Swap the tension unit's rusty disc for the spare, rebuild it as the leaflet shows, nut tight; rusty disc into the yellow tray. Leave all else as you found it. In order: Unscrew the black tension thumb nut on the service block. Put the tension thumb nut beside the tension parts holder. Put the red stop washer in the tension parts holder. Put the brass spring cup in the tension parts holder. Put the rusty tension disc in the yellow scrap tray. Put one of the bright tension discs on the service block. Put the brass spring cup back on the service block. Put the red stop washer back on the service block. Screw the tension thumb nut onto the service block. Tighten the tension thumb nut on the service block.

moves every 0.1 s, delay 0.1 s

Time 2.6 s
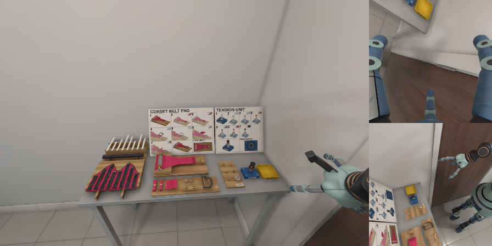C531 R602595317534574558593463493142t500418647i571541647m429541647e531517217

hold
B505500500
B518500500
B532500500
B537500500
B530500500
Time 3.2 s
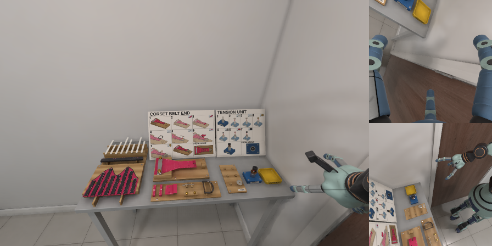C531 R602595316534574558593463493142t500418647i571541647m429541647e531517216

B515500500
hold
hold
hold
hold
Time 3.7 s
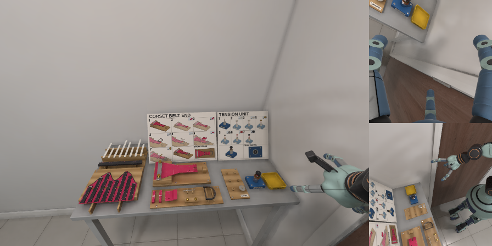C531 R602595317534574558593463493142t500418647i571541647m429541647e530517218

hold
hold
hold
hold
hold
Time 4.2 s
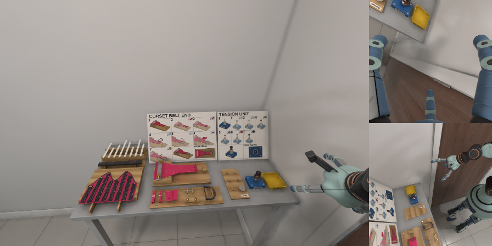C531 R602595317534574558593463493142t500418647i571541647m429541647e531517217

hold
hold
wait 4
R499501506499503504500t500504500i496498500m504498500
R498503513497506508500t500512500i490494500m510494500
R497505520496507509500i490494500m510494500
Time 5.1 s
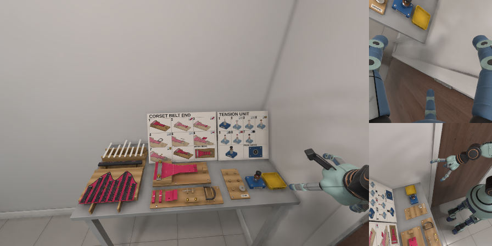C531 R602596318532576556594467490142t500421647i568539647m432540647e532516218

R495507526496508510500t500510499i491495499m509495499
R493508532496510511500t500507500i491495500m509495500
R493510537495511511500t500505500i490495500m510495500
R492512540495511511500t500505500i490494500m510494500
R492514541495511511500t500506500i490494500m510494500
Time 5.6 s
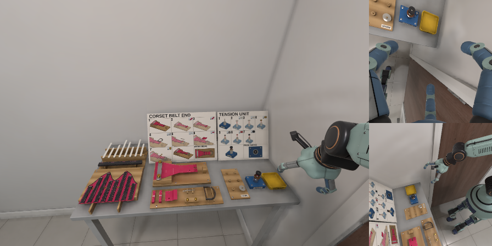C531 R599601335526587543596484475109t500435647i553531647m447531647e545514233

R492515540494512511500t500507500i490494500m510494500
R492517540494513511500t500508500i490494500m510494500
R493519540494512510500t500509500i490494496m510494496
R493521538493510509500t500509500i490494492m510494492
R493524535493509508500t500509500i489494488m511494488
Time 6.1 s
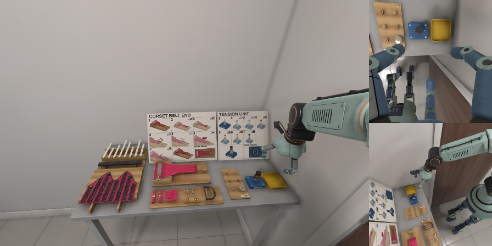C531 R594611358515596525588498453073t500448647i536520643m464520643e558521266

R494527533493509508500t500510497i490494489m510494489
R495531530493510507500t500512492i490495493m510495493
R496533524493509506500t500512489i493496497m507496497
R497532517493509506500t500512489m505497499
R498528510493508505500t500510493
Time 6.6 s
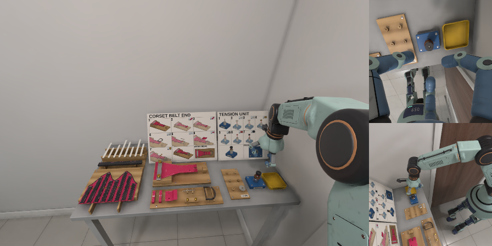C531 R591627371506599510579501439044t500464638i523514633m477514633e563533285

R499520505494507504500t500508497
R500514502495507504500t500506499
R501507501t500499502i492495496m508496496
R501502500499501501500t500494502i499500500m500500501
Rt500504498i498499499m502499499
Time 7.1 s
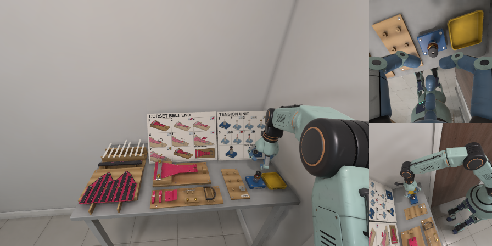C531 R591635373500600500572500431031t500471634i518510631m482510631e566543295

Rt500504498i503502502m496502502
R500501500500501500500
R500505500500508500500i502501501
R501510499500515500500
R502517498500518500500
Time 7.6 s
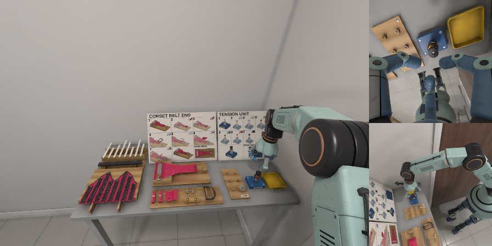C531 R591637373500600500563500422033t500475632i521512632m479512633e567543296

R502522497500519500500
R502524498500520500500
R501525499500518500500
R501522500500510500500
R500518500
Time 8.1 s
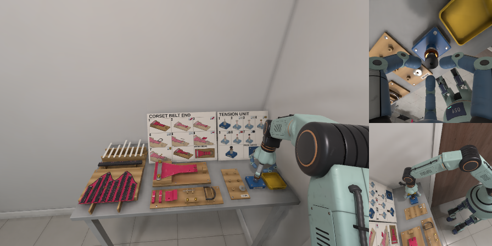C531 R592649372500600499537500407033t500475632i521512632m479512633e568546298

R500510499
R500503499500500499500
R500500500
hold
Rt500506500i496497500m504497500
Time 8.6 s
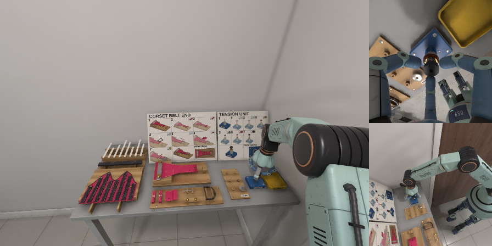C531 R592653372501600499536499407033t500475632i521512632m479512633e568548300

hold
Ri496497500m504498500
Rt500503500i496498500m505498500
Rt500503500i500501500m505498500
Rt500503500m505497500
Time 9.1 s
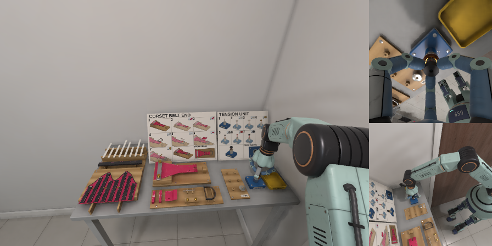C531 R592653372501600499536499407022t500482633i517510633m483510633e568548300

Rt500500499i497498498m502499498
Rt500502498i492495496m505497496
R500500500500497500500t500503497i490494495m507496495
R500500500500477500500i492495495m507496495
R500500500500457500500i493496496
R500500500500448500500t500504497m508498495
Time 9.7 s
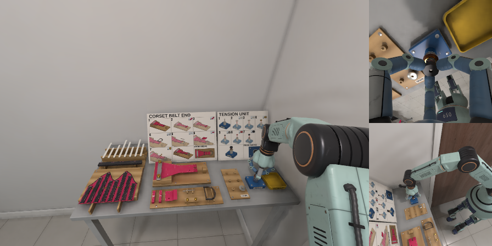C531 R592653372501600499557499418020t500482632i515511632m484507632e568548300

R500499501500446500500i494492496m509500496
R500499501500445500500i495491495m510502496
R500500501500445500500t500504498i495490495m511502496
R500500501500446500500t500505498i494488494m512502495
R500500501499446500500t500505497
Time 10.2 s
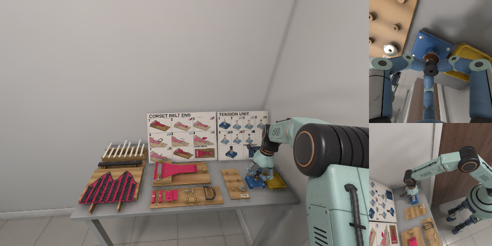C531 R592653372500600500600500506019t500483631i515511632m484507632e568548300

R499500501499445500500m511498494
R499500502500446500500m510497494
R499500502500445500500
R499500501500446500500
R498500501499446500500
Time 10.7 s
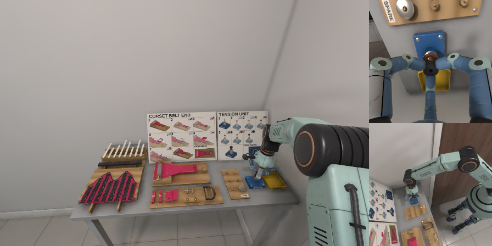C531 R592653372500600500545500589019t500482631i516508632m486508632e568548300

R498500501499445499500
R498500501500445500500
R498500500500446500500
R498500500500446500500
R498500499499446499500
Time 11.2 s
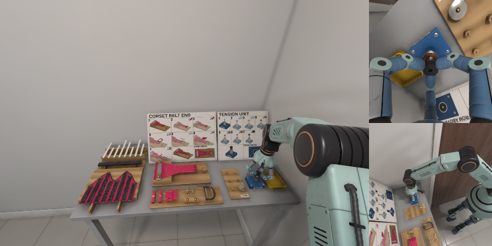C531 R592653372500600500446500584019t500482632i516508632m486508632e568548300

R499500499499446499500i491494494m509498495
R499500499500446500500
R499500499500446500500
R499500499500446500500
R500500499499446500500
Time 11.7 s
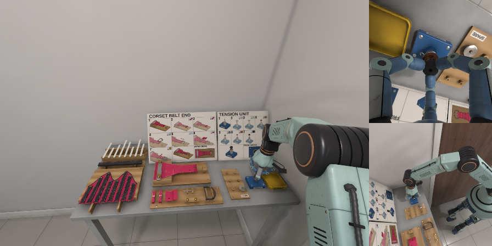C531 R592652372500600500400500497019t500482632i516508632m486508632e568548300

R500500499500446499500
R500500499500445499500
R500500499500450500500
R501500500500469500500
hold
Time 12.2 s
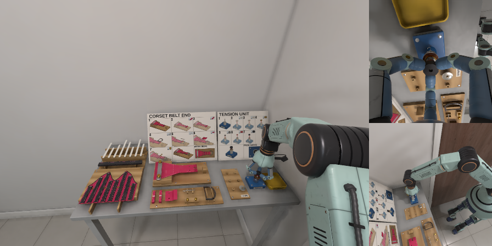C531 R592652372500600499445500416019t500482631i517508632m486508632e568548300

hold
R501500500500500500500
Ri490493493m508497496
Rt500504498i493494495m506498497
R501500500500502500500t500501499i497498498m502499499
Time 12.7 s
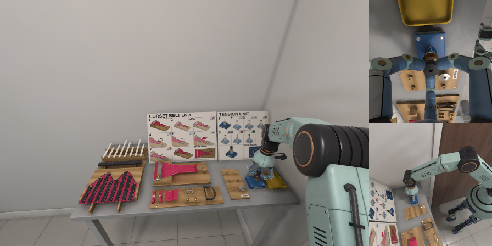C531 R592652372501600499449500414019t500482631i517508632m486508632e568548300

R501500500500506500500t500499500i501500500m499501500
R501500500500515500500t500497500i503502500m498502500
R501500500500526501500t500496500i503502500m497502500
R500500500500539501500i503502500
R500500500500550500500
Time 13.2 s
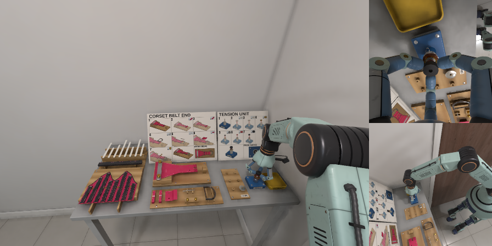C531 R592652372500600499426500433026t500478632i519510633m483510632e568548300

R500501500500555500500m498501500
R499501500500555500500i500501500m498501500
R500500500500554500500t500499501
R500500500500554500500
R500500500500554500500
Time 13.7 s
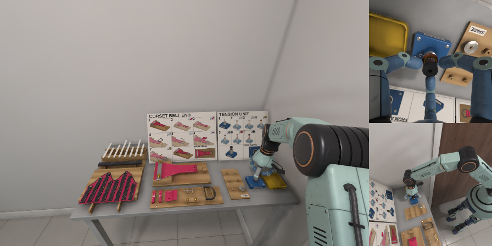C531 R592653372500600499408500539030t500477632i520511633m480511632e568548300

R500500500500554500500
R500500500500555500500
R500500500501555500500
R500500500501555500500
R500500500500554500500
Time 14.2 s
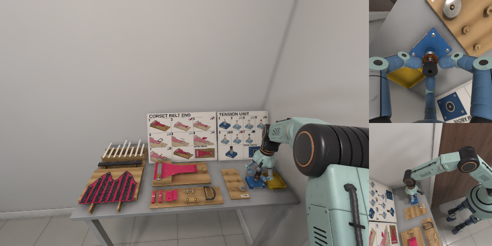C531 R592653372500600500477500597031t500476633i520511633m480511632e568548300

R500500500500554500500
R500500500500555500500
R500500500501555500500
R500500500501555500500
R500500500500555501500
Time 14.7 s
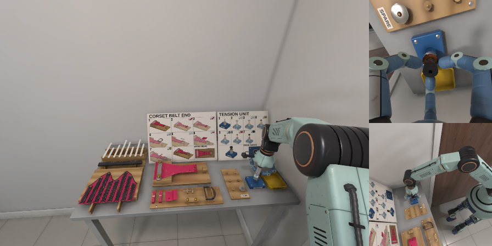C531 R592653372501600500573500569031t500476633i520511633m480511632e568548300

R500500500500554501500
R500500500500554500500
R500500500500554500500
R500500500501554500500
R500500500501555500500
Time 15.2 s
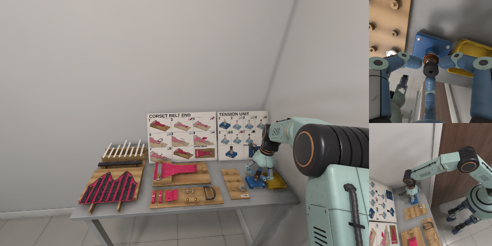C531 R592653372500600499596500472031t500476633i520511633m480511632e568548300

R500500500500554500500
R500500500500555500500
R500500500500555500500
R499500500500553500500t500505500i495498500m504498500
R499500500500540500500
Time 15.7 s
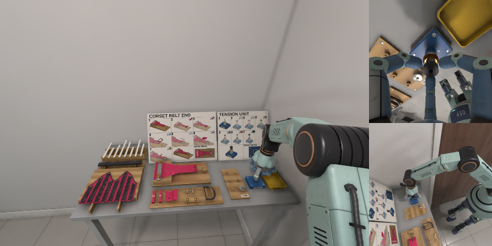C531 R592653372500600500515500401029t500477633i520511633m481511632e568548300

R500500500500526500500t500505500i495498500m504498500
R500500500500513500500t500504500i500500499m504498500
Rt500499500i500500499m504498500
Rt500500499i497498498m501499499
Rt500502498i493496497m503498497
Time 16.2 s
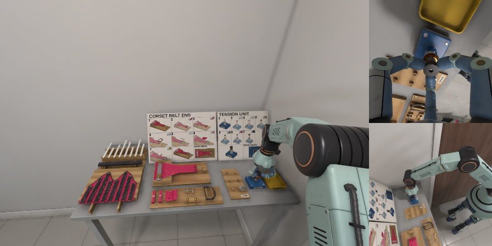C531 R592653372500600500490500400022t500481633i518510633m485509633e568548300

R500500500500496500500t500503498m503498497
R500500500500477500500t500503498i493497497m504498497
R500500500500457500500m504498498
R500499500500447500500
R500499500500446500500t500504498i494496496m506498497
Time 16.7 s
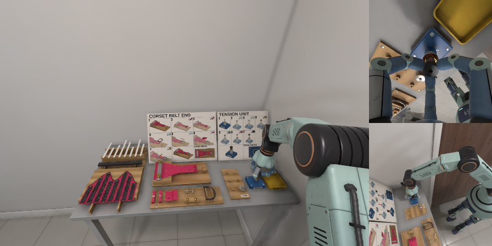C531 R592653372500600500534500406020t500482632i516510632m485508632e568548300

R500500501500445499500i493495496m506497496
R499500501500445499500m507497496
R499499500500445500500
R499499500500446500500
R499500501499445500500
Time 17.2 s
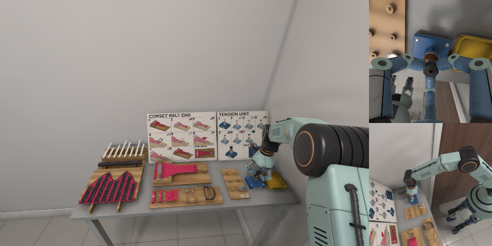C531 R592653372500600500598500482020t500482632i516510633m485508632e568548299

R499500501499445500500i493494496
R499500500500445500500
R499500500500446500500
R499499500499446500500
R499500500499446500500
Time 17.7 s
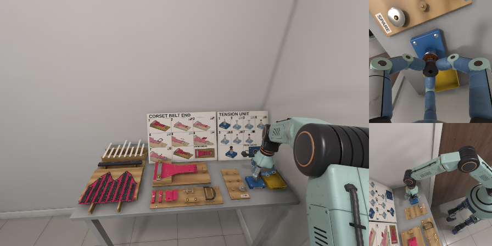C531 R592653372500600500557500582020t500482632i515509633m484508632e568548300

R499500500500446500500
R499500500500446500500
R499500500500445500500
R499500500499445500500
R499500499499445499500
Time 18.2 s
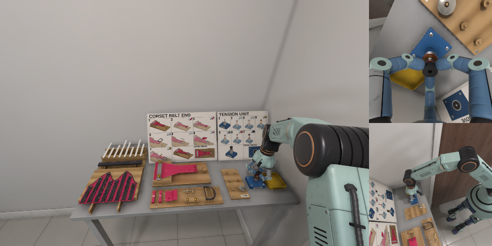C531 R592653372500600500467500594020t500482632i515509633m484508632e568548300

R499500499500445499500
R499500499500445500500
R499500500500446500500
R500500500500446500500
R500500500499446500500
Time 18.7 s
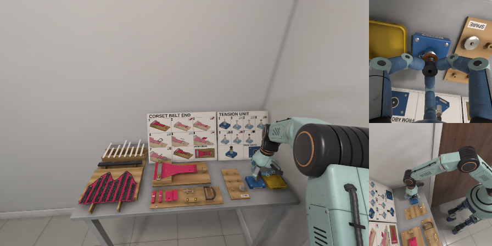C531 R592653372500600500402500519020t500481632i515508633m485507632e568548300

R500500500499445499500i495495496m508498496
R500500500500445500500
R500500500500446500500
R500500500500449500500
R500500500500469500500
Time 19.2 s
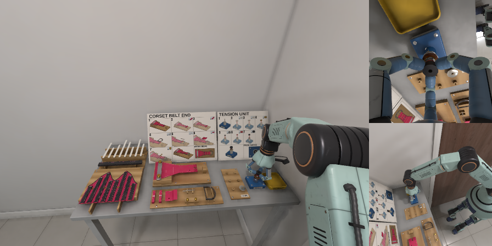C531 R592653372500600499440500420020t500481632i516508633m486508632e568548300

R500500500500489500500
Ri494496497m505498497
Rt500503498i495497497m504498497
Rt500502499i496498498m503499498
R500500500500502500500t500501499i499499499m501499499
R500500500500505500500t500499500i501500500m499500500
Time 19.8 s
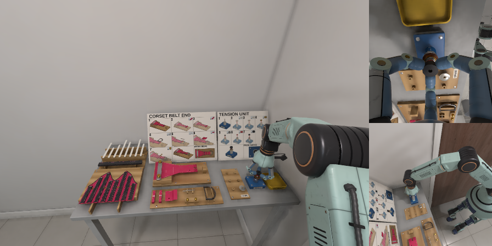C531 R592653372500600499448500415020t500481632i517508633m485508632e568548300

R500500500500514500500t500497500i503501500m498501500
R500500500500525500500t500496500i503502500m497502500
R500500500500539500500
R500500500501550500500i502502500m497502500
R500500500501553500500
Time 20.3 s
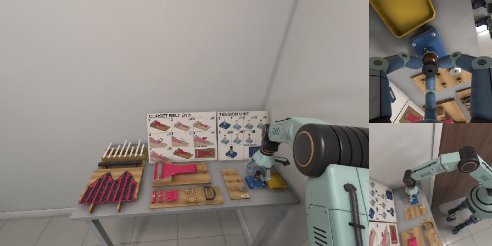C531 R592653372500600500409500458029t500477632i520510633m482510632e568548299

R500500500500555500500
R500500501500555500500i500501500
R500500501500554500500m499501501
R500500500500554501500
R500500499500555501500
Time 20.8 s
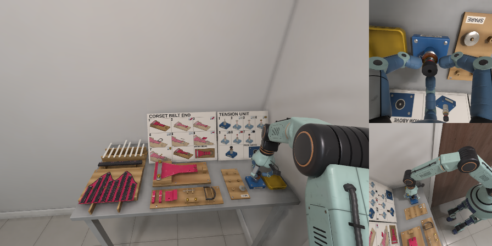C531 R592652372500600499412501548031t500476632i521511633m480512632e568548300

R500500499500555500500
R500500500500555500500
R500500500500554500500
R500500500500555500500
R500500500501555500500
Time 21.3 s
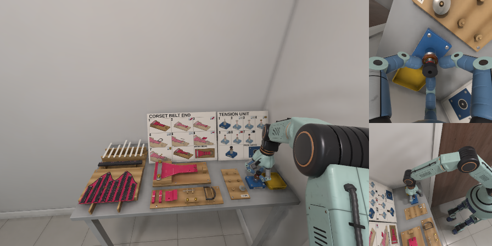C531 R592652372500600499498501600031t500476632i521511633m480512633e568548300

R500500500501554500500
R500500500500554500500
R500500500500554500500
R500500500500555500500
R500500500501555500500
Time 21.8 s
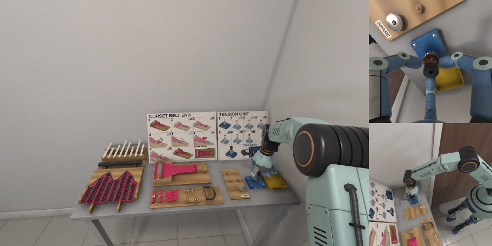C531 R592653372500600499585500552031t500476632i521511633m480512633e568548300

R500500500501554500500
R500500500500554500500
R500500501500554500500
R500500500501555500500
R500500500501554500500
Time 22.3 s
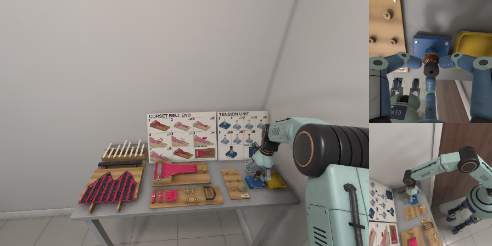C531 R592653372500600500583499444031t500476632i521511633m480512633e568548299

R500499500500555500500
R500500500500555500500
R500500500500552500500t500505501i495498500m504497500
R500500500500540500500
R500500500500525500500i495497499m505497499
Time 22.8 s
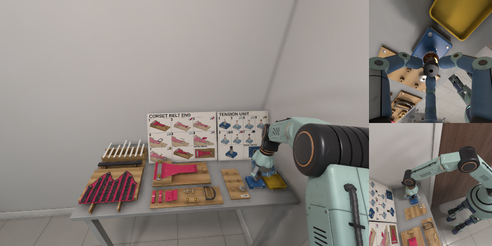C531 R592652372500600499502499400025t500480633i518510633m482510633e568548300

R500500500500513500500t500504500i499500500m505497500
Rt500499500m505497500
Rt500500499i497499498m502499499
Rt500502497i493497496m504498496
R500501500500496500500i493496496m504498496
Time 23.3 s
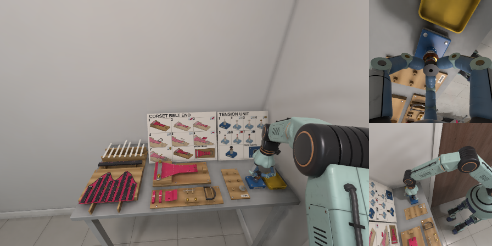C531 R592652372500600499490499400021t500481633i517509633m485509633e568548300

R500500500500477500500t500503498
R500499500500456500500
R500499500500447500500
R500500501500445500500t500503498i494496496m505497496
R500500501500445500500t500504498i493496496m506497496
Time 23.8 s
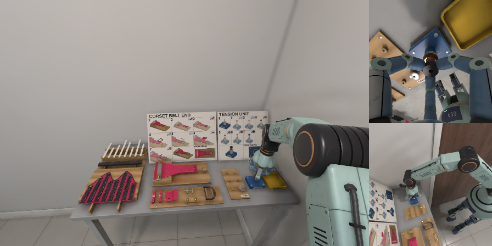C531 R592653372500600499562499421020t500482632i516509632m485508632e568548300

R500499500500445500500i493495496m507497496
R499499500500446500500
R499499501500446500500
R499499501500445500500
R499500500500445500500
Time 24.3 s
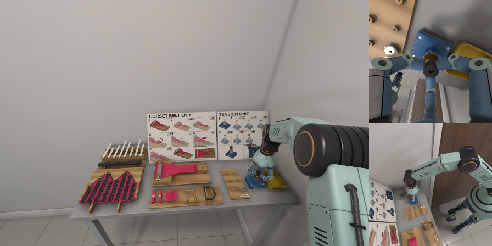C531 R592653372500600500600500503020t500482632i516509632m485509632e568548299

R499500500500445500500
R499499500499445500500
R499499500499445499500
R499500500500446500500
R499499500500446500500
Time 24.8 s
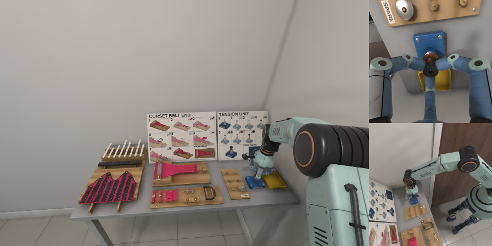C531 R592652372500600500538500593020t500482632i515509632m484508632e568548299

R499499500500446500500
R499500500499445500500
R499500500499445499500
R499499500500445499500
R499499499500446500500
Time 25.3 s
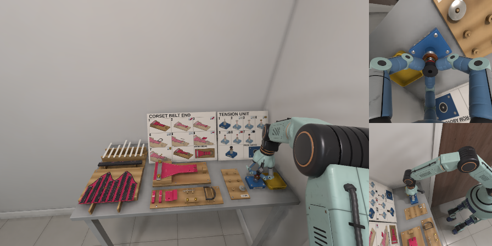C531 R592652372500600499447501585020t500482632i515509632m484508632e568548300

R499500499500446500500
R499500500500445500500i495495496m508498495
R499499500499446500500
R500499499499446499500
R500500499500446499500
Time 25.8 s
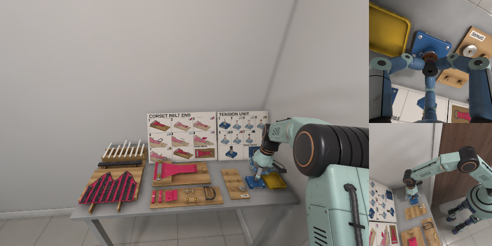C531 R592652372500600499400500498020t500481632i516508632m485508632e568548300

R500500500500445500500
R500499500500446500500
R500499500500448500500
R500499500500468500500
hold
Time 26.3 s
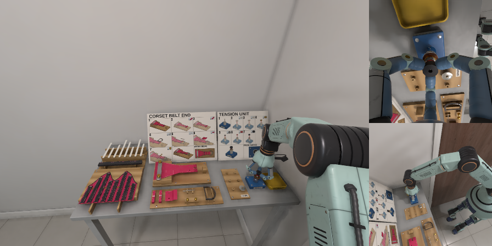C531 R592652372500600499448500414020t500481632i516508632m486508632e568548300

R500500500500499500500
Rt500503499m505498497
Rt500501499i496498498m503499498
R500499500500502500500t500501500i499499500m501499500
R500499500500505500500t500499500i501500500m499501500
R500500500500514500500t500497500i503501500m498502500
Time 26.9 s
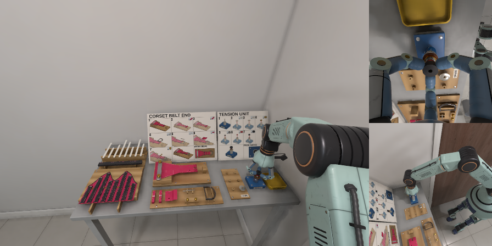C531 R592652372501600499446500416022t500481633i517508633m485509632e568548299

R500500500500525500500t500496499i503502499m497502499
R500500500500537500500
R500500500500547500500m497501500
R500500500500551500500t500499501i501502501
R500500500500550500500m498501501
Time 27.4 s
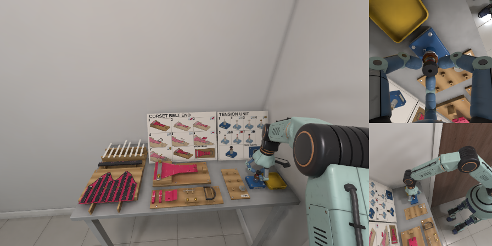C531 R592652372501600499404500473029t500477632i520510632m481511632e568548300

R500500500501551500500i500501500
R500500500501551500500
R500500500500551501500
R500500500500551501500
R500500500500551500500
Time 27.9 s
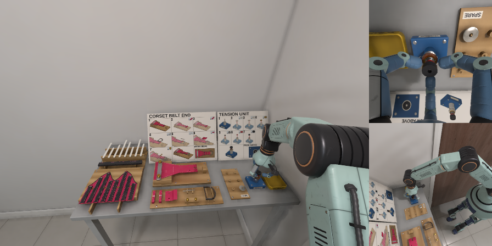C531 R592652372500600499418500557031t500476633i520511632m480511632e568548300

R500500500500550500500
R500500500500550500500
R500500500500551500500
R500500500500551500500
R500500500500550500500
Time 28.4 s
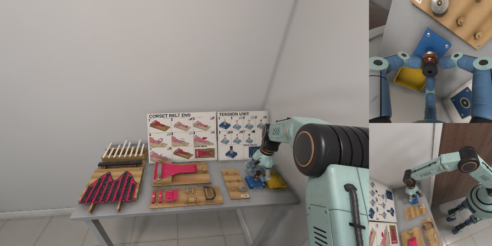C531 R592652372500600499500501600031t500476633i520511632m480511632e568548300

R500500500501551500500
R500500500501551500500
R500500500500551500500
R500500500500550500500
R500500500501551500500
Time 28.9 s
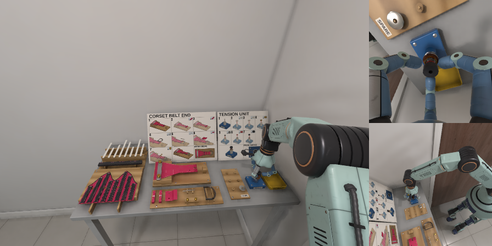C531 R592652372500600499583500556031t500476633i520511632m480511632e568548300

R500500500501550500500
R500500500500550500500
R500500500500550500500
R500500500501551500500
R500500500501551500500
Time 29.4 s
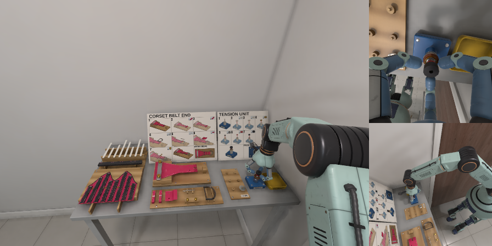C531 R592652372501600500589499455031t500476633i520511632m480511632e568548299

R500500500500551500500
R500500500500551500500
R500500500501550500500
R500500500501549500500t500506500i496498500m504498500
R500500500500538500500
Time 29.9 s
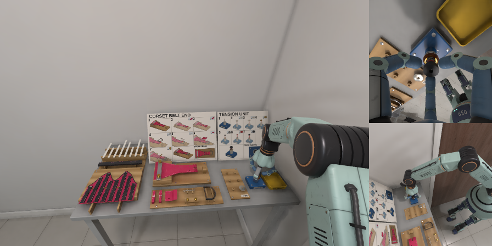C531 R592652372501600500523500403031t500476633i520511632m480511632e568548299

R500500500500525500500i496498500m504498500
R500500500500513500500t500504500i496498500m504498500
Rt500498500i500501500m504498500
Rt500500499i499500499m501499499
Rt500502497i496498497m503498497
R500500500500496500500t500504497i494497496m504498496
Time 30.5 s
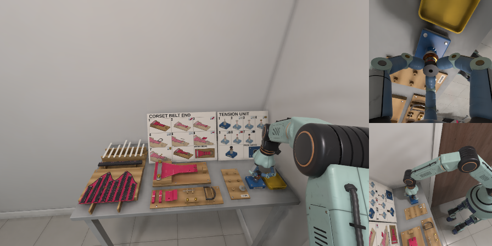C531 R592652372501600500490500401023t500480633i518510633m485509633e568548299

R500500500500477500500t500504498i494497497m504498497
R500500500500456500500
R500499500500447500500m504498498
R500499500500445500500t500504498i494496497m505498497
R500499500500445500500i494495496m506497497
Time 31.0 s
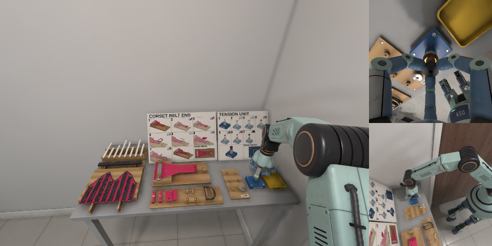C531 R592652372500600500543500410020t500482632i516510632m485508632e568548299

R500499500500445500500i493495496m507497496
R499500500499445500500t500504498
R499500501499445500500i494495496
R499499501500445500500
R499499500500445500500
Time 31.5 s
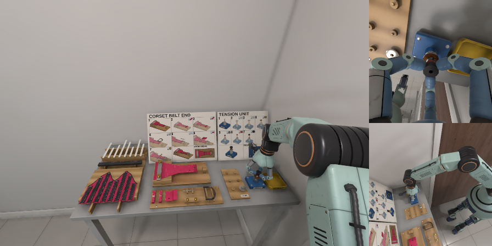C531 R592652372500600499600500493020t500483632i516509632m485509632e568548300

R499500500500445500500
R499500500500446500500
R499499500500446500500
R499499501499446500500
R499500500499445499500
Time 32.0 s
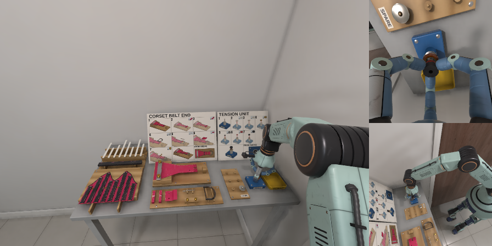C531 R592652372500600500556500583020t500482632i516509632m484509632e568548299

R499500500500445499500
R499499500500445500500
R499499500500445500500
R499500500499445500500
R499500500499445500500
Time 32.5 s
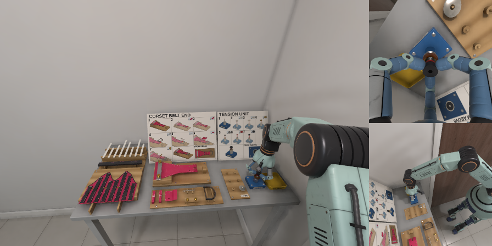C531 R592652372500600500457500590020t500482632i515509632m484508632e568548299

R499500500500446500500
R499500499500445500500
R499499499500445499500
R499499500500445499500i495495496m507498496
R499500500500445500500
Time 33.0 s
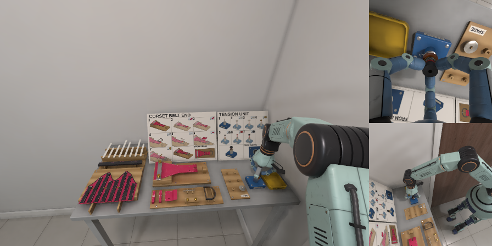C531 R592652372500600500400500508020t500482632i516509632m485508632e568548299

R500500500499446500500
R500499500499446500500
R500500500500449500500
R500500500501468500500
R500499500500489500500
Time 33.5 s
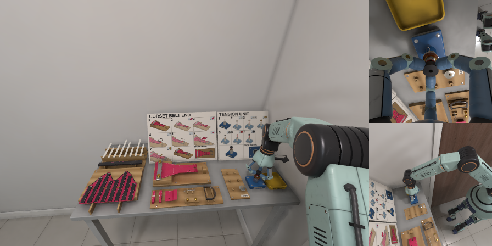C531 R592652372500600499441499419020t500482632i517508632m486509632e568548300

hold
R500500500
Rt500503498i495496497m504498497
R500500500500502500500t500501499i498499499m502499499
R500500500500505500500t500499500i501501500m499501500
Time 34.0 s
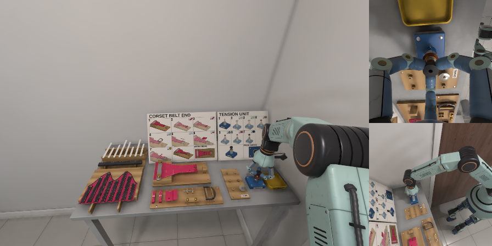C531 R592652372500600499448500414020t500482632i517508632m485509632e568548300

R500500500500514500500t500497500i503502500m497502500
R500500500500526500500t500496500i503502500m496502500
R500500500500538500500m497501500
R500500500500546500500m498501500
R500500500500549500500t500499500m498501500
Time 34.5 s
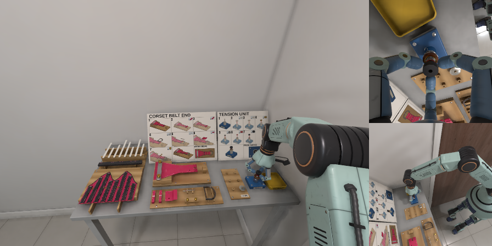C531 R592652372500600499415500447028t500478632i520510632m482511632e568548300

R500500500500551500500i500501500
R500500500500551500500
R500500500500551500500
R500500500501551500500
R500500500501550500500
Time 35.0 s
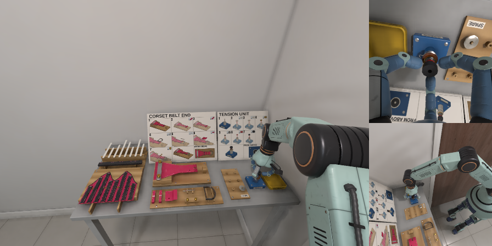C531 R592652372500600499408501540030t500477632i520511632m480512632e568548300

R500500500500551500500
R500500500500551500500
R500500500500551500500
R500500500500550501500
R500500500501550501500
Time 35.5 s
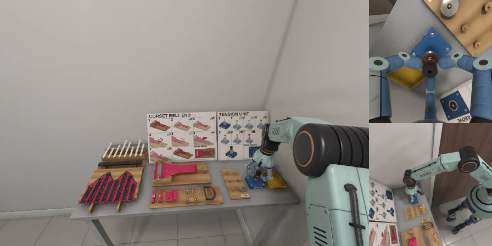C531 R592652372500600499490501600030t500477632i520511632m480512632e568548300

R500500500500551500500
R500500500500551500500
R500500500500551500500
R500500499500551500500
R500500500501550500500
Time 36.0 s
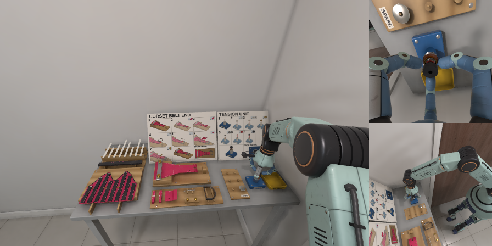C531 R592652372500600499571501571030t500477632i520511632m480512632e568548300

R500500500501551500500
R500500500500551500500
R500500500500551500500
R500500500500551500500
R500499500500550500500
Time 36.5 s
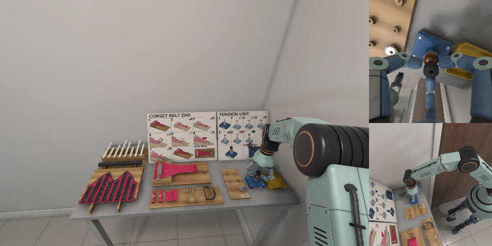C531 R592652372500600499598500481030t500477632i520511632m480512632e568548299

R500500500501550500500
R500500500501551500500
R500500500500551500500
R500500500500551500500
R500500500500548500500t500505500i496498500m503498500
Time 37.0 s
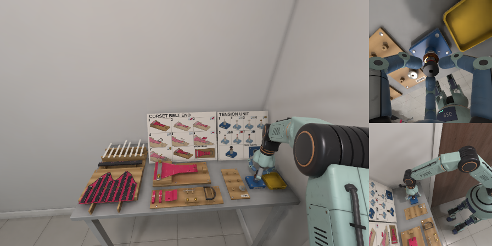C531 R592652372500600499541499409030t500477632i520511632m480512632e568548299

R500500500500538500500
R500500500500526500500i496498500m503498500
R500500500500513500500t500503500i496498500m504498500
R500500500500504500500t500498500i500501500
Rm504498501
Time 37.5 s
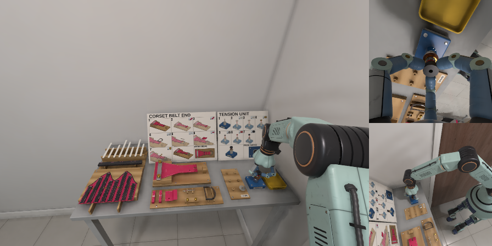C531 R592652372500600499489499401022t500481633i517509633m484509632e568548299

Rt500501499i497499498m501499499
R500500500500496500500t500504498i493497496m504498497
R500500500500477500500t500505498i492496496m504497496
R500500500500457500500i494497497m504498497
R500500500500448500500i495496497
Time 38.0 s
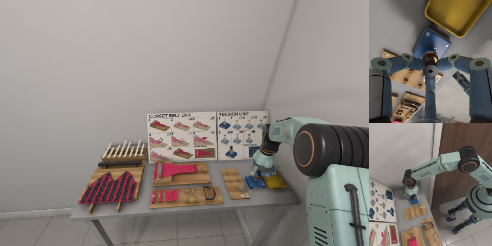C531 R592652372500600499523499403020t500482632i516510632m485508632e568548299

R500500500500446500500i494495496m505498497
R499499500500446500500t500504498m506498497
R499499500500446500500i493495496
R499500501500446500500
R500500500500446500500
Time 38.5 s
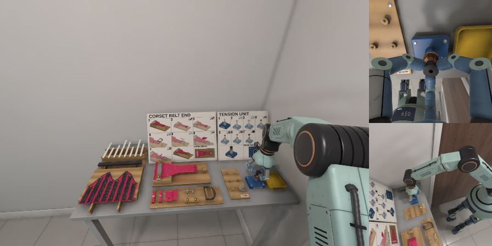C531 R592652372500600500592500460020t500482632i516510632m485509632e568548299

R500499500500446500500
R499500500500445499500
R499500500500445499500m507497496
R499499500499446500500
R499500501499446500500
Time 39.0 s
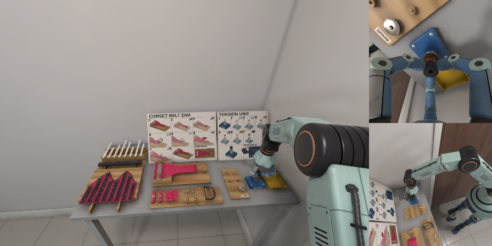C531 R592652372500600500575500567020t500483632i515510632m484509632e568548299

R499500500500446500500
R499499500500446500500
R499500500499447500500
R499500500500446500500
R499500500500446500500
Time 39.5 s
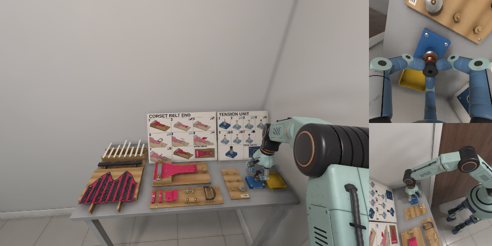C531 R592652372500600500481500598020t500482632i515509632m484508632e568548299

R499500500500446499500
R499500500500450499500
R500500500499469500500i494495496m507499497
R500500500499489500500
Ri495496497m505499498
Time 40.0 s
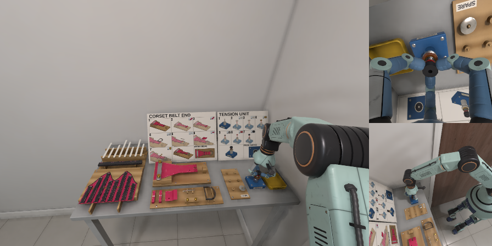C531 R592652372500600499423501563020t500482632i515509632m485509632e568548300

Rt500503498i496497497m504499498
hold
R499498500
R499495500
R500495499
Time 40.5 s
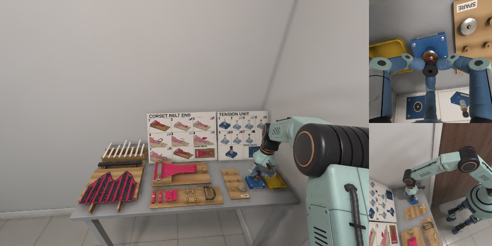C531 R592651372500600499423501564020t500481632i516509632m485509632e568548299

hold
R500500500
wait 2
R500498500
R500495500
R496492503500504500500
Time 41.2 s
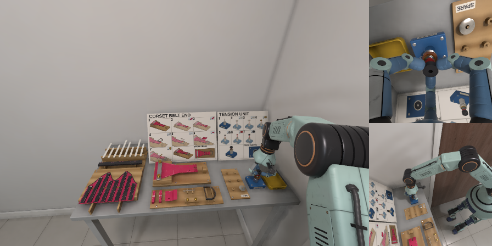C531 R592650372500600499423501564020t500482632i516509632m485509632e568547299

R490491506500510500500
R481493513500514500500
R472497520500514500500
R467501523500515500500
R466505524501515500500t500504498i493497496
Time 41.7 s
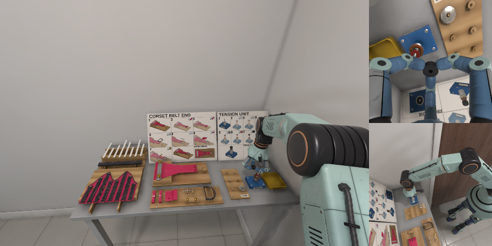C531 R584647378500600499436501577020t500482632i516509632m485509632e564549301

R470515520501514501500m505498497
R478526515500514501500m506497497
R488532509500514500500t500504498i493496495
R495532504501514500500i494496496m505498497
R499525500501511501500t500503499m505499498
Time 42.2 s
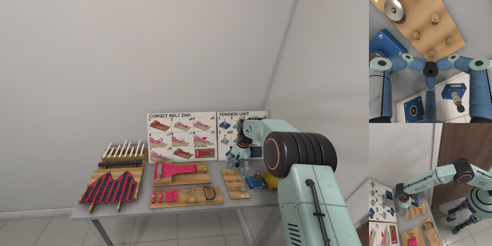C531 R571657387500600499460501591020t500482632i515510632m485509632e559559309

R500515499t500502499i495497498m504499499
R500507500m504499498
R500503500
Ri495497497
hold
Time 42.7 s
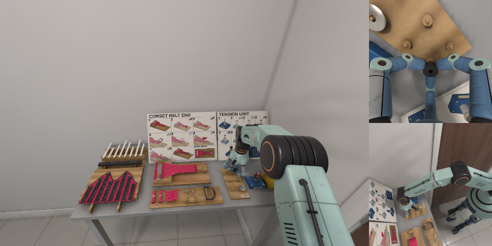C531 R570665387500600499469500595020t500482632i516510633m485509632e560562311

hold
hold
R501502501
R501503501
R501505500
R500505500
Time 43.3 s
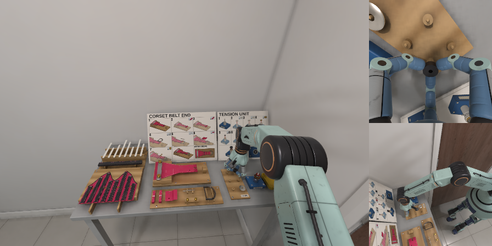C531 R571666387500600499468500595020t500482632i516510633m485509632e560563311

hold
R500501500
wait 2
Rt500502499i497498498m502499499
Rt500501500i499500500m501500500
Rt500498500i501501500m499501500
Rt500496500i503502500m497502500
Rt500495500i504502500m496502500
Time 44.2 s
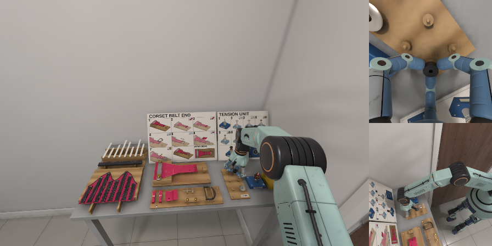C531 R571667387500600500468500595023t500481632i517510633m484509632e560563311

Rt500497500
Rt500498500
Rm498501500
Rm499501500
hold
R500496500
R500489500
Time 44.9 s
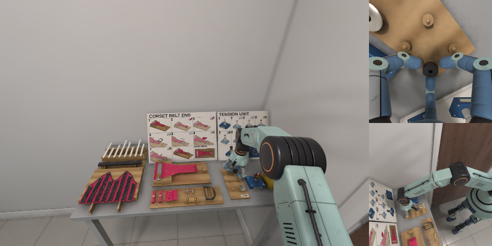C531 R571667387500600499469500595031t500476632i520512633m480512632e560563311

R500479500t500501500i498498499m501499499
R502466499t500508497i490493494m510494495
R508460494t500502500i498498499m502499499
R519464486t500509496i488493493m512493493
R530476479t500499501i500500501m500500501
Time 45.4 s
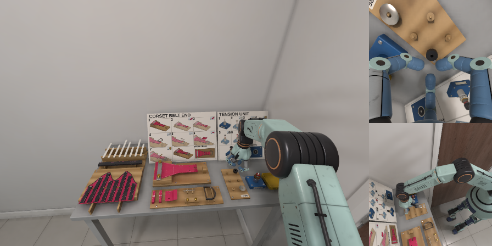C531 R572653386500600500468500595020t500481631i515508630m485509630e560556307

R537489474t500507497i490495495m510494495
R538499474t500497503i505503505m495503505
R530506479
R520510486
R509513494
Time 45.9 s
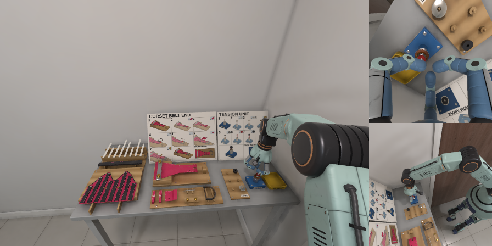C531 R590648374499600500469500595016t500482631i513507631m487508631e567547299

R502514499i502501500
R500512500
R500507500500500499500
R500503500
hold
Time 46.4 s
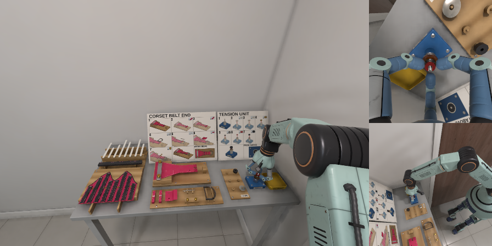C531 R592654372500600499468500595022t500481632i516509632m484509633e568548300

hold
Rt500505500i496498500m504497500
hold
Rt500505500i496498500m504497500
Rt500504500i496497500m505498500
Rt500499500i496497500m500501500
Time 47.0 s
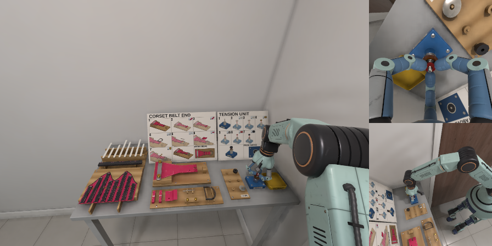C531 R592654372500600500468500595014t500485633i513508633m487507633e568549300

Rt500499500i499500500m501500499
Rt500502498i497498497m504498497
Rt500504498i496498497m506497497
R500500500i496498497m505497497
R500496500
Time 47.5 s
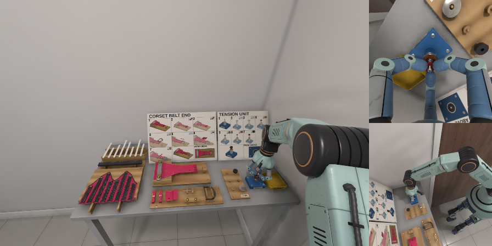C531 R592654372500600500469500595012t500486632i512507632m488507633e568548300

R500492500
R500488500
R496487501
R487488505
R475491511
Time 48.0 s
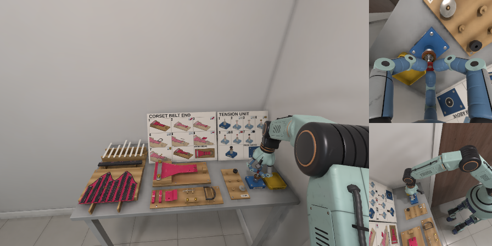C531 R591648373500600500469500595012t500486633i512507632m488507633e568547299

R462495516
R455500519
R453502520
R455506520
R462518516
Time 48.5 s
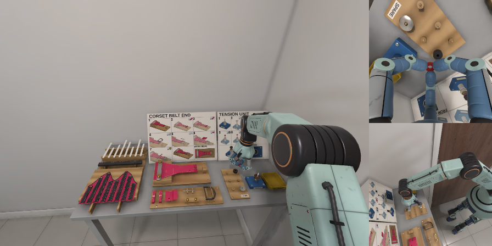C531 R569647382501600499469501595012t500486633i512507632m488507633e559549302

R472529512
R486536506
R496533502
R500522500
R500511500
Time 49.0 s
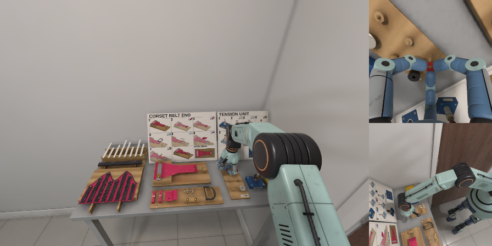C531 R559663386500600499469501595012t500486633i512507632m488507633e554559309

hold
hold
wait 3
R500501500
R500502500
R500504500
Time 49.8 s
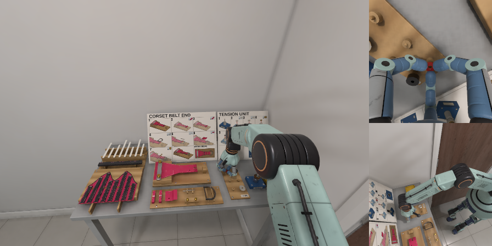C531 R559665387500600500468501595012t500486633i512507632m488507633e554561310

R500506500
R500505500t500504497m506497496
hold
hold
Rt500503498i497498498m504497497
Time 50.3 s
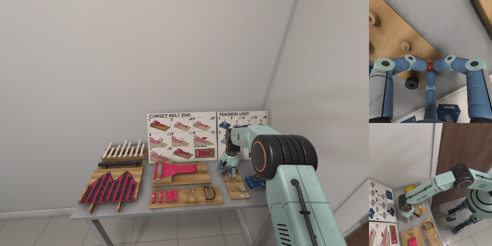C531 R559667387500600500468501595012t500486632i512507632m488507633e554562311

Rt500501499i499499499m501499499
Rt500499500i501501500m499500500
Rt500496500i503502500m497502500
Rt500495500i504502500m496502500
Ri504502500m496502500
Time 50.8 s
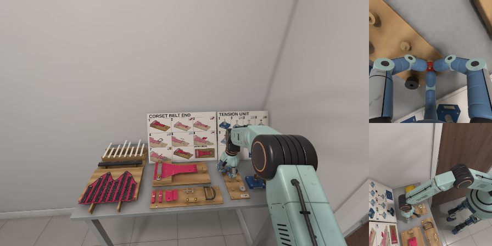C531 R559667387500600500468501595016t500484632i513508632m487508632e554562311

hold
hold
hold
hold
R500498500
R500492500
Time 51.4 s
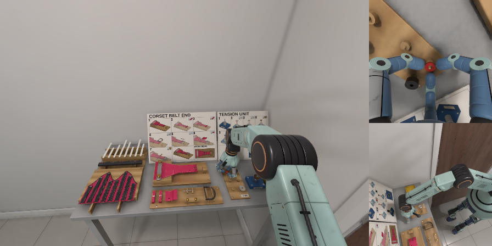C531 R559666387500600500468501595022t500481632i516509632m484510632e554561311

R500484500t500499500i502501500m499501500
R501470500
R505460498i501501500
R516463493m499500500
R528472488
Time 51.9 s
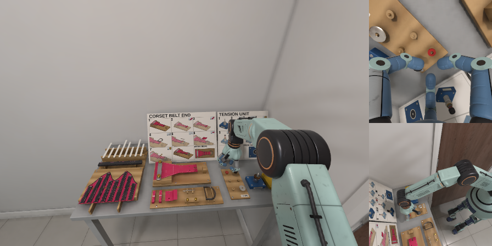C531 R562651385500600500469500595025t500480632i518510632m483510633e555553306

R539484483
R545494481
R546500480
R545501481
R536504484
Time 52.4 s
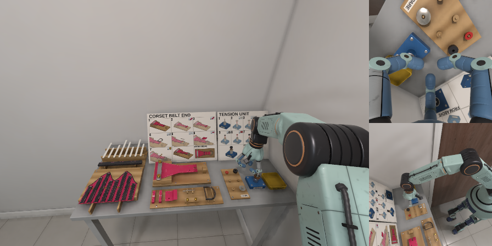C531 R585646375500600500468500595025t500480632i518510632m482510633e565546299

R525510489
R513516495
R504521499
R500518500
R499512500
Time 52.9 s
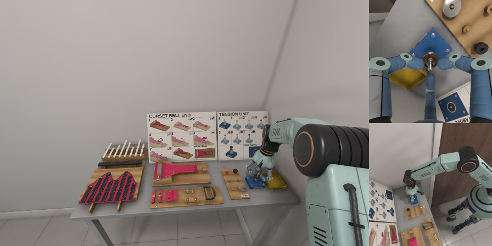C531 R592654372500600499468501595025t500480632i518510632m482510633e568548300

R500507500
hold
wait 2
Rt500505500i496497500m504498500
hold
Rm504498500
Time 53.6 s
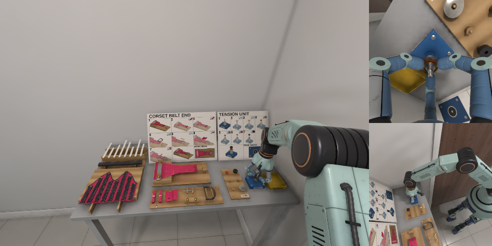C531 R592657372500600500468500595024t500481632i517510632m483510633e569550301

Rt500499500i498499500
Rt500501499i497499498m503498498
Rt500502498i495498497m505497497
R500498500i496498497
R500493500
R500486500t500503498m504498497
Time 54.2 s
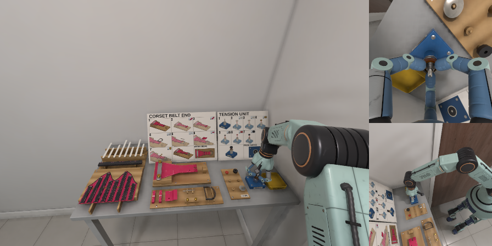C531 R592656372500600500468500595017t500483632i514508632m486508632e569549301

R500480500i495497497m505497497
R495480500t500504498m506497496
R486485500i494496496
R473492502
R460496503
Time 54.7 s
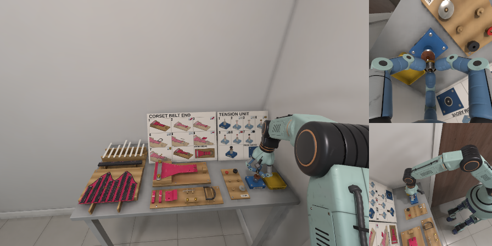C531 R589647372500600500469500595017t500483632i514508632m486508632e566545298

R453500503
R452502502
R457509502
R465521502500500501500
R477531501
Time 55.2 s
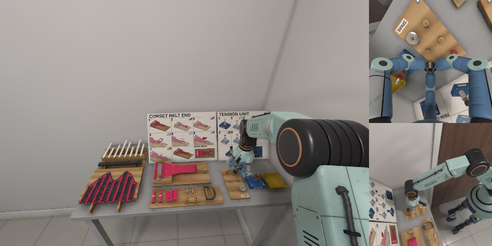C531 R564649374501600500469501595017t500483632i514508632m486508632e555545299

R490535501
R498530501
R500519500
R500509500
hold
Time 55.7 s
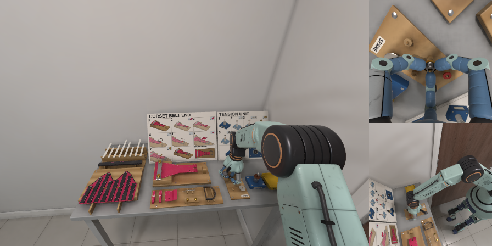C531 R560663374500600499469501595017t500483632i514508632m486508632e554550303

R500500500
hold
Rt500505497m506496496
hold
R500501500
R500503500
R500505500
R500505500
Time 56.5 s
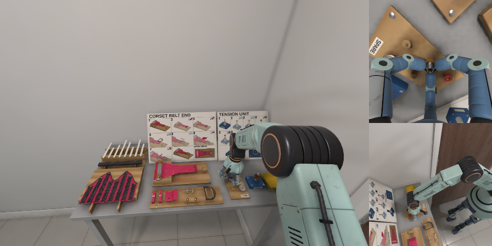C531 R560665374500600500468500595017t500483632i514508632m486508632e554551304

R500504500
hold
hold
Ri495497497m505496497
Rt500502499i498498499m502498499
Rt500499500i501500500m499500500
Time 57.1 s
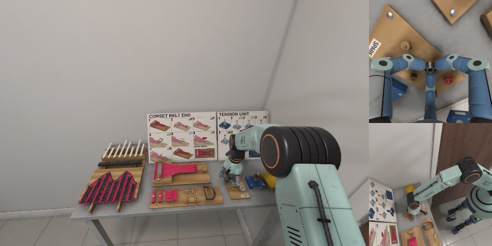C531 R560666374500600499468500595017t500483632i514508632m486508632e554552305

Rt500497500i502501500m498501500
Rt500497500i503502500m497502500
Rm497502500
hold
hold
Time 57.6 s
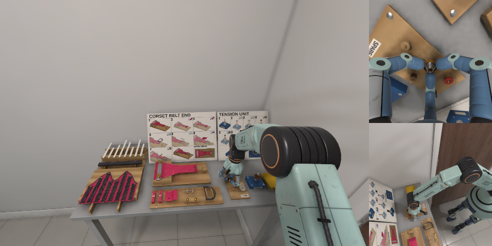C531 R560666374500600499468500595023t500480632i517509632m483510632e554552305

R500499500
R500494500
R500488500t500498500i502501500m498501500
R501477500t500496500i504502500m497502500
R502465500i503502500
R510463499
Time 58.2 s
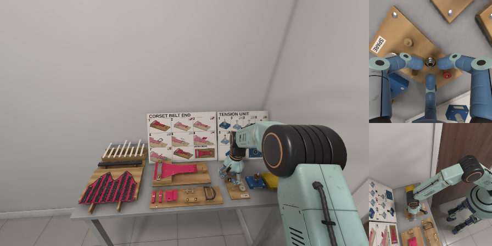C531 R560658374500600500468500595029t500477632i519511632m481511632e554547301

R522468499
R535479498
R543491498
R547497498
R547500498
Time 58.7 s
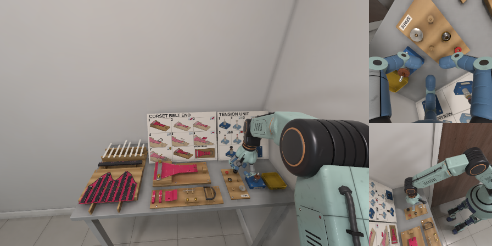C531 R574647373499600500468500595031t500476632i520512632m480512633e560544297

R539504497
R528508498
R516515499
R505522499
R501522500
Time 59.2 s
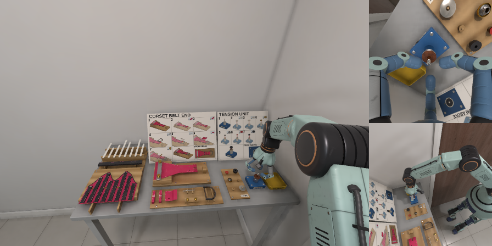C531 R592651372499600499468500595032t500476632i520512632m480512633e568548300

R500517500
R500510500
hold
hold
Rt500503500i498499500m502499500
Rt500506500i496498500m504497500
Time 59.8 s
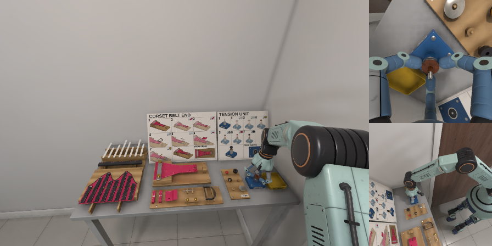C531 R592658372500600499468500595031t500476632i520512632m480512633e569550301

hold
Ri496498500m504497500
Rt500498500i496498500m502499500
Ri496498500m500501500
Rt500501499i498499498m503499498
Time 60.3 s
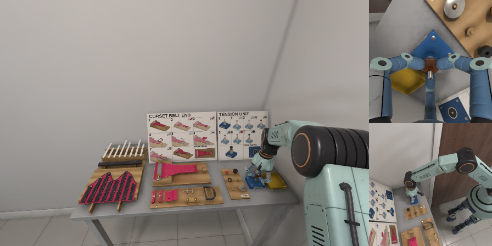C531 R592657372500600500468500595023t500481633i517510633m483509633e569550301

Rt500504498i496498497m505497497
hold
hold
Rm505497497
R500496500
R500490500
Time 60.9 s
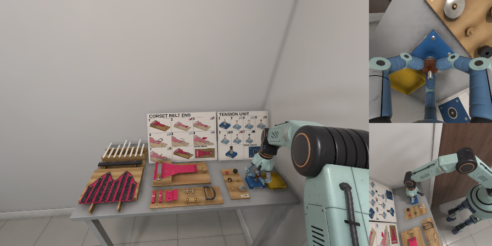C531 R592657372500600499468500595023t500480632i516509632m483510633e569550301

R500483500
R500477500
R508479501
R520486502
R534493504
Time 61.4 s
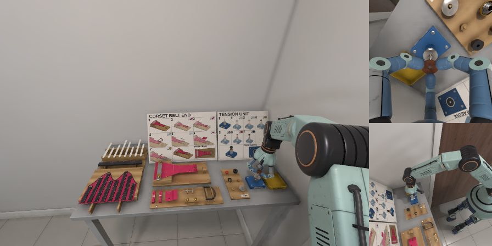C531 R595647372500600500468500595023t500480632i516509632m483510633e570547299

R546498505
R547509505
R542520505
R528530504
R513538501
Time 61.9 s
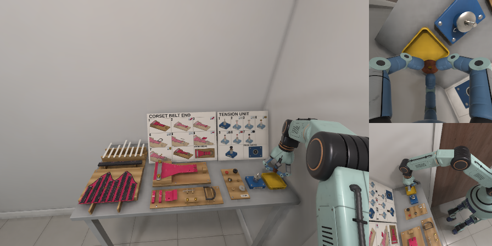C531 R616650374499600499468500595023t500480632i516509632m483510633e580556302

R503532500
R500518500
R500507500
hold
hold
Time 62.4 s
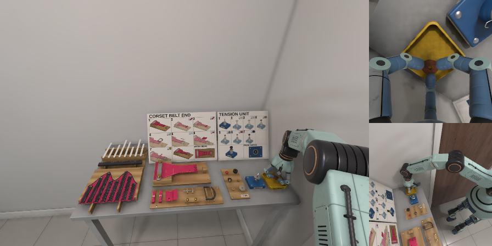C531 R619664375499600499468500595023t500480632i516509632m483510633e583563305

hold
R499501501
R499504502
R498505502
R498505501
R499505501
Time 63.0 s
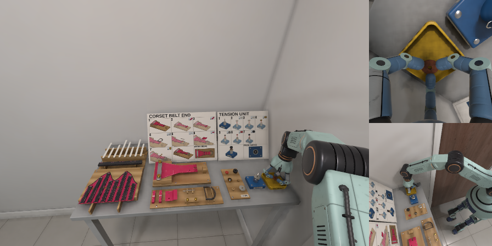C531 R619665375500600499469500595023t500480632i516509632m483510633e583564306

R500505501
R500505500
hold
hold
R500500500
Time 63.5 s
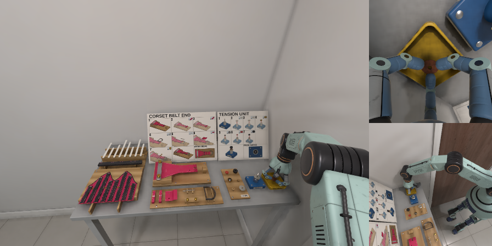C531 R618667375500600500469500595023t500480632i516509632m483510633e583565307

hold
Ri497498498m504498498
Rt500501499i499499499m501499499
Rt500499500i501501500m499501500
Rt500497500i502501500m497501500
hold
Ri503502500m498501500
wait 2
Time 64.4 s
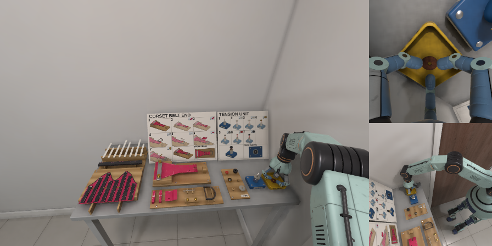C531 R618667376500600500468500595028t500477632i518511632m481511633e583565307

R500498500
R500491500
R500481500t500499500i501501500m499501500
R498467499
R495458498
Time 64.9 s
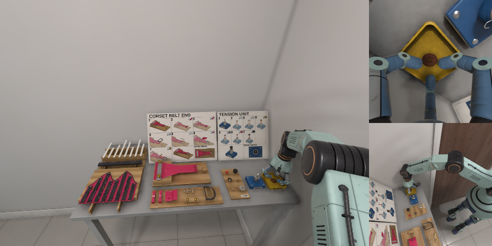C531 R618663375500600500468500595030t500477632i520511632m480511633e583563306

R484462495i501500500
R472472492
R461485489
R456495487
R453499487
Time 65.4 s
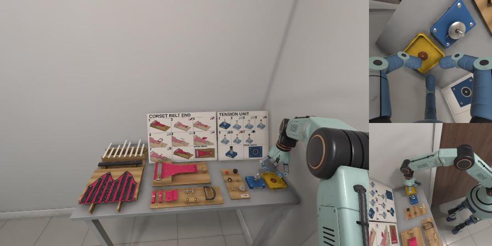C531 R604646371500600500468500595032t500476632i521512632m479512633e572547298

R452500486
R452501486
R453503486
R460513489
R470524492
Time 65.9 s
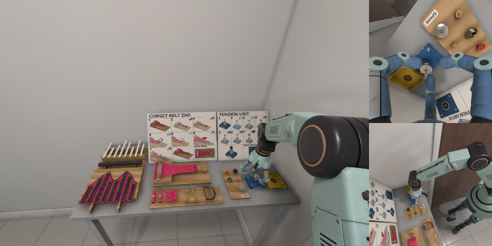C531 R581647365500600500468500595032t500476632i521512632m479512633e562539293

R483534495
R493539498
R499532500
R500521500
R500510500
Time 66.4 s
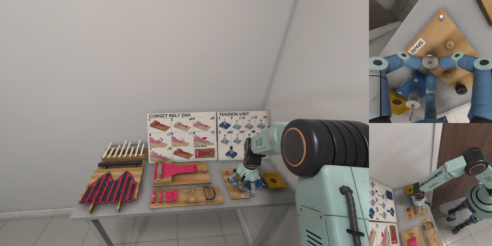C531 R572665362500600499469501595032t500476632i521512632m480512633e560545299

hold
R500500500
hold
Rt500505500i496498500m504497500
hold
Ri496498500m504497500
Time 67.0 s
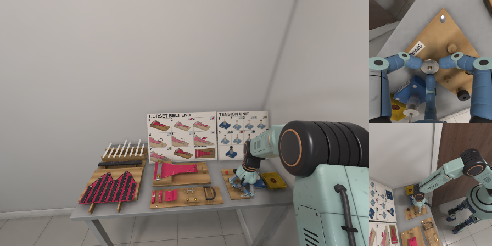C531 R572667362500600499468500595028t500478632i519511633m481511633e560546299

Rt500503500i496498500m505498500
Rt500498500i496498500m501500500
Rt500499500i499500500
Rt500501498i497498497m504498497
Rt500503498i496498496m505497496
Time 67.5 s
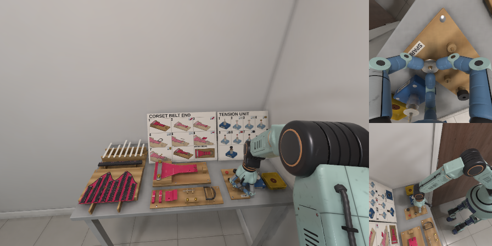C531 R572667362500600500468500595023t500480632i516509633m483509633e560545299

Ri496498497m505497497
Rt500503499i495497498m506497497
R500499500
R500492500
R500482500i495498497
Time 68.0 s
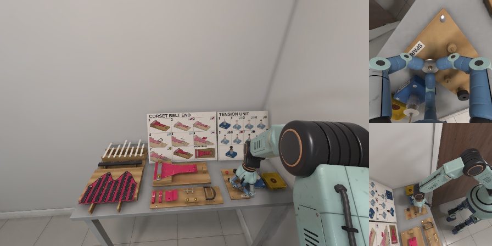C531 R572665362500600500468500595023t500480632i516509633m484509633e560545298

R501471500
R504463502
R514465506
R524471511
R534483517
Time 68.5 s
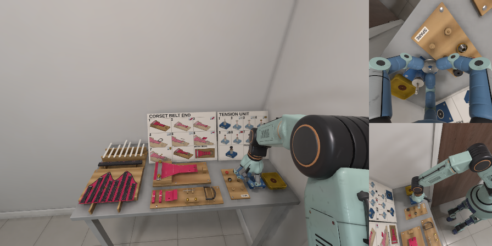C531 R576649364500600500468500595023t500480632i516509633m483509633e560539293

R539494520
R533504516
R523508511
R511508505
R503505501
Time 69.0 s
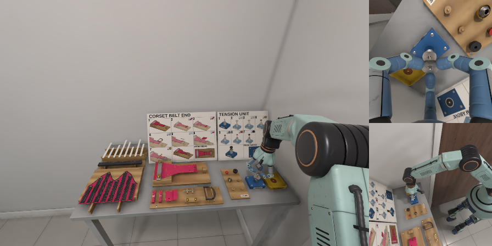C531 R592649372499600499468500595023t500480632i516509633m483509633e568547299

R500503500
hold
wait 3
R500501500
R500502500
R500503500
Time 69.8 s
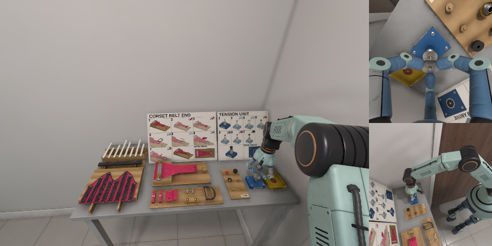C531 R592650372500600500468500595023t500480632i516509633m483509633e568547299

R499504500
R499505500
R500505500
R500505500
R500505500
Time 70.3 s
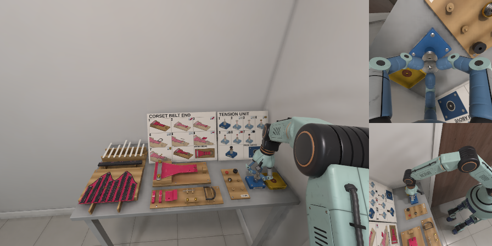C531 R592652372500600499468500595023t500480632i516509633m483509633e568548300

R500506500
R500506500
R500506500
R500506500
R500505500
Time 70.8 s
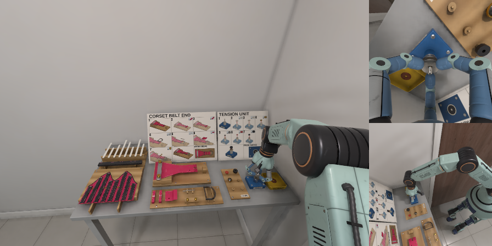C531 R592656372500600499468500595022t500480632i516509633m483509633e569550301

R500505500
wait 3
Ri497498498m504498498
Rt500501499i499499499m501499499
Rt500499500i501501500m499501500
Rt500496500i503502500m497502500
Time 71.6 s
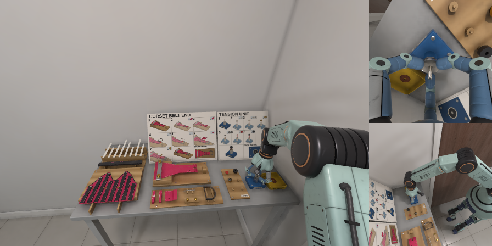C531 R592657372500600499468500595023t500480632i516509633m483509633e569550301

Rt500495500i504502500m496502500
Rt500497500i504502500m496502500
hold
Rm499501500
hold
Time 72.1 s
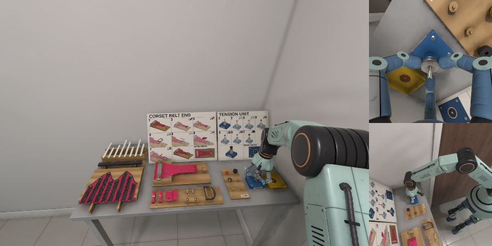C531 R592657372500600500468500595032t500476632i521512633m479512633e569550301

hold
R500499500
R500493500
R500486500
R500481500
R498480500t500501500i499500500m501500500
R491483501t500506498i493496496m507496496
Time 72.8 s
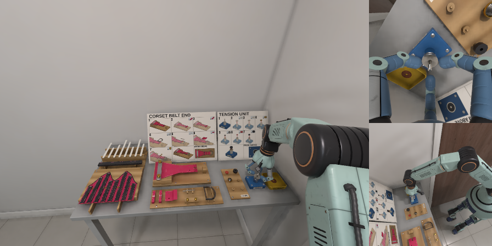C531 R592652372500600500468500595032t500476632i521512633m479512633e568548299

R481489501t500504500i497499500m503498500
R467494501t500507496i490495494m510494494
R457498502t500498501i501501501m499501501
R453501503t500504498i493496496m507496496
R454505503t500498502i504502503m496503503
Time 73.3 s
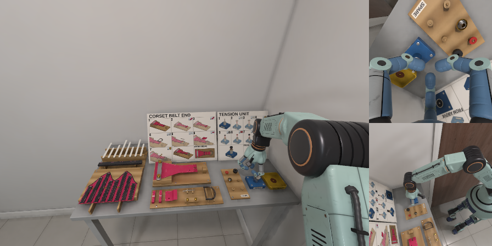C531 R576646373500600500469500595019t500481631i514509630m486508630e560544297

R461514502
R470526501t500497502
R483535501
R493537501
R499530500
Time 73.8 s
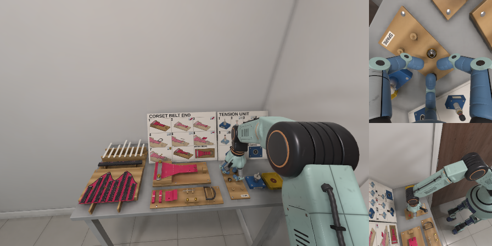C531 R560659374500600499469501595024t500479632i517510632m483510632e554549303

R500520499
R500510500
R500503500
hold
hold
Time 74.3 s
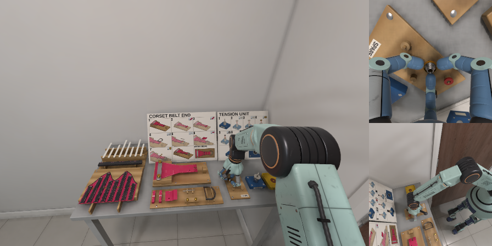C531 R560667374500600499468501595025t500479633i517510632m483510632e554552305

Rt500506500i496498500m504497500
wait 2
Rt500499500i501500500m500499500
Rt500501498i498498498m503498498
Rt500503498i496497497m504498497
R500499500t500503498i496498498
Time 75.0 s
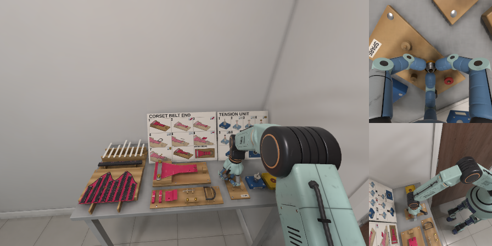C531 R560666374500600500468500595018t500483632i515508632m485508632e554552304

R500492500m504498498
R500483500t500503498i495497497m505497497
R501471500t500504498i494497497
R504463500i494497496m506497496
R515464499
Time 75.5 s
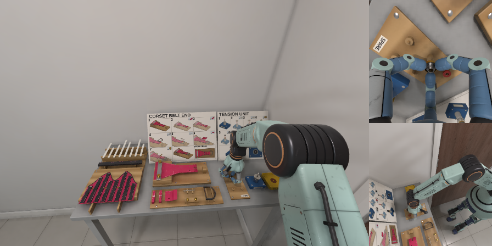C531 R560659374500600500468500595017t500484632i515508632m486508632e554548302

R527471498t500505497i493496496
R538483498
R545494498
R548499498
R546501498
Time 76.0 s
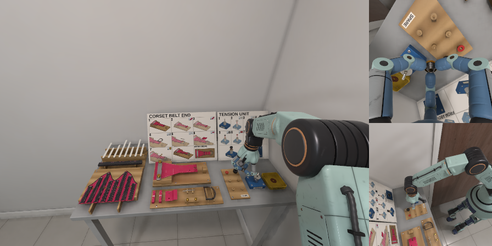C531 R576646373499600500468500595017t500484632i515508632m486508632e561544297

R535505498
R522508499
R511507499
R503504499
R500502500
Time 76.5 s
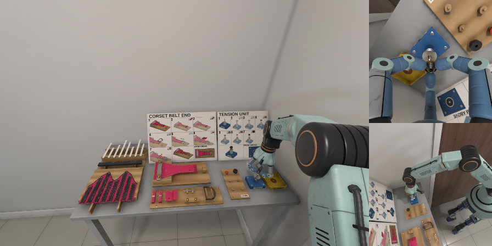C531 R592649372499600500468500595017t500484632i515508632m486508632e568547298

hold
hold
hold
R500500499
R500501499
R500502499
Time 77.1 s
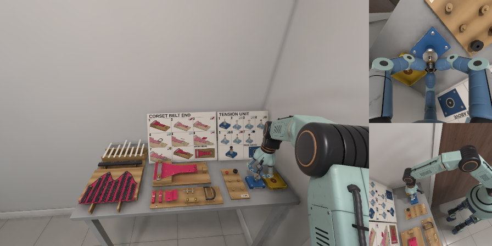C531 R592649372500600500468500595017t500484632i515508632m486508632e568547299

R500503500
R500504500
R500505500
R500505500
R500505500
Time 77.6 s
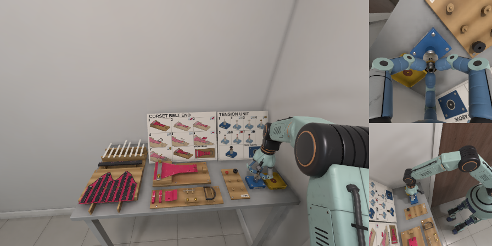C531 R592651372500600500469500595017t500484632i515508632m486508632e568547299

R500506500
R500506500
R500505500
R500505500
R500506500
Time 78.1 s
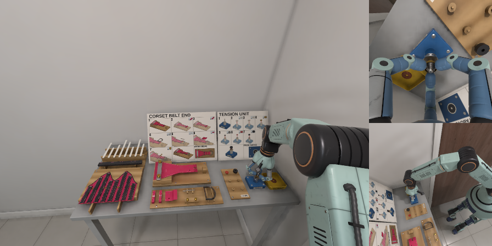C531 R592654372500600499468500595017t500484632i515508632m486508632e569549300

R500505500
R500503500
hold
hold
hold
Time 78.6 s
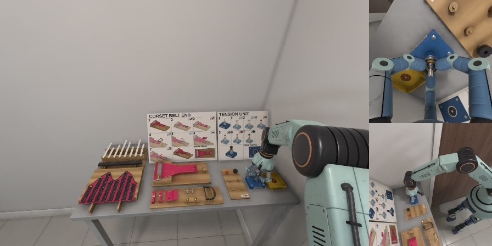C531 R592656372500600500468500595017t500484632i515508632m486508632e569549301

Rt500504498i493496495m506497497
Rt500502499i497498498m503499499
Rt500499500i501500500m499500500
Rt500497500i502501500m498501500
Ri503502500m497502500
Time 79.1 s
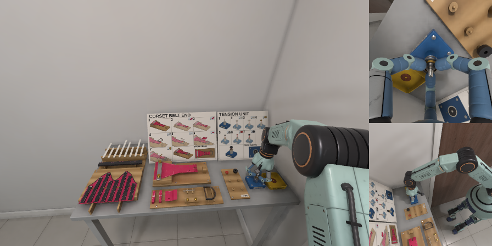C531 R592656372500600500468500595018t500483632i515508632m485508632e569549301

Rt500497500
hold
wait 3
R500499500
R500495500
R500490500
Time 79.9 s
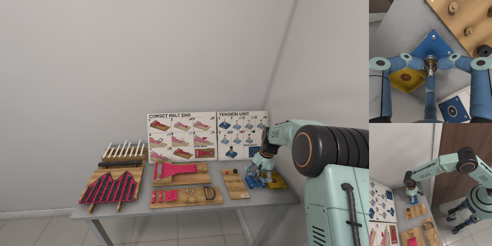C531 R592656372500600499468500595024t500480632i518510632m483510632e569549301

R500485500
R500482500t500501500i499499500m501499500
R493484503
R483488507
R471493513
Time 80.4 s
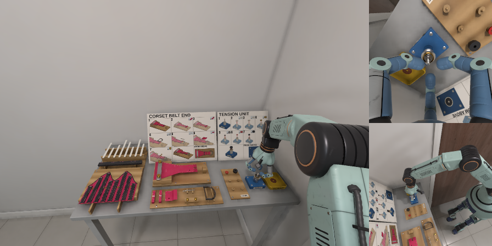C531 R590648373500600500468500595023t500481632i517509632m483509632e567546298

R460497518
R453500520
R452501520
R458509518
R465521515
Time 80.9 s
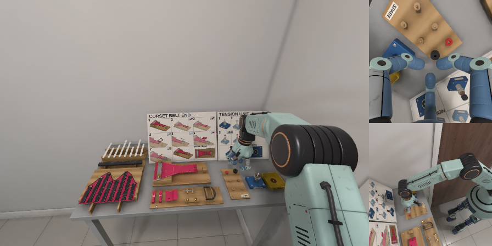C531 R568647383500600499468501595022t500481632i517509632m484509632e559550303

R476532511
R489540505
R497536501
R500526500
R500514500
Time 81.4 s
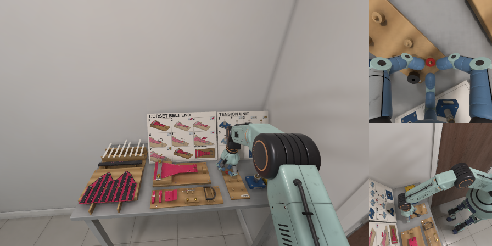C531 R559664386500600499468501595022t500481632i517509632m484509632e554560310

R500505500
hold
hold
Rt500502500i498499500m502499500
Rt500504500i496498500m504498500
Rt500504500i496498500m504498500
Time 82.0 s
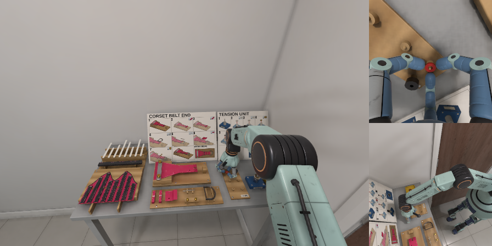C531 R559667387500600499468500595020t500482632i516509632m484509632e554562311

Rt500504500i496498500m504498500
Rt500504500i496498500m504498500
Rt500501500i498499500m502499500
Rt500501499i497499498m503499498
Rt500502497i495497496m504497496
Rt500502498
R500495499
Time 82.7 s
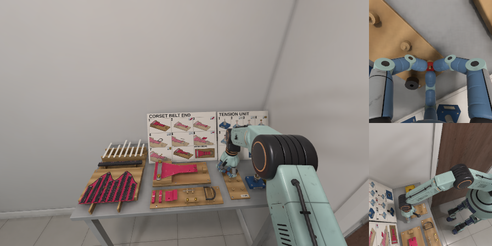C531 R559667387500600500468500595012t500485632i512507632m488507632e554562311

R500486499t500503498m505498497
R501472500t500504498
R503461499i494497496m506497496
R513462495
R525468490
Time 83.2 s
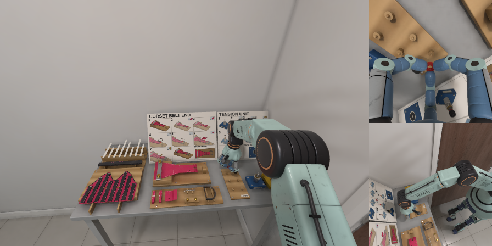C531 R560653386500600500468500595012t500486632i512507632m488507632e554556307

R536481485
R543493482
R546499480
R547500480
R539503483
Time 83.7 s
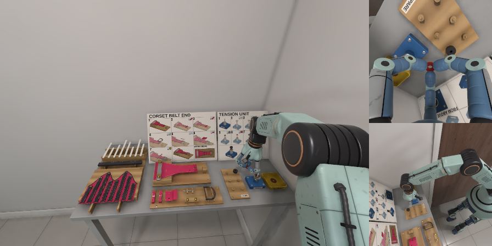C531 R582647376499600500468500595012t500485632i512507632m488507632e563548300

R528507488
R516508494
R505506498
R501504499
R500501500
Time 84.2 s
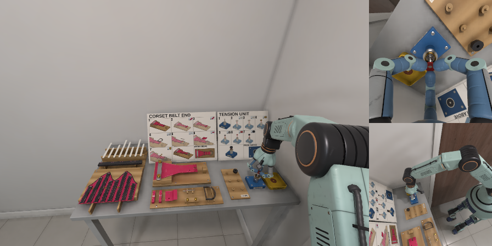C531 R592649372499600500468500595012t500485632i512507632m488507632e568547299

hold
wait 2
R500501500
R500502500
R500503500
R499503500
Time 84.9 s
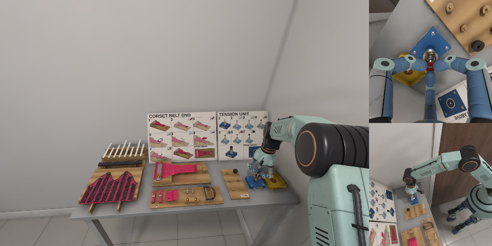C531 R592650372500600499468500595012t500485632i512507632m488507632e568547299

R500503500
R500504500
R500506500
R500506500
R500504500
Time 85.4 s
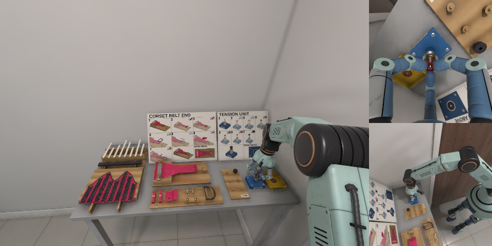C531 R592652372500600499469500595012t500485632i512507632m488507632e568548300

R500502500
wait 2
Rt500503498i496497497m504498497
Rt500501500i499500500m501500500
Rt500498500i502501500m498501500
Rt500496500i504502500m496502500
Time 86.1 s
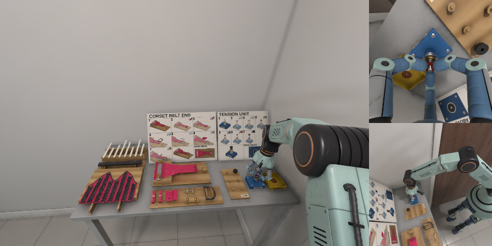C531 R592653372500600500468500595012t500485632i512507632m488507632e568548300

hold
Ri503502500m497502500
hold
hold
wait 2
R500496500500497500500
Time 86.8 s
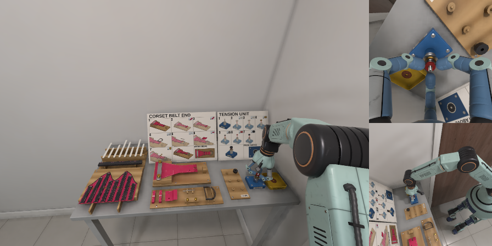C531 R592653372500600500468500595021t500481632i516509632m484509632e568548300

R500488500500490500500
R498483501500484500500t500495500i505503500m495503500
R494486504500481500500
R488491508500481500500
R481496513499481500500
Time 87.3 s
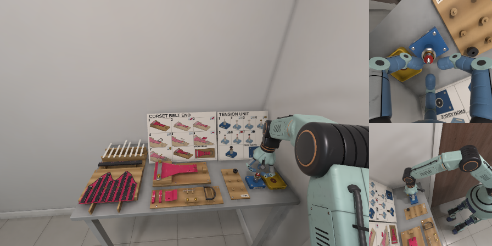C531 R591648373500600500449500586028t500478632i519511632m481511632e567546299

R475499517500481500500
R472500519500481500500
R471502520500481500500
R473508518500481500500
R478515515501482500500
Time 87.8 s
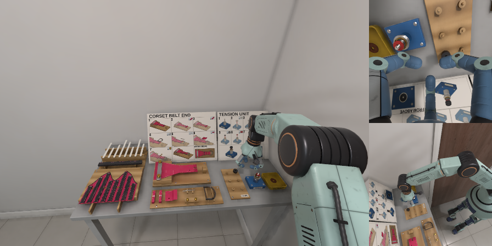C531 R577647383500600499419501559032t500476632i521512632m479512632e561553305

R484523511501482500500
R490529507500481500500
R496529503500481500500
R499527500500484500500
R500522500
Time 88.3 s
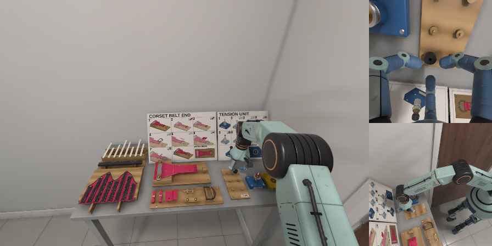C531 R570661387500600499404501527032t500476632i521512632m479512632e559561310

R500516500501498501500
R500508500
hold
hold
Rt500504500i497498500m503499500
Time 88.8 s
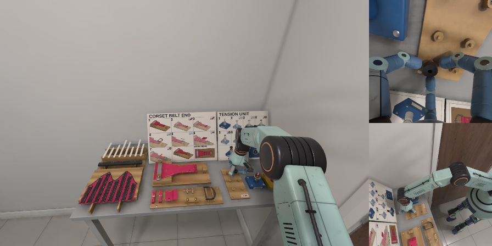C531 R570667387499600499403500523032t500476632i521512632m479512632e560563311

Rt500505500i496498500m504498500
Rt500505500
Rt500504500i496498500m504498500
Ri496498500m504498500
Rt500498500i496498500m504497500
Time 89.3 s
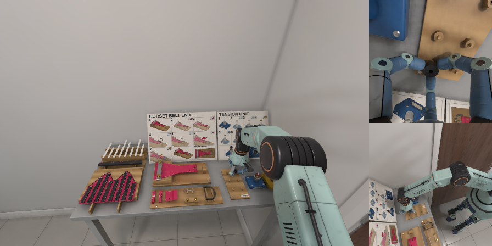C531 R570667387500600500403500523022t500482633i517510632m483510632e560563311

Rt500500499i499499499m501499499
Rt500502498i496498497m504498497
Rt500506497i494497495m506497495
R500494500
R500485500t500504498
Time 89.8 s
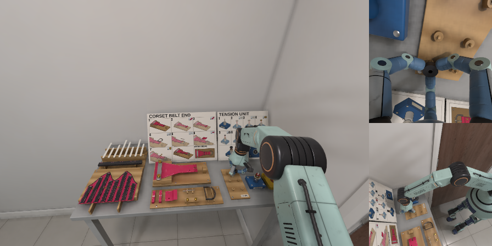C531 R570666387499600499403500523020t500482632i515509631m484509632e560562311

R500478500500494499500
R501474499500486499500i495496497
R503471498500482500500
R508470494499482500500
R515476490499482500500
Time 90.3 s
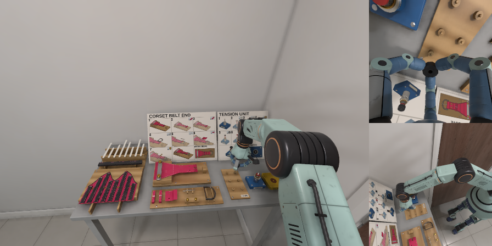C531 R572651386500600499400500499020t500482632i516508631m484509631e560555306

R521484486500482500500
R526491482500482500500
R528496481500482500500
R528500481499482500500
R526502482499483500500
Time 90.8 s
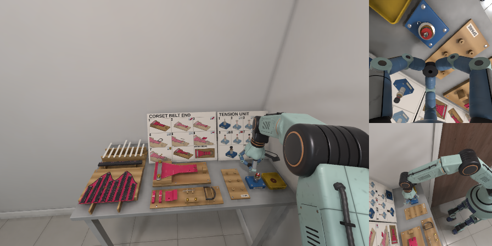C531 R584646378500600500405500468020t500482632i516508631m484509631e564549301

R520504486500482500500
R514506491500482500500
R507507496500488499500
R502506499
R500504499
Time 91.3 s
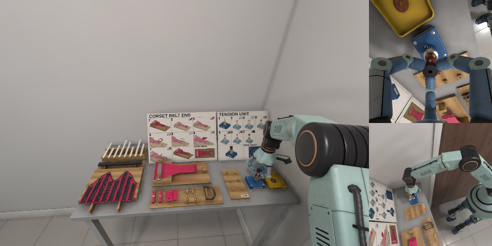C531 R592649372500600500418500443020t500482632i516508631m484509631e568547298

hold
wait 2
R500501501
R500502501
R500503500
R500503500
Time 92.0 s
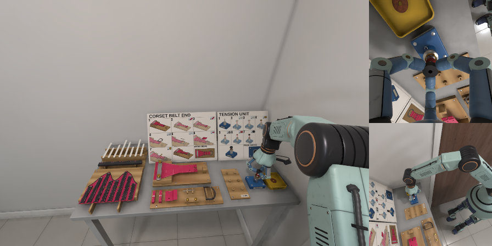C531 R592650372500600499417500444020t500482632i516508631m484509631e568547299

R500503500
R500504500
R500505500
Rt500504497m505496497
hold
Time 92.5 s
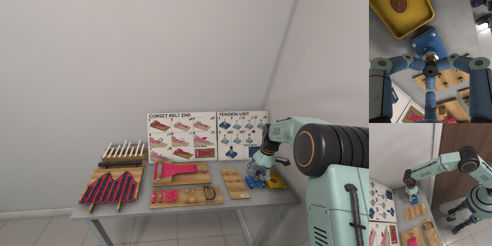C531 R592652372500600500417500444020t500482631i516508631m485509631e568548300

hold
R500501500500523501500
R500501500500546501500
R500501500500555500500
R500501500500556500500
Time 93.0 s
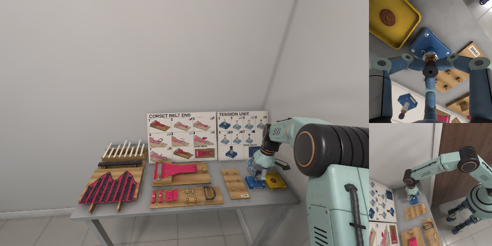C531 R592652372500600500400500495020t500482631i516508631m484509631e568548300

R500501500500555500500
R500501500499554500500
R500501500500555500500
R500501500500556500500
R500501500500556501500
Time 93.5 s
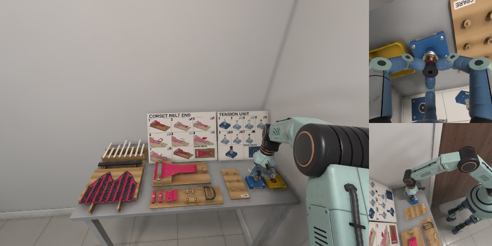C531 R592652372500600500437501577020t500482631i516508631m484508631e568548300

R500501500500555501500
R500501500500554500500
R500501500500555500500
R500501500500555500500
R500501500500554500500
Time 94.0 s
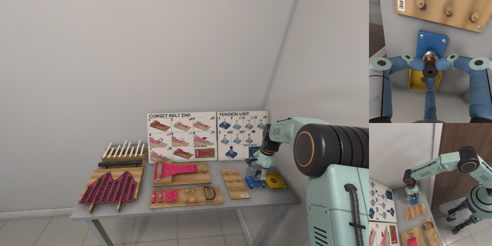C531 R592652372500600500536500593020t500482631i516508631m484508631e568548300

R500500500500554500500
R500500500500554500500
R500501500500555500500
R499501500500555500500
R499500500500555500500
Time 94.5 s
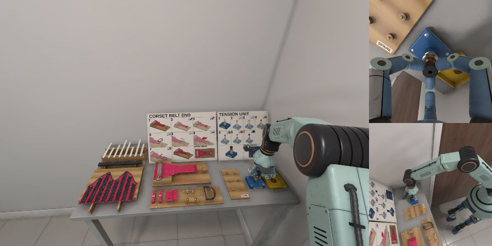C531 R592652372500600499600500506020t500482631i516508631m484509631e568548300

R500500500500554500500
R500501500500554500500
R499501500500554500500
R499500500500555500500
R500500500500554500500
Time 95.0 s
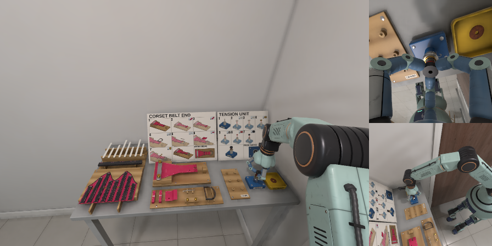C531 R592652372500600499564500423020t500482631i516508631m484509631e568548300

R500501500500554500500
R500501500500551499500
R500500500500532499500
R499500500500511500500
hold
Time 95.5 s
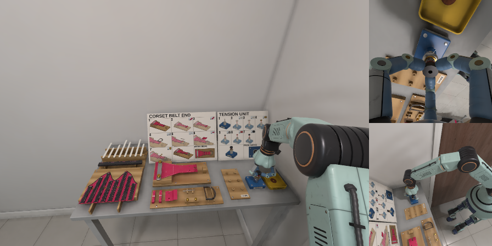C531 R592652372500600499490499400020t500482631i516508631m484508631e568548300

hold
R500500500500498500500t500503499i496498498m503497498
R500500500500495500500t500501500i498499500m501499500
R500501500500485500500t500499500i501500500m499501500
R500501500500474500500t500497500i503501500m498502500
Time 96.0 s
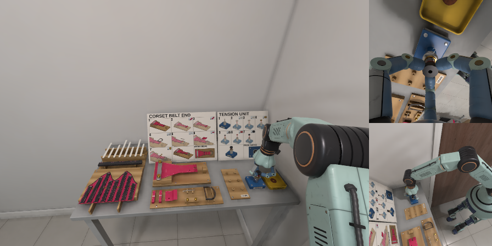C531 R592652372500600499501499400021t500481632i516509632m484508632e568548300

R500501500500461500500t500497500i503501500m497502500
R500500501500451500500i502501500
R500500501500446500500m499501500
R500500500500445500500t500499500i501501500m499501500
R500500499500445500500i501502500
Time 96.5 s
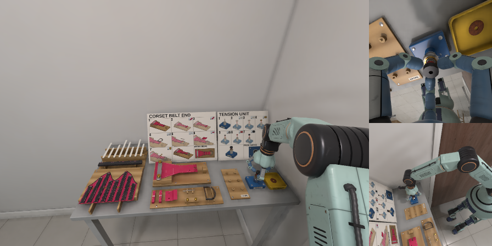C531 R592653372500600499572499431027t500478632i519510632m481510632e568548300

R500500500500445500500t500499501m499501501
R500500500500446500500t500499501i501501501
R500500500500446500500
R500500500500446500500
R500500500500445500500
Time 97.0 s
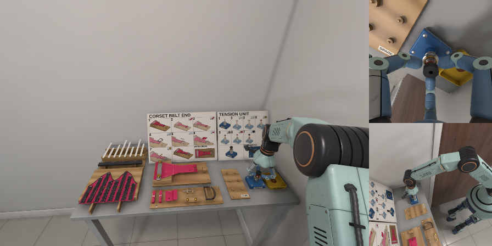C531 R592653372500600500593500537030t500477633i520511633m480511632e568548300

R500500500500445500500
R500500500500446500500m499500500
R500500501500445500500
R500499501500445500500
R500500500499445500500
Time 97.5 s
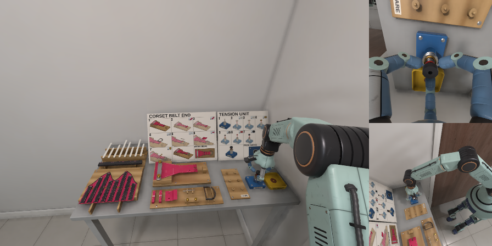C531 R592652372500600500513500599031t500477633i520511633m480511633e568548300

R500500500499446500500
R500500500500446500500
R500500499500445500500
R500500499500445500500
R500500500500446500500
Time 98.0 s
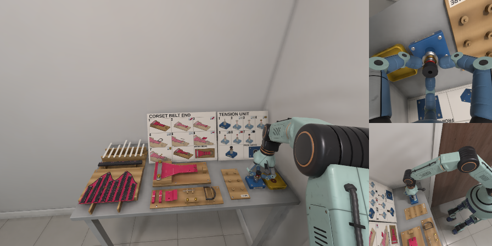C531 R592652372500600499421500562031t500477633i520511633m479511633e568548300

R500500500500445500500
R500500500500445500500
R500500500500445500500
R500500500500446500500
R500500500500446500500
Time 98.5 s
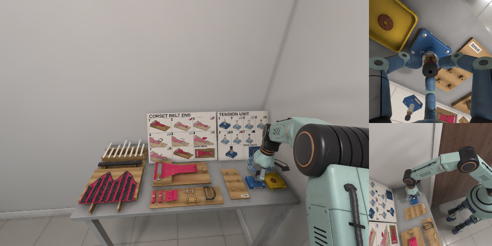C531 R592652372500600499407499463031t500477633i520511633m479511633e568548300

R500500500500448500500t500505500i495498500m504498500
R500500500501460500500
R500500500501473500500t500505500i495498500m504498500
R500500500500487500500t500499500m504498500
Ri500499500m504498500
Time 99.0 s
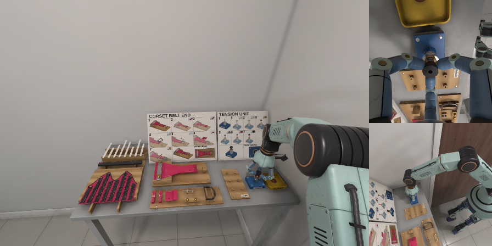C531 R592652372500600500448499415023t500481633i516510633m483510633e568548300

Rt500500499i498498498m501500499
Rt500503498i495497497m503498497
R501500500500504500500t500505497i492495495m506497495
R500500500500523500500
R500500500500544500500m505497497
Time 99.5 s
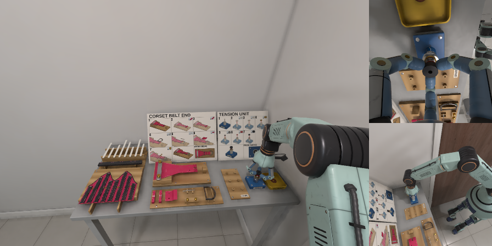C531 R592653372500600499436499423020t500481632i515509633m485509632e568548300

R500500500500553500500m505497497
R500500500500554500500t500504498m506497496
R500500500500554500500
R500500500500555500500m506497497
R500500500500555500500
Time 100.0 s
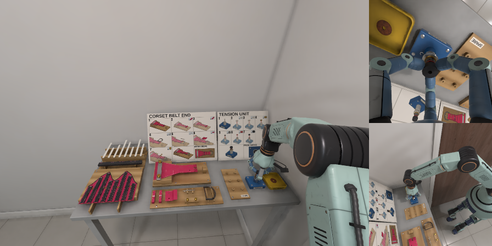C531 R592653372500600500400500504020t500481632i515509632m485509631e568548300

R500500500500555500500
R500500500500555500500
R500500500500554501500
R500500500500554501500
R500500499500555500500
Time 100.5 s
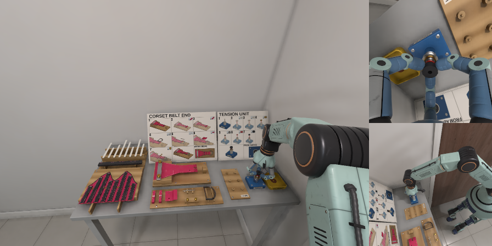C531 R592653372500600500454500589020t500481632i515509632m485508632e568548300

R500500499500555500500
R500500500500555500500
R500500500500554500500
R499500500500554500500
R499500500500555500500
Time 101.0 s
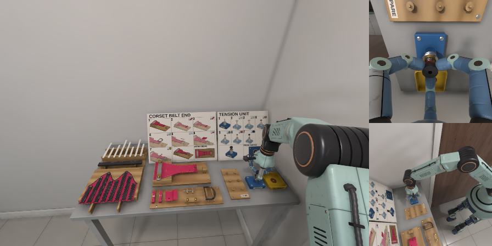C531 R592653372500600499562501578020t500481632i515509632m485509632e568548300

R499500500500554500500
R499500500500554500500
R499500500500555500500
R499500500501555500500
R499500500501555500500
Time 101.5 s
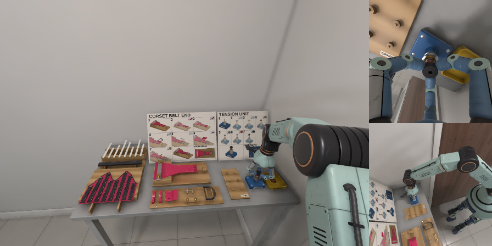C531 R592653372500600499600500497020t500482632i515509632m485509632e568548300

R499499500500555500500
R500500500500554500500
R499500500500554500500i492496495
R499499501500554500500
R500500501500555500500
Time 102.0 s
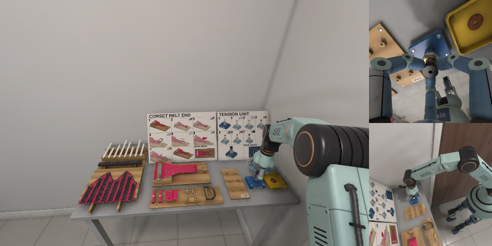C531 R592653372500600499537499407020t500482632i515510632m485509632e568548300

R500500500500551500500
R500500500500531500500
R500500501500511500500
hold
Rt500502499i495497497m504498498
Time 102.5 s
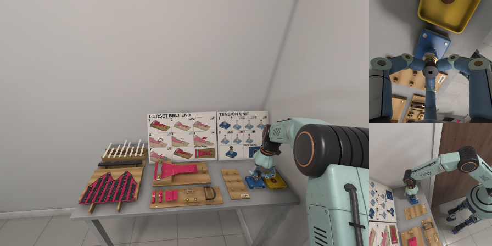C531 R592653372500600499489499401020t500482632i515510632m485509632e568548300

Ri496497497
R500500500500498500500t500501499i498499499m501499499
R500500500500495500500t500499500i501500500m499500500
R500500500500485499500t500497500i502501500m497502500
R500500500500474499500t500496500i503502500m497502500
R500500500500461500500
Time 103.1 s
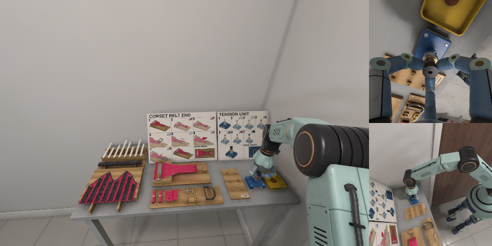C531 R592653372500600500501500400023t500480632i516511633m483509632e568548300

R500500500500451500500i503501500m498501500
R500500500500447500500m499501500
R500500500500445500500t500500501m499501500
R500500500500444500500
R500500500500445500500t500500501
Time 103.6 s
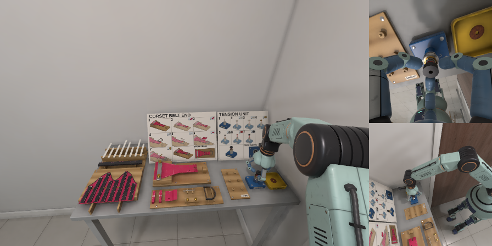C531 R592653372500600500578500438030t500477632i520512633m480511632e568548300

R500500500500446500500
R500500500500445500500
R500500500500446500500
R500500500500445500500
R500500501499445500500
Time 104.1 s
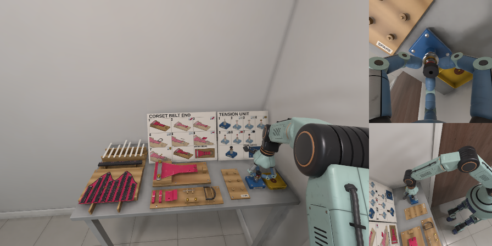C531 R592653372500600500593500537030t500477633i520512633m480511632e568548299

R500500501499445500500
R500500500500446500500
R500500499500446500500
R500500499500445500500
R500500500500445500500
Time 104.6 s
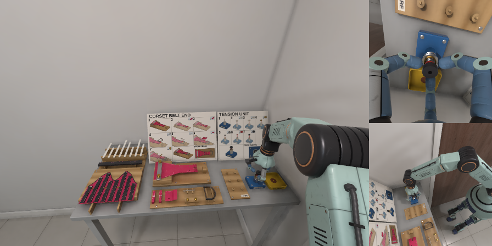C531 R592653372500600499515501599030t500477633i520512633m480511632e568548300

R500500500500445500500
R500500500500445500500
R500500500500446500500
R500500500500446500500
R500500500500445500500
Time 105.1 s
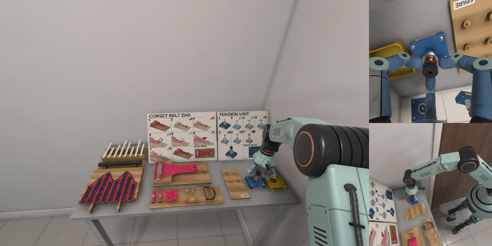C531 R592653372499600499422500562030t500477633i520512633m480511632e568548300

R500500500500446499500
R500500500500446499500
R500500500500446500500
R500500500500445500500
R500500500500448500500t500505500i496497500m504498500
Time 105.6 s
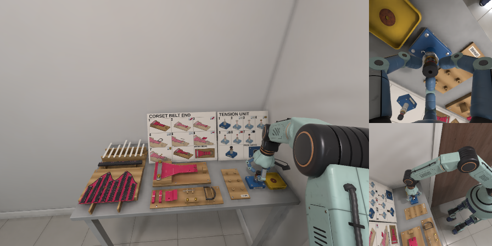C531 R592653372500600499411500454030t500477633i520512633m480511632e568548300

R500500500500460500500
R500500500500475500500t500505500i496497500m504498500
R500500500500487500500t500504500i496497500m504498500
Rt500499499i500500499m504498500
Rt500501498i497498498m502499498
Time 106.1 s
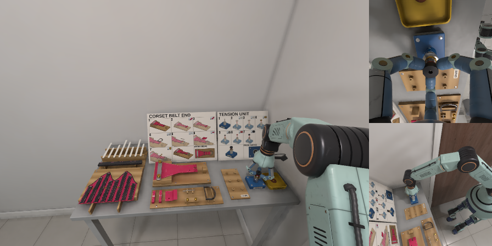C531 R592653372500600499448499415021t500482634i516510633m484509633e568548300

R500500500500500500500t500503497i495497496m504497496
R500500500
R500500500500504500500m504498498
R500499500500523500500
R500499500500544500500
R500500500500553500500i495497497m504497497
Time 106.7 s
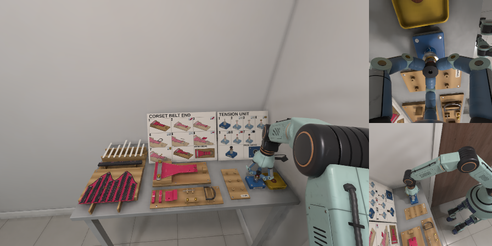C531 R592653372500600499429499430021t500482632i516509632m485509632e568548300

R500500500500554500500i494497497m505497497
R500499500500554500500t500504498i493496496m506496496
R500499500500554500500
R500500500500554500500
R500500500500555500500
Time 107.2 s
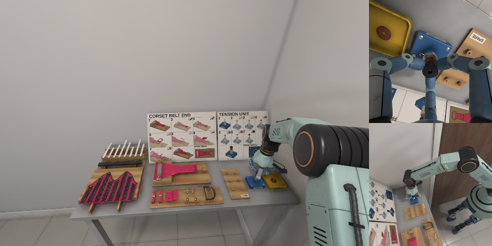C531 R592653372500600499403500525020t500482632i516508632m485509632e568548300

R500499500500555500500
R500499500500555500500
R500500500500555500500
R500500500500555500500
R500499500500554500500
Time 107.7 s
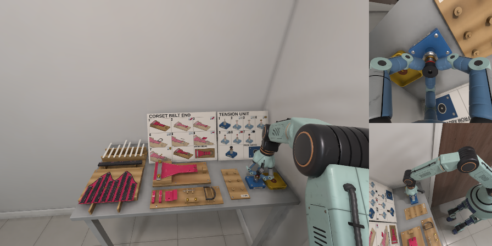C531 R592653372500600499464501593020t500482632i516508632m485509632e568548300

R500500499500554500500
R500500499501554500500
R499499500501555500500
R499499500500555500500
R500500500500555500500
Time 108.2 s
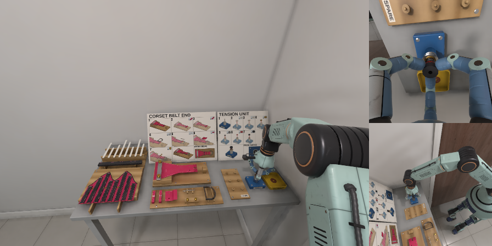C531 R592653372500600499570500572020t500482632i515509632m485509632e568548300

R500500500500554500500
R499499500500555500500
R499500500500555500500
R499500500501555500500
R500499500501554500500
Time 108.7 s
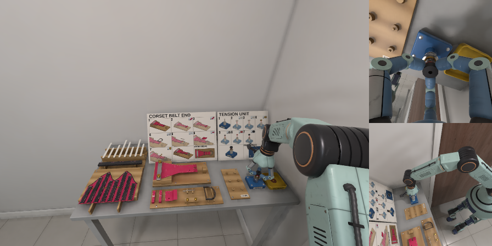C531 R592653372500600499597500476020t500482632i515509632m485509632e568548300

R500499500500554500500
R499500500500554500500
R499500500500554500500
R500499500500555500500
R500499501500551500500
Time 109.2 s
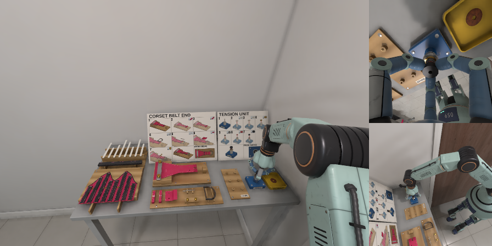C531 R592653372500600500528500404020t500482632i516508632m485509632e568548300

R500500501500532500500
hold
R500499500
hold
Rt500503498i495497497m504496497
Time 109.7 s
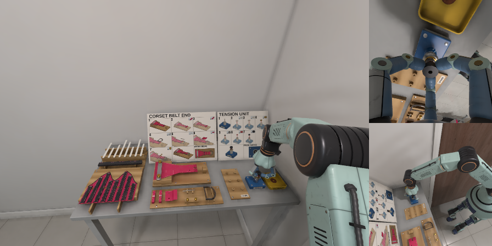C531 R592653372500600500490500400020t500482632i516509632m485509632e568548300

R500500500500499500500t500501499i498499499m501499499
R500500500500495500500t500499500i501501500m499501500
R500499500500485500500t500497500i503502500m497502500
R500500500500474500500t500496500i504502500m497502500
R500500500500462500500
R500500500500451499500m498501500
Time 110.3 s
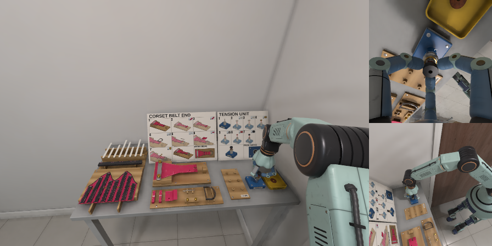C531 R592653372500600500520500402027t500478632i519511632m482510632e568548300

R500500500500446499500i501501500
R500500500500445500500
R500500500500445500500
R500500500500446500500
R500500500499446500500m499501501
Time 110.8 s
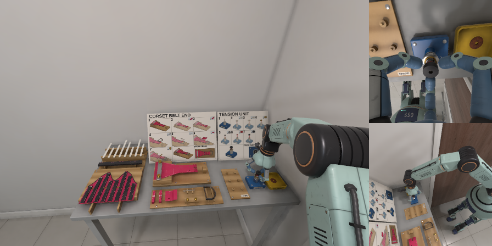C531 R592653372500600500594500466030t500477632i520512632m480511632e568548300

R500500500500446500500
R500500500500445500500
R500500500500445500500
R500500500500445500500
R500500500500446500500
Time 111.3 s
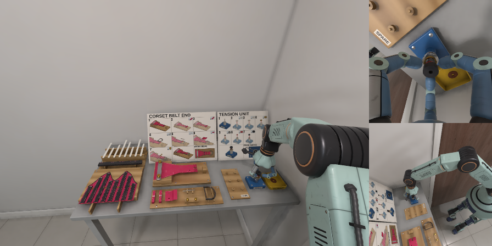C531 R592653372500600500576500565031t500477632i520512632m480512633e568548300

R500500500500446500500
R500500500500445500500
R500500500500446500500
R500500500500445500500
R500500500500445499500
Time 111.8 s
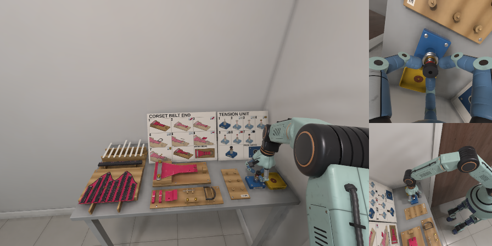C531 R592653372499600500484500599031t500477632i520512632m480512633e569548300

R500500500500445499500
R500500500499445500500
R500500500499446500500
R500500500500446500500
R500500500500445500500
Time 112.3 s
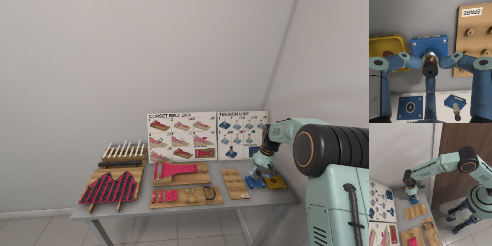C531 R592653372500600499406500535031t500477632i520512632m480512633e568548300

R500500500500446500500
R500500500500445500500
R500500500500446500500
R500500500500448500500t500505500i496498500m504497500
R500501500500460500500
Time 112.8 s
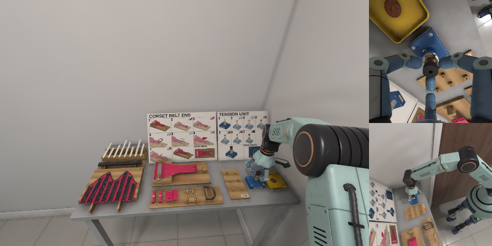C531 R592653372500600499416499446031t500477632i520512632m480512633e568548300

R500500500500474500500i496498500m505497500
R500500500500487500500t500503500i496497500m505498500
Rt500498500i500499500m502499500
Rt500500499i498498498m503499498
Rt500502498i495497496m505497496
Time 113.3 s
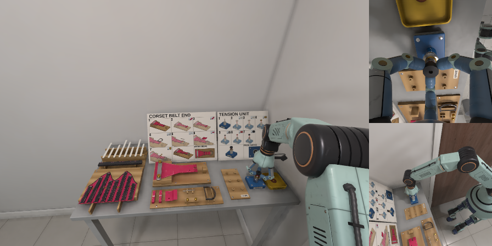C531 R592653372500600499447499415022t500481633i517510633m484509634e568548300

R500500500500504500500t500504498i494496496m506497495
R500500500500523500500
R500500500500544500500
R500499500500552500500t500503498i494497496
R500499500500554500500t500504498i493497496m506497496
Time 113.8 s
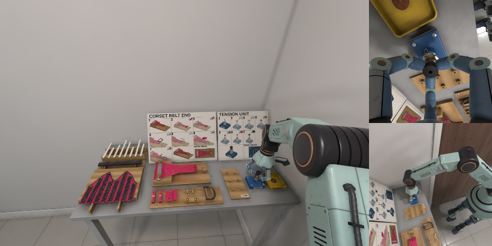C531 R592653372500600499416499446020t500481632i516508632m485509632e568548300

R500500500500555500500
R500500500500554500500
R500499500500554500500
R500499500500554500500
R500500500500555500500
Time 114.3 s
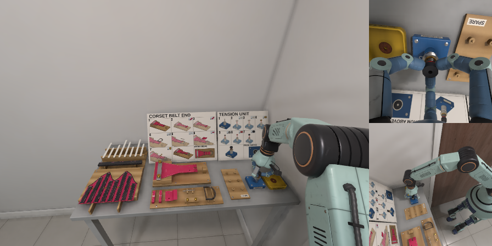C531 R592653372500600499416500554020t500482632i516508632m485509632e568549300

R500500499500554500500
R500499499500554500500
R500499500500555500500
R500499500500555500500
R499500500500554500500
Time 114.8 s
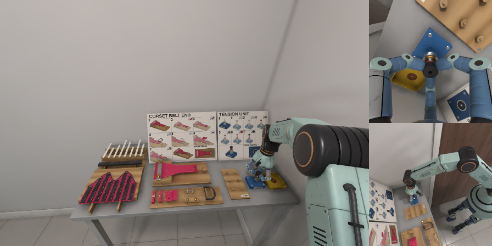C531 R592653372500600499494501600020t500482632i516509632m485509632e568549300

R499500500500554500500
R499499500501555500500
R500499500501555500500
R500499500500554500500
R500499500500554500500
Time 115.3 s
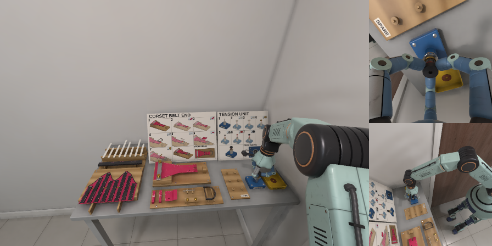C531 R592653372500600500583501555020t500482632i515509632m485509632e568548300

R499500500500554500500i493498497m506496497
R499500500500554500500
R500499500500555500500
R500499500500554500500
R500500500500554500500
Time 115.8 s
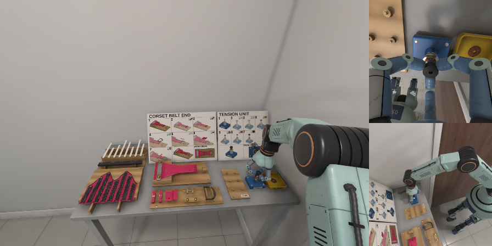C531 R592653372500600499585500447020t500482632i515510632m484508633e569548300

R500500500500555500500
R500500500500554500500
R500500500500555500500
R500500500500551500500
R500500500500531500500
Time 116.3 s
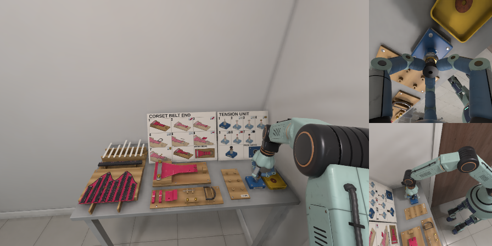C531 R592653372500600500508500400020t500482632i515510632m484508632e569548300

hold
hold
hold
R500499500500499500500t500502499i497498498m503498498
R500499500500495500500t500499500i499500500m501500500
R500500500500485499500t500498500i502501500m498501500
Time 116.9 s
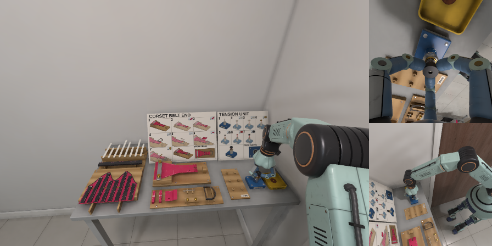C531 R592653372500600500491500400020t500482632i515510632m484508633e569548300

R500500500500475499500t500496500i504502500m497502500
R499500500500461500500t500496500m497502500
R500500500500450500500
R500500500500447500500t500499500m498502500
R500500500500445500500i501500500
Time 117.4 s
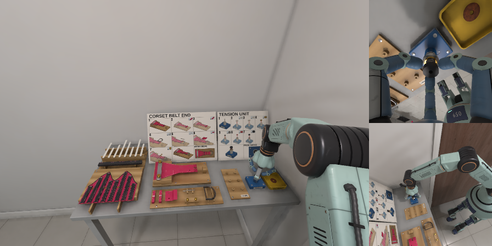C531 R592653372500600500547500412029t500477632i519512632m481510633e568548300

R500500500500445500500
R500500500500445500500i501500500
R500500500500446500500
R500500500500446500500
R500500500499446500500
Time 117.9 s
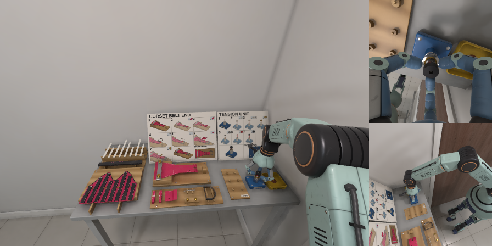C531 R592653372500600500600500497031t500477632i520512633m480512633e568548300

R500500500499445500500
R500500500500446500500
R500500500500446500500
R500500500500446500500
R500500500500446500500
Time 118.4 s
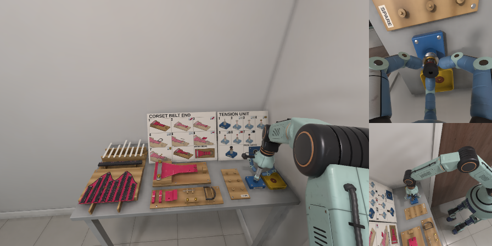C531 R592653372500600499544501590031t500477632i520512633m480512633e568548300

R500500500500446500500
R500500500500445500500
R500500500500445500500
R500500500500445500500
R500500500500446500500
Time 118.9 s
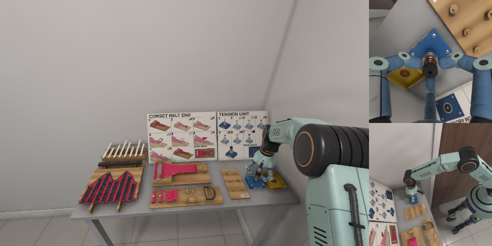C531 R592653372500600500454500589031t500477632i520512633m480512633e568548300

R500500500500445500500
R500500500500445499500
R500500500500446499500
R500500500500445500500
R500500500500446500500
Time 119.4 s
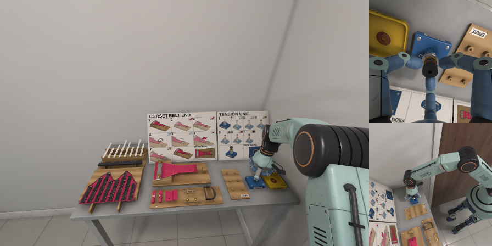C531 R592653372500600499400500505031t500477632i520512633m480512633e568548300

R500500500500446500500
R500500500500447500500t500505501i496497500m505498500
R500500500500460500500
R500500500500474500500i496498500m505497500
R500500500500487500500t500499500i495498500m505497500
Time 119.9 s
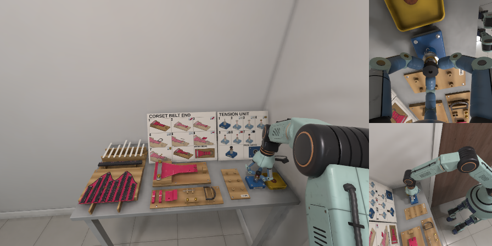C531 R592653372500600499442499419023t500481633i517510633m483510633e568548300

Ri499500500m505497500
Rt500502498i496497497m504498497
Rt500506496i493495494m507496493
R501501500500504500500m507496494
R501500500500523500500
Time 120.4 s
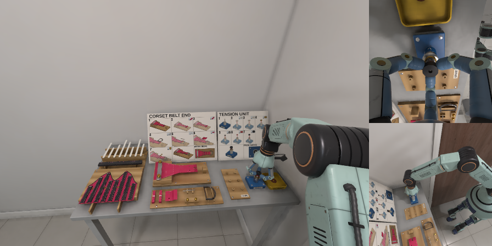C531 R592653372500600499447499415020t500481632i516509632m485508632e568548300

R500499500500544500500i493496496
R500499500500553500500t500505497i492496495m508495495
R500499500500554500500t500506497i490496495m509495494
R500499500500554500500t500507497i490495494m510494494
R500499500500554500500
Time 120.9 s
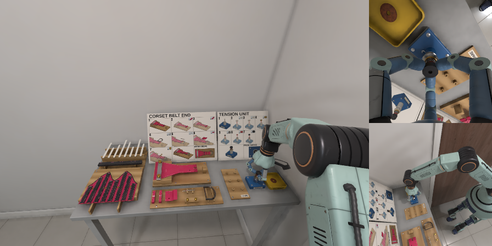C531 R592653372500600499401500485019t500482632i515509632m485508632e568548300

R500499500500554500500i490495494
R500500499500554500500
R500500499500555500500
R500499500500555500500
R500499500500555500500
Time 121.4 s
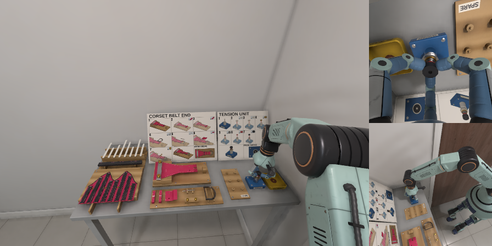C531 R592653372500600499437501577019t500482632i515509632m485508632e568549300

R500500499500555501500
R499500499500554501500
R499500500500555500500
R499499500500555500500
R499499500500555500500
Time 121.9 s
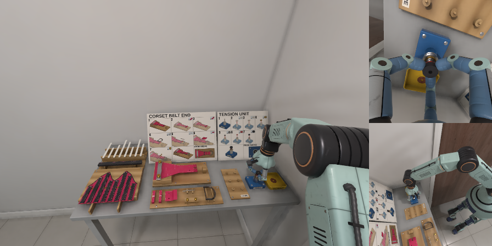C531 R592653372500600499535501594019t500482632i515509632m486509632e568549300

R499500500500554500500
R499500500500554500500
R499499500500554500500
R499500500500555500500t500506495i488497493
R499500501500555499500
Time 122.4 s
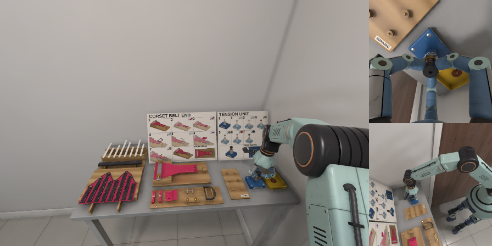C531 R592653372499600499596501527019t500482632i516507632m487511632e569549300

R500500500500554499500t500506496i487500494m506489494
R499499500500554500500
R499499500500555500500i488501494m505486493
R499500499500556500500
R499500499501552500500i489502494m504485493
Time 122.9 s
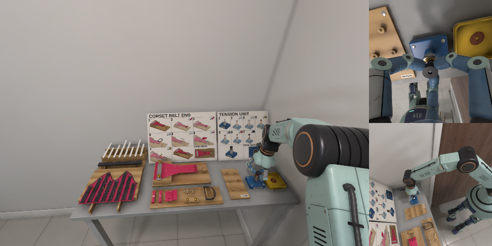C531 R592653372500600499572499430019t500482631i515507631m488514632e568549300

R499500500500539500500
R499500501500526500500i489501495m503484493
R499500501500520499500
R499500501500518499500
R500500500500500500500
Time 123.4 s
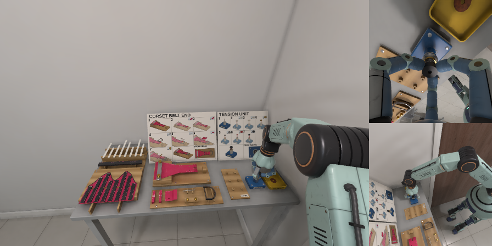C531 R592653372500600499510499400019t500481632i514510631m488511632e568548300

hold
Rt500508496i490497495m507491494
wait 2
Rt500507496m508493495
R500500501t500504498i496498498m504496498
R499499502t500499500i500500501m500499500
Rt500497500i502501500m498501500
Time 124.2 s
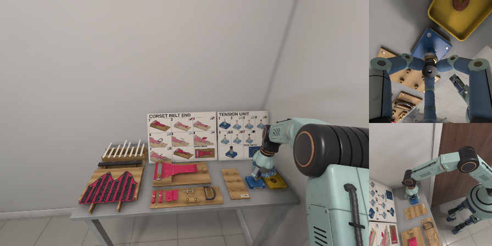C531 R592653372500600499513499401020t500481632i514510632m484507633e568548300

R500498501t500499500i500500499m500499499
R500493501t500498500i501501499m498500499
R500486500t500495500i504502499m495502499
R500477499t500488503i517509506m483510505
R500470498501500500500t500484510i519510512m481513512
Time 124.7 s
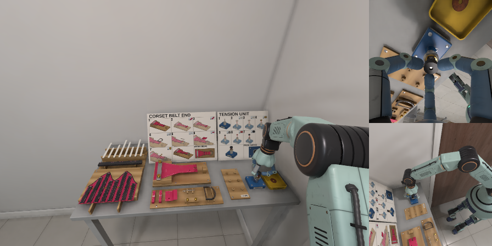C531 R592650372500600499513499401026t500478632i517512632m482508632e568547299

R499466495507500498500t500484512i516508512m485511512
R498463492514500495500t500489509i509504507
R496463488517500494500i503501503
R496464487517500494500
R497465487517500494500
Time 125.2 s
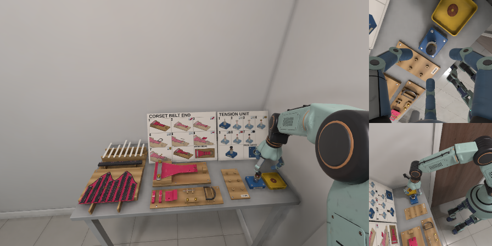C531 R592631369506598517513517402069t500459645i537522645m463522645e563532284

R497466486517500494500t500499500
R496468486517500494500
R496471487517500494500
R497479490517500495500
R499486493516500495500
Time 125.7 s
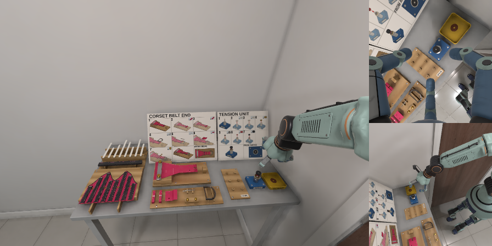C531 R590612363518584551518548414070t500457645i537522645m463522645e554518256

R500493497510500497500
hold
hold
R500501500
hold
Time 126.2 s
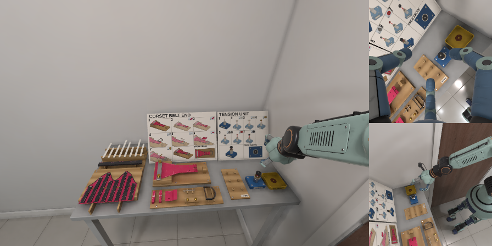C531 R590609362521576561520558421070t500457645i537522645m463522645e553517252

hold
hold
hold
hold
hold
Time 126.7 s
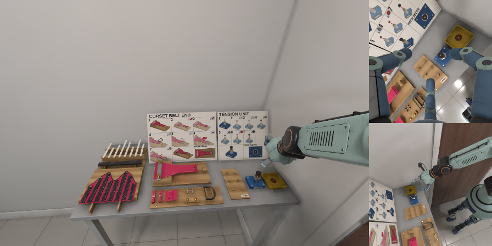C531 R590609361521577561519558421070t500457645i537522645m463522645e553517252

hold
hold
hold
hold
hold
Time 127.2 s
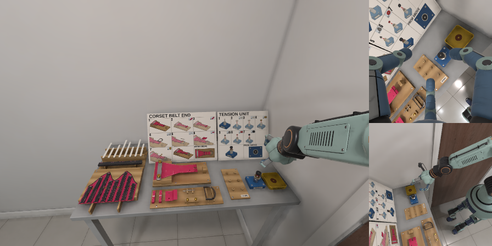C531 R590609361521577561519558421070t500457645i537522645m463522645e553517252

done
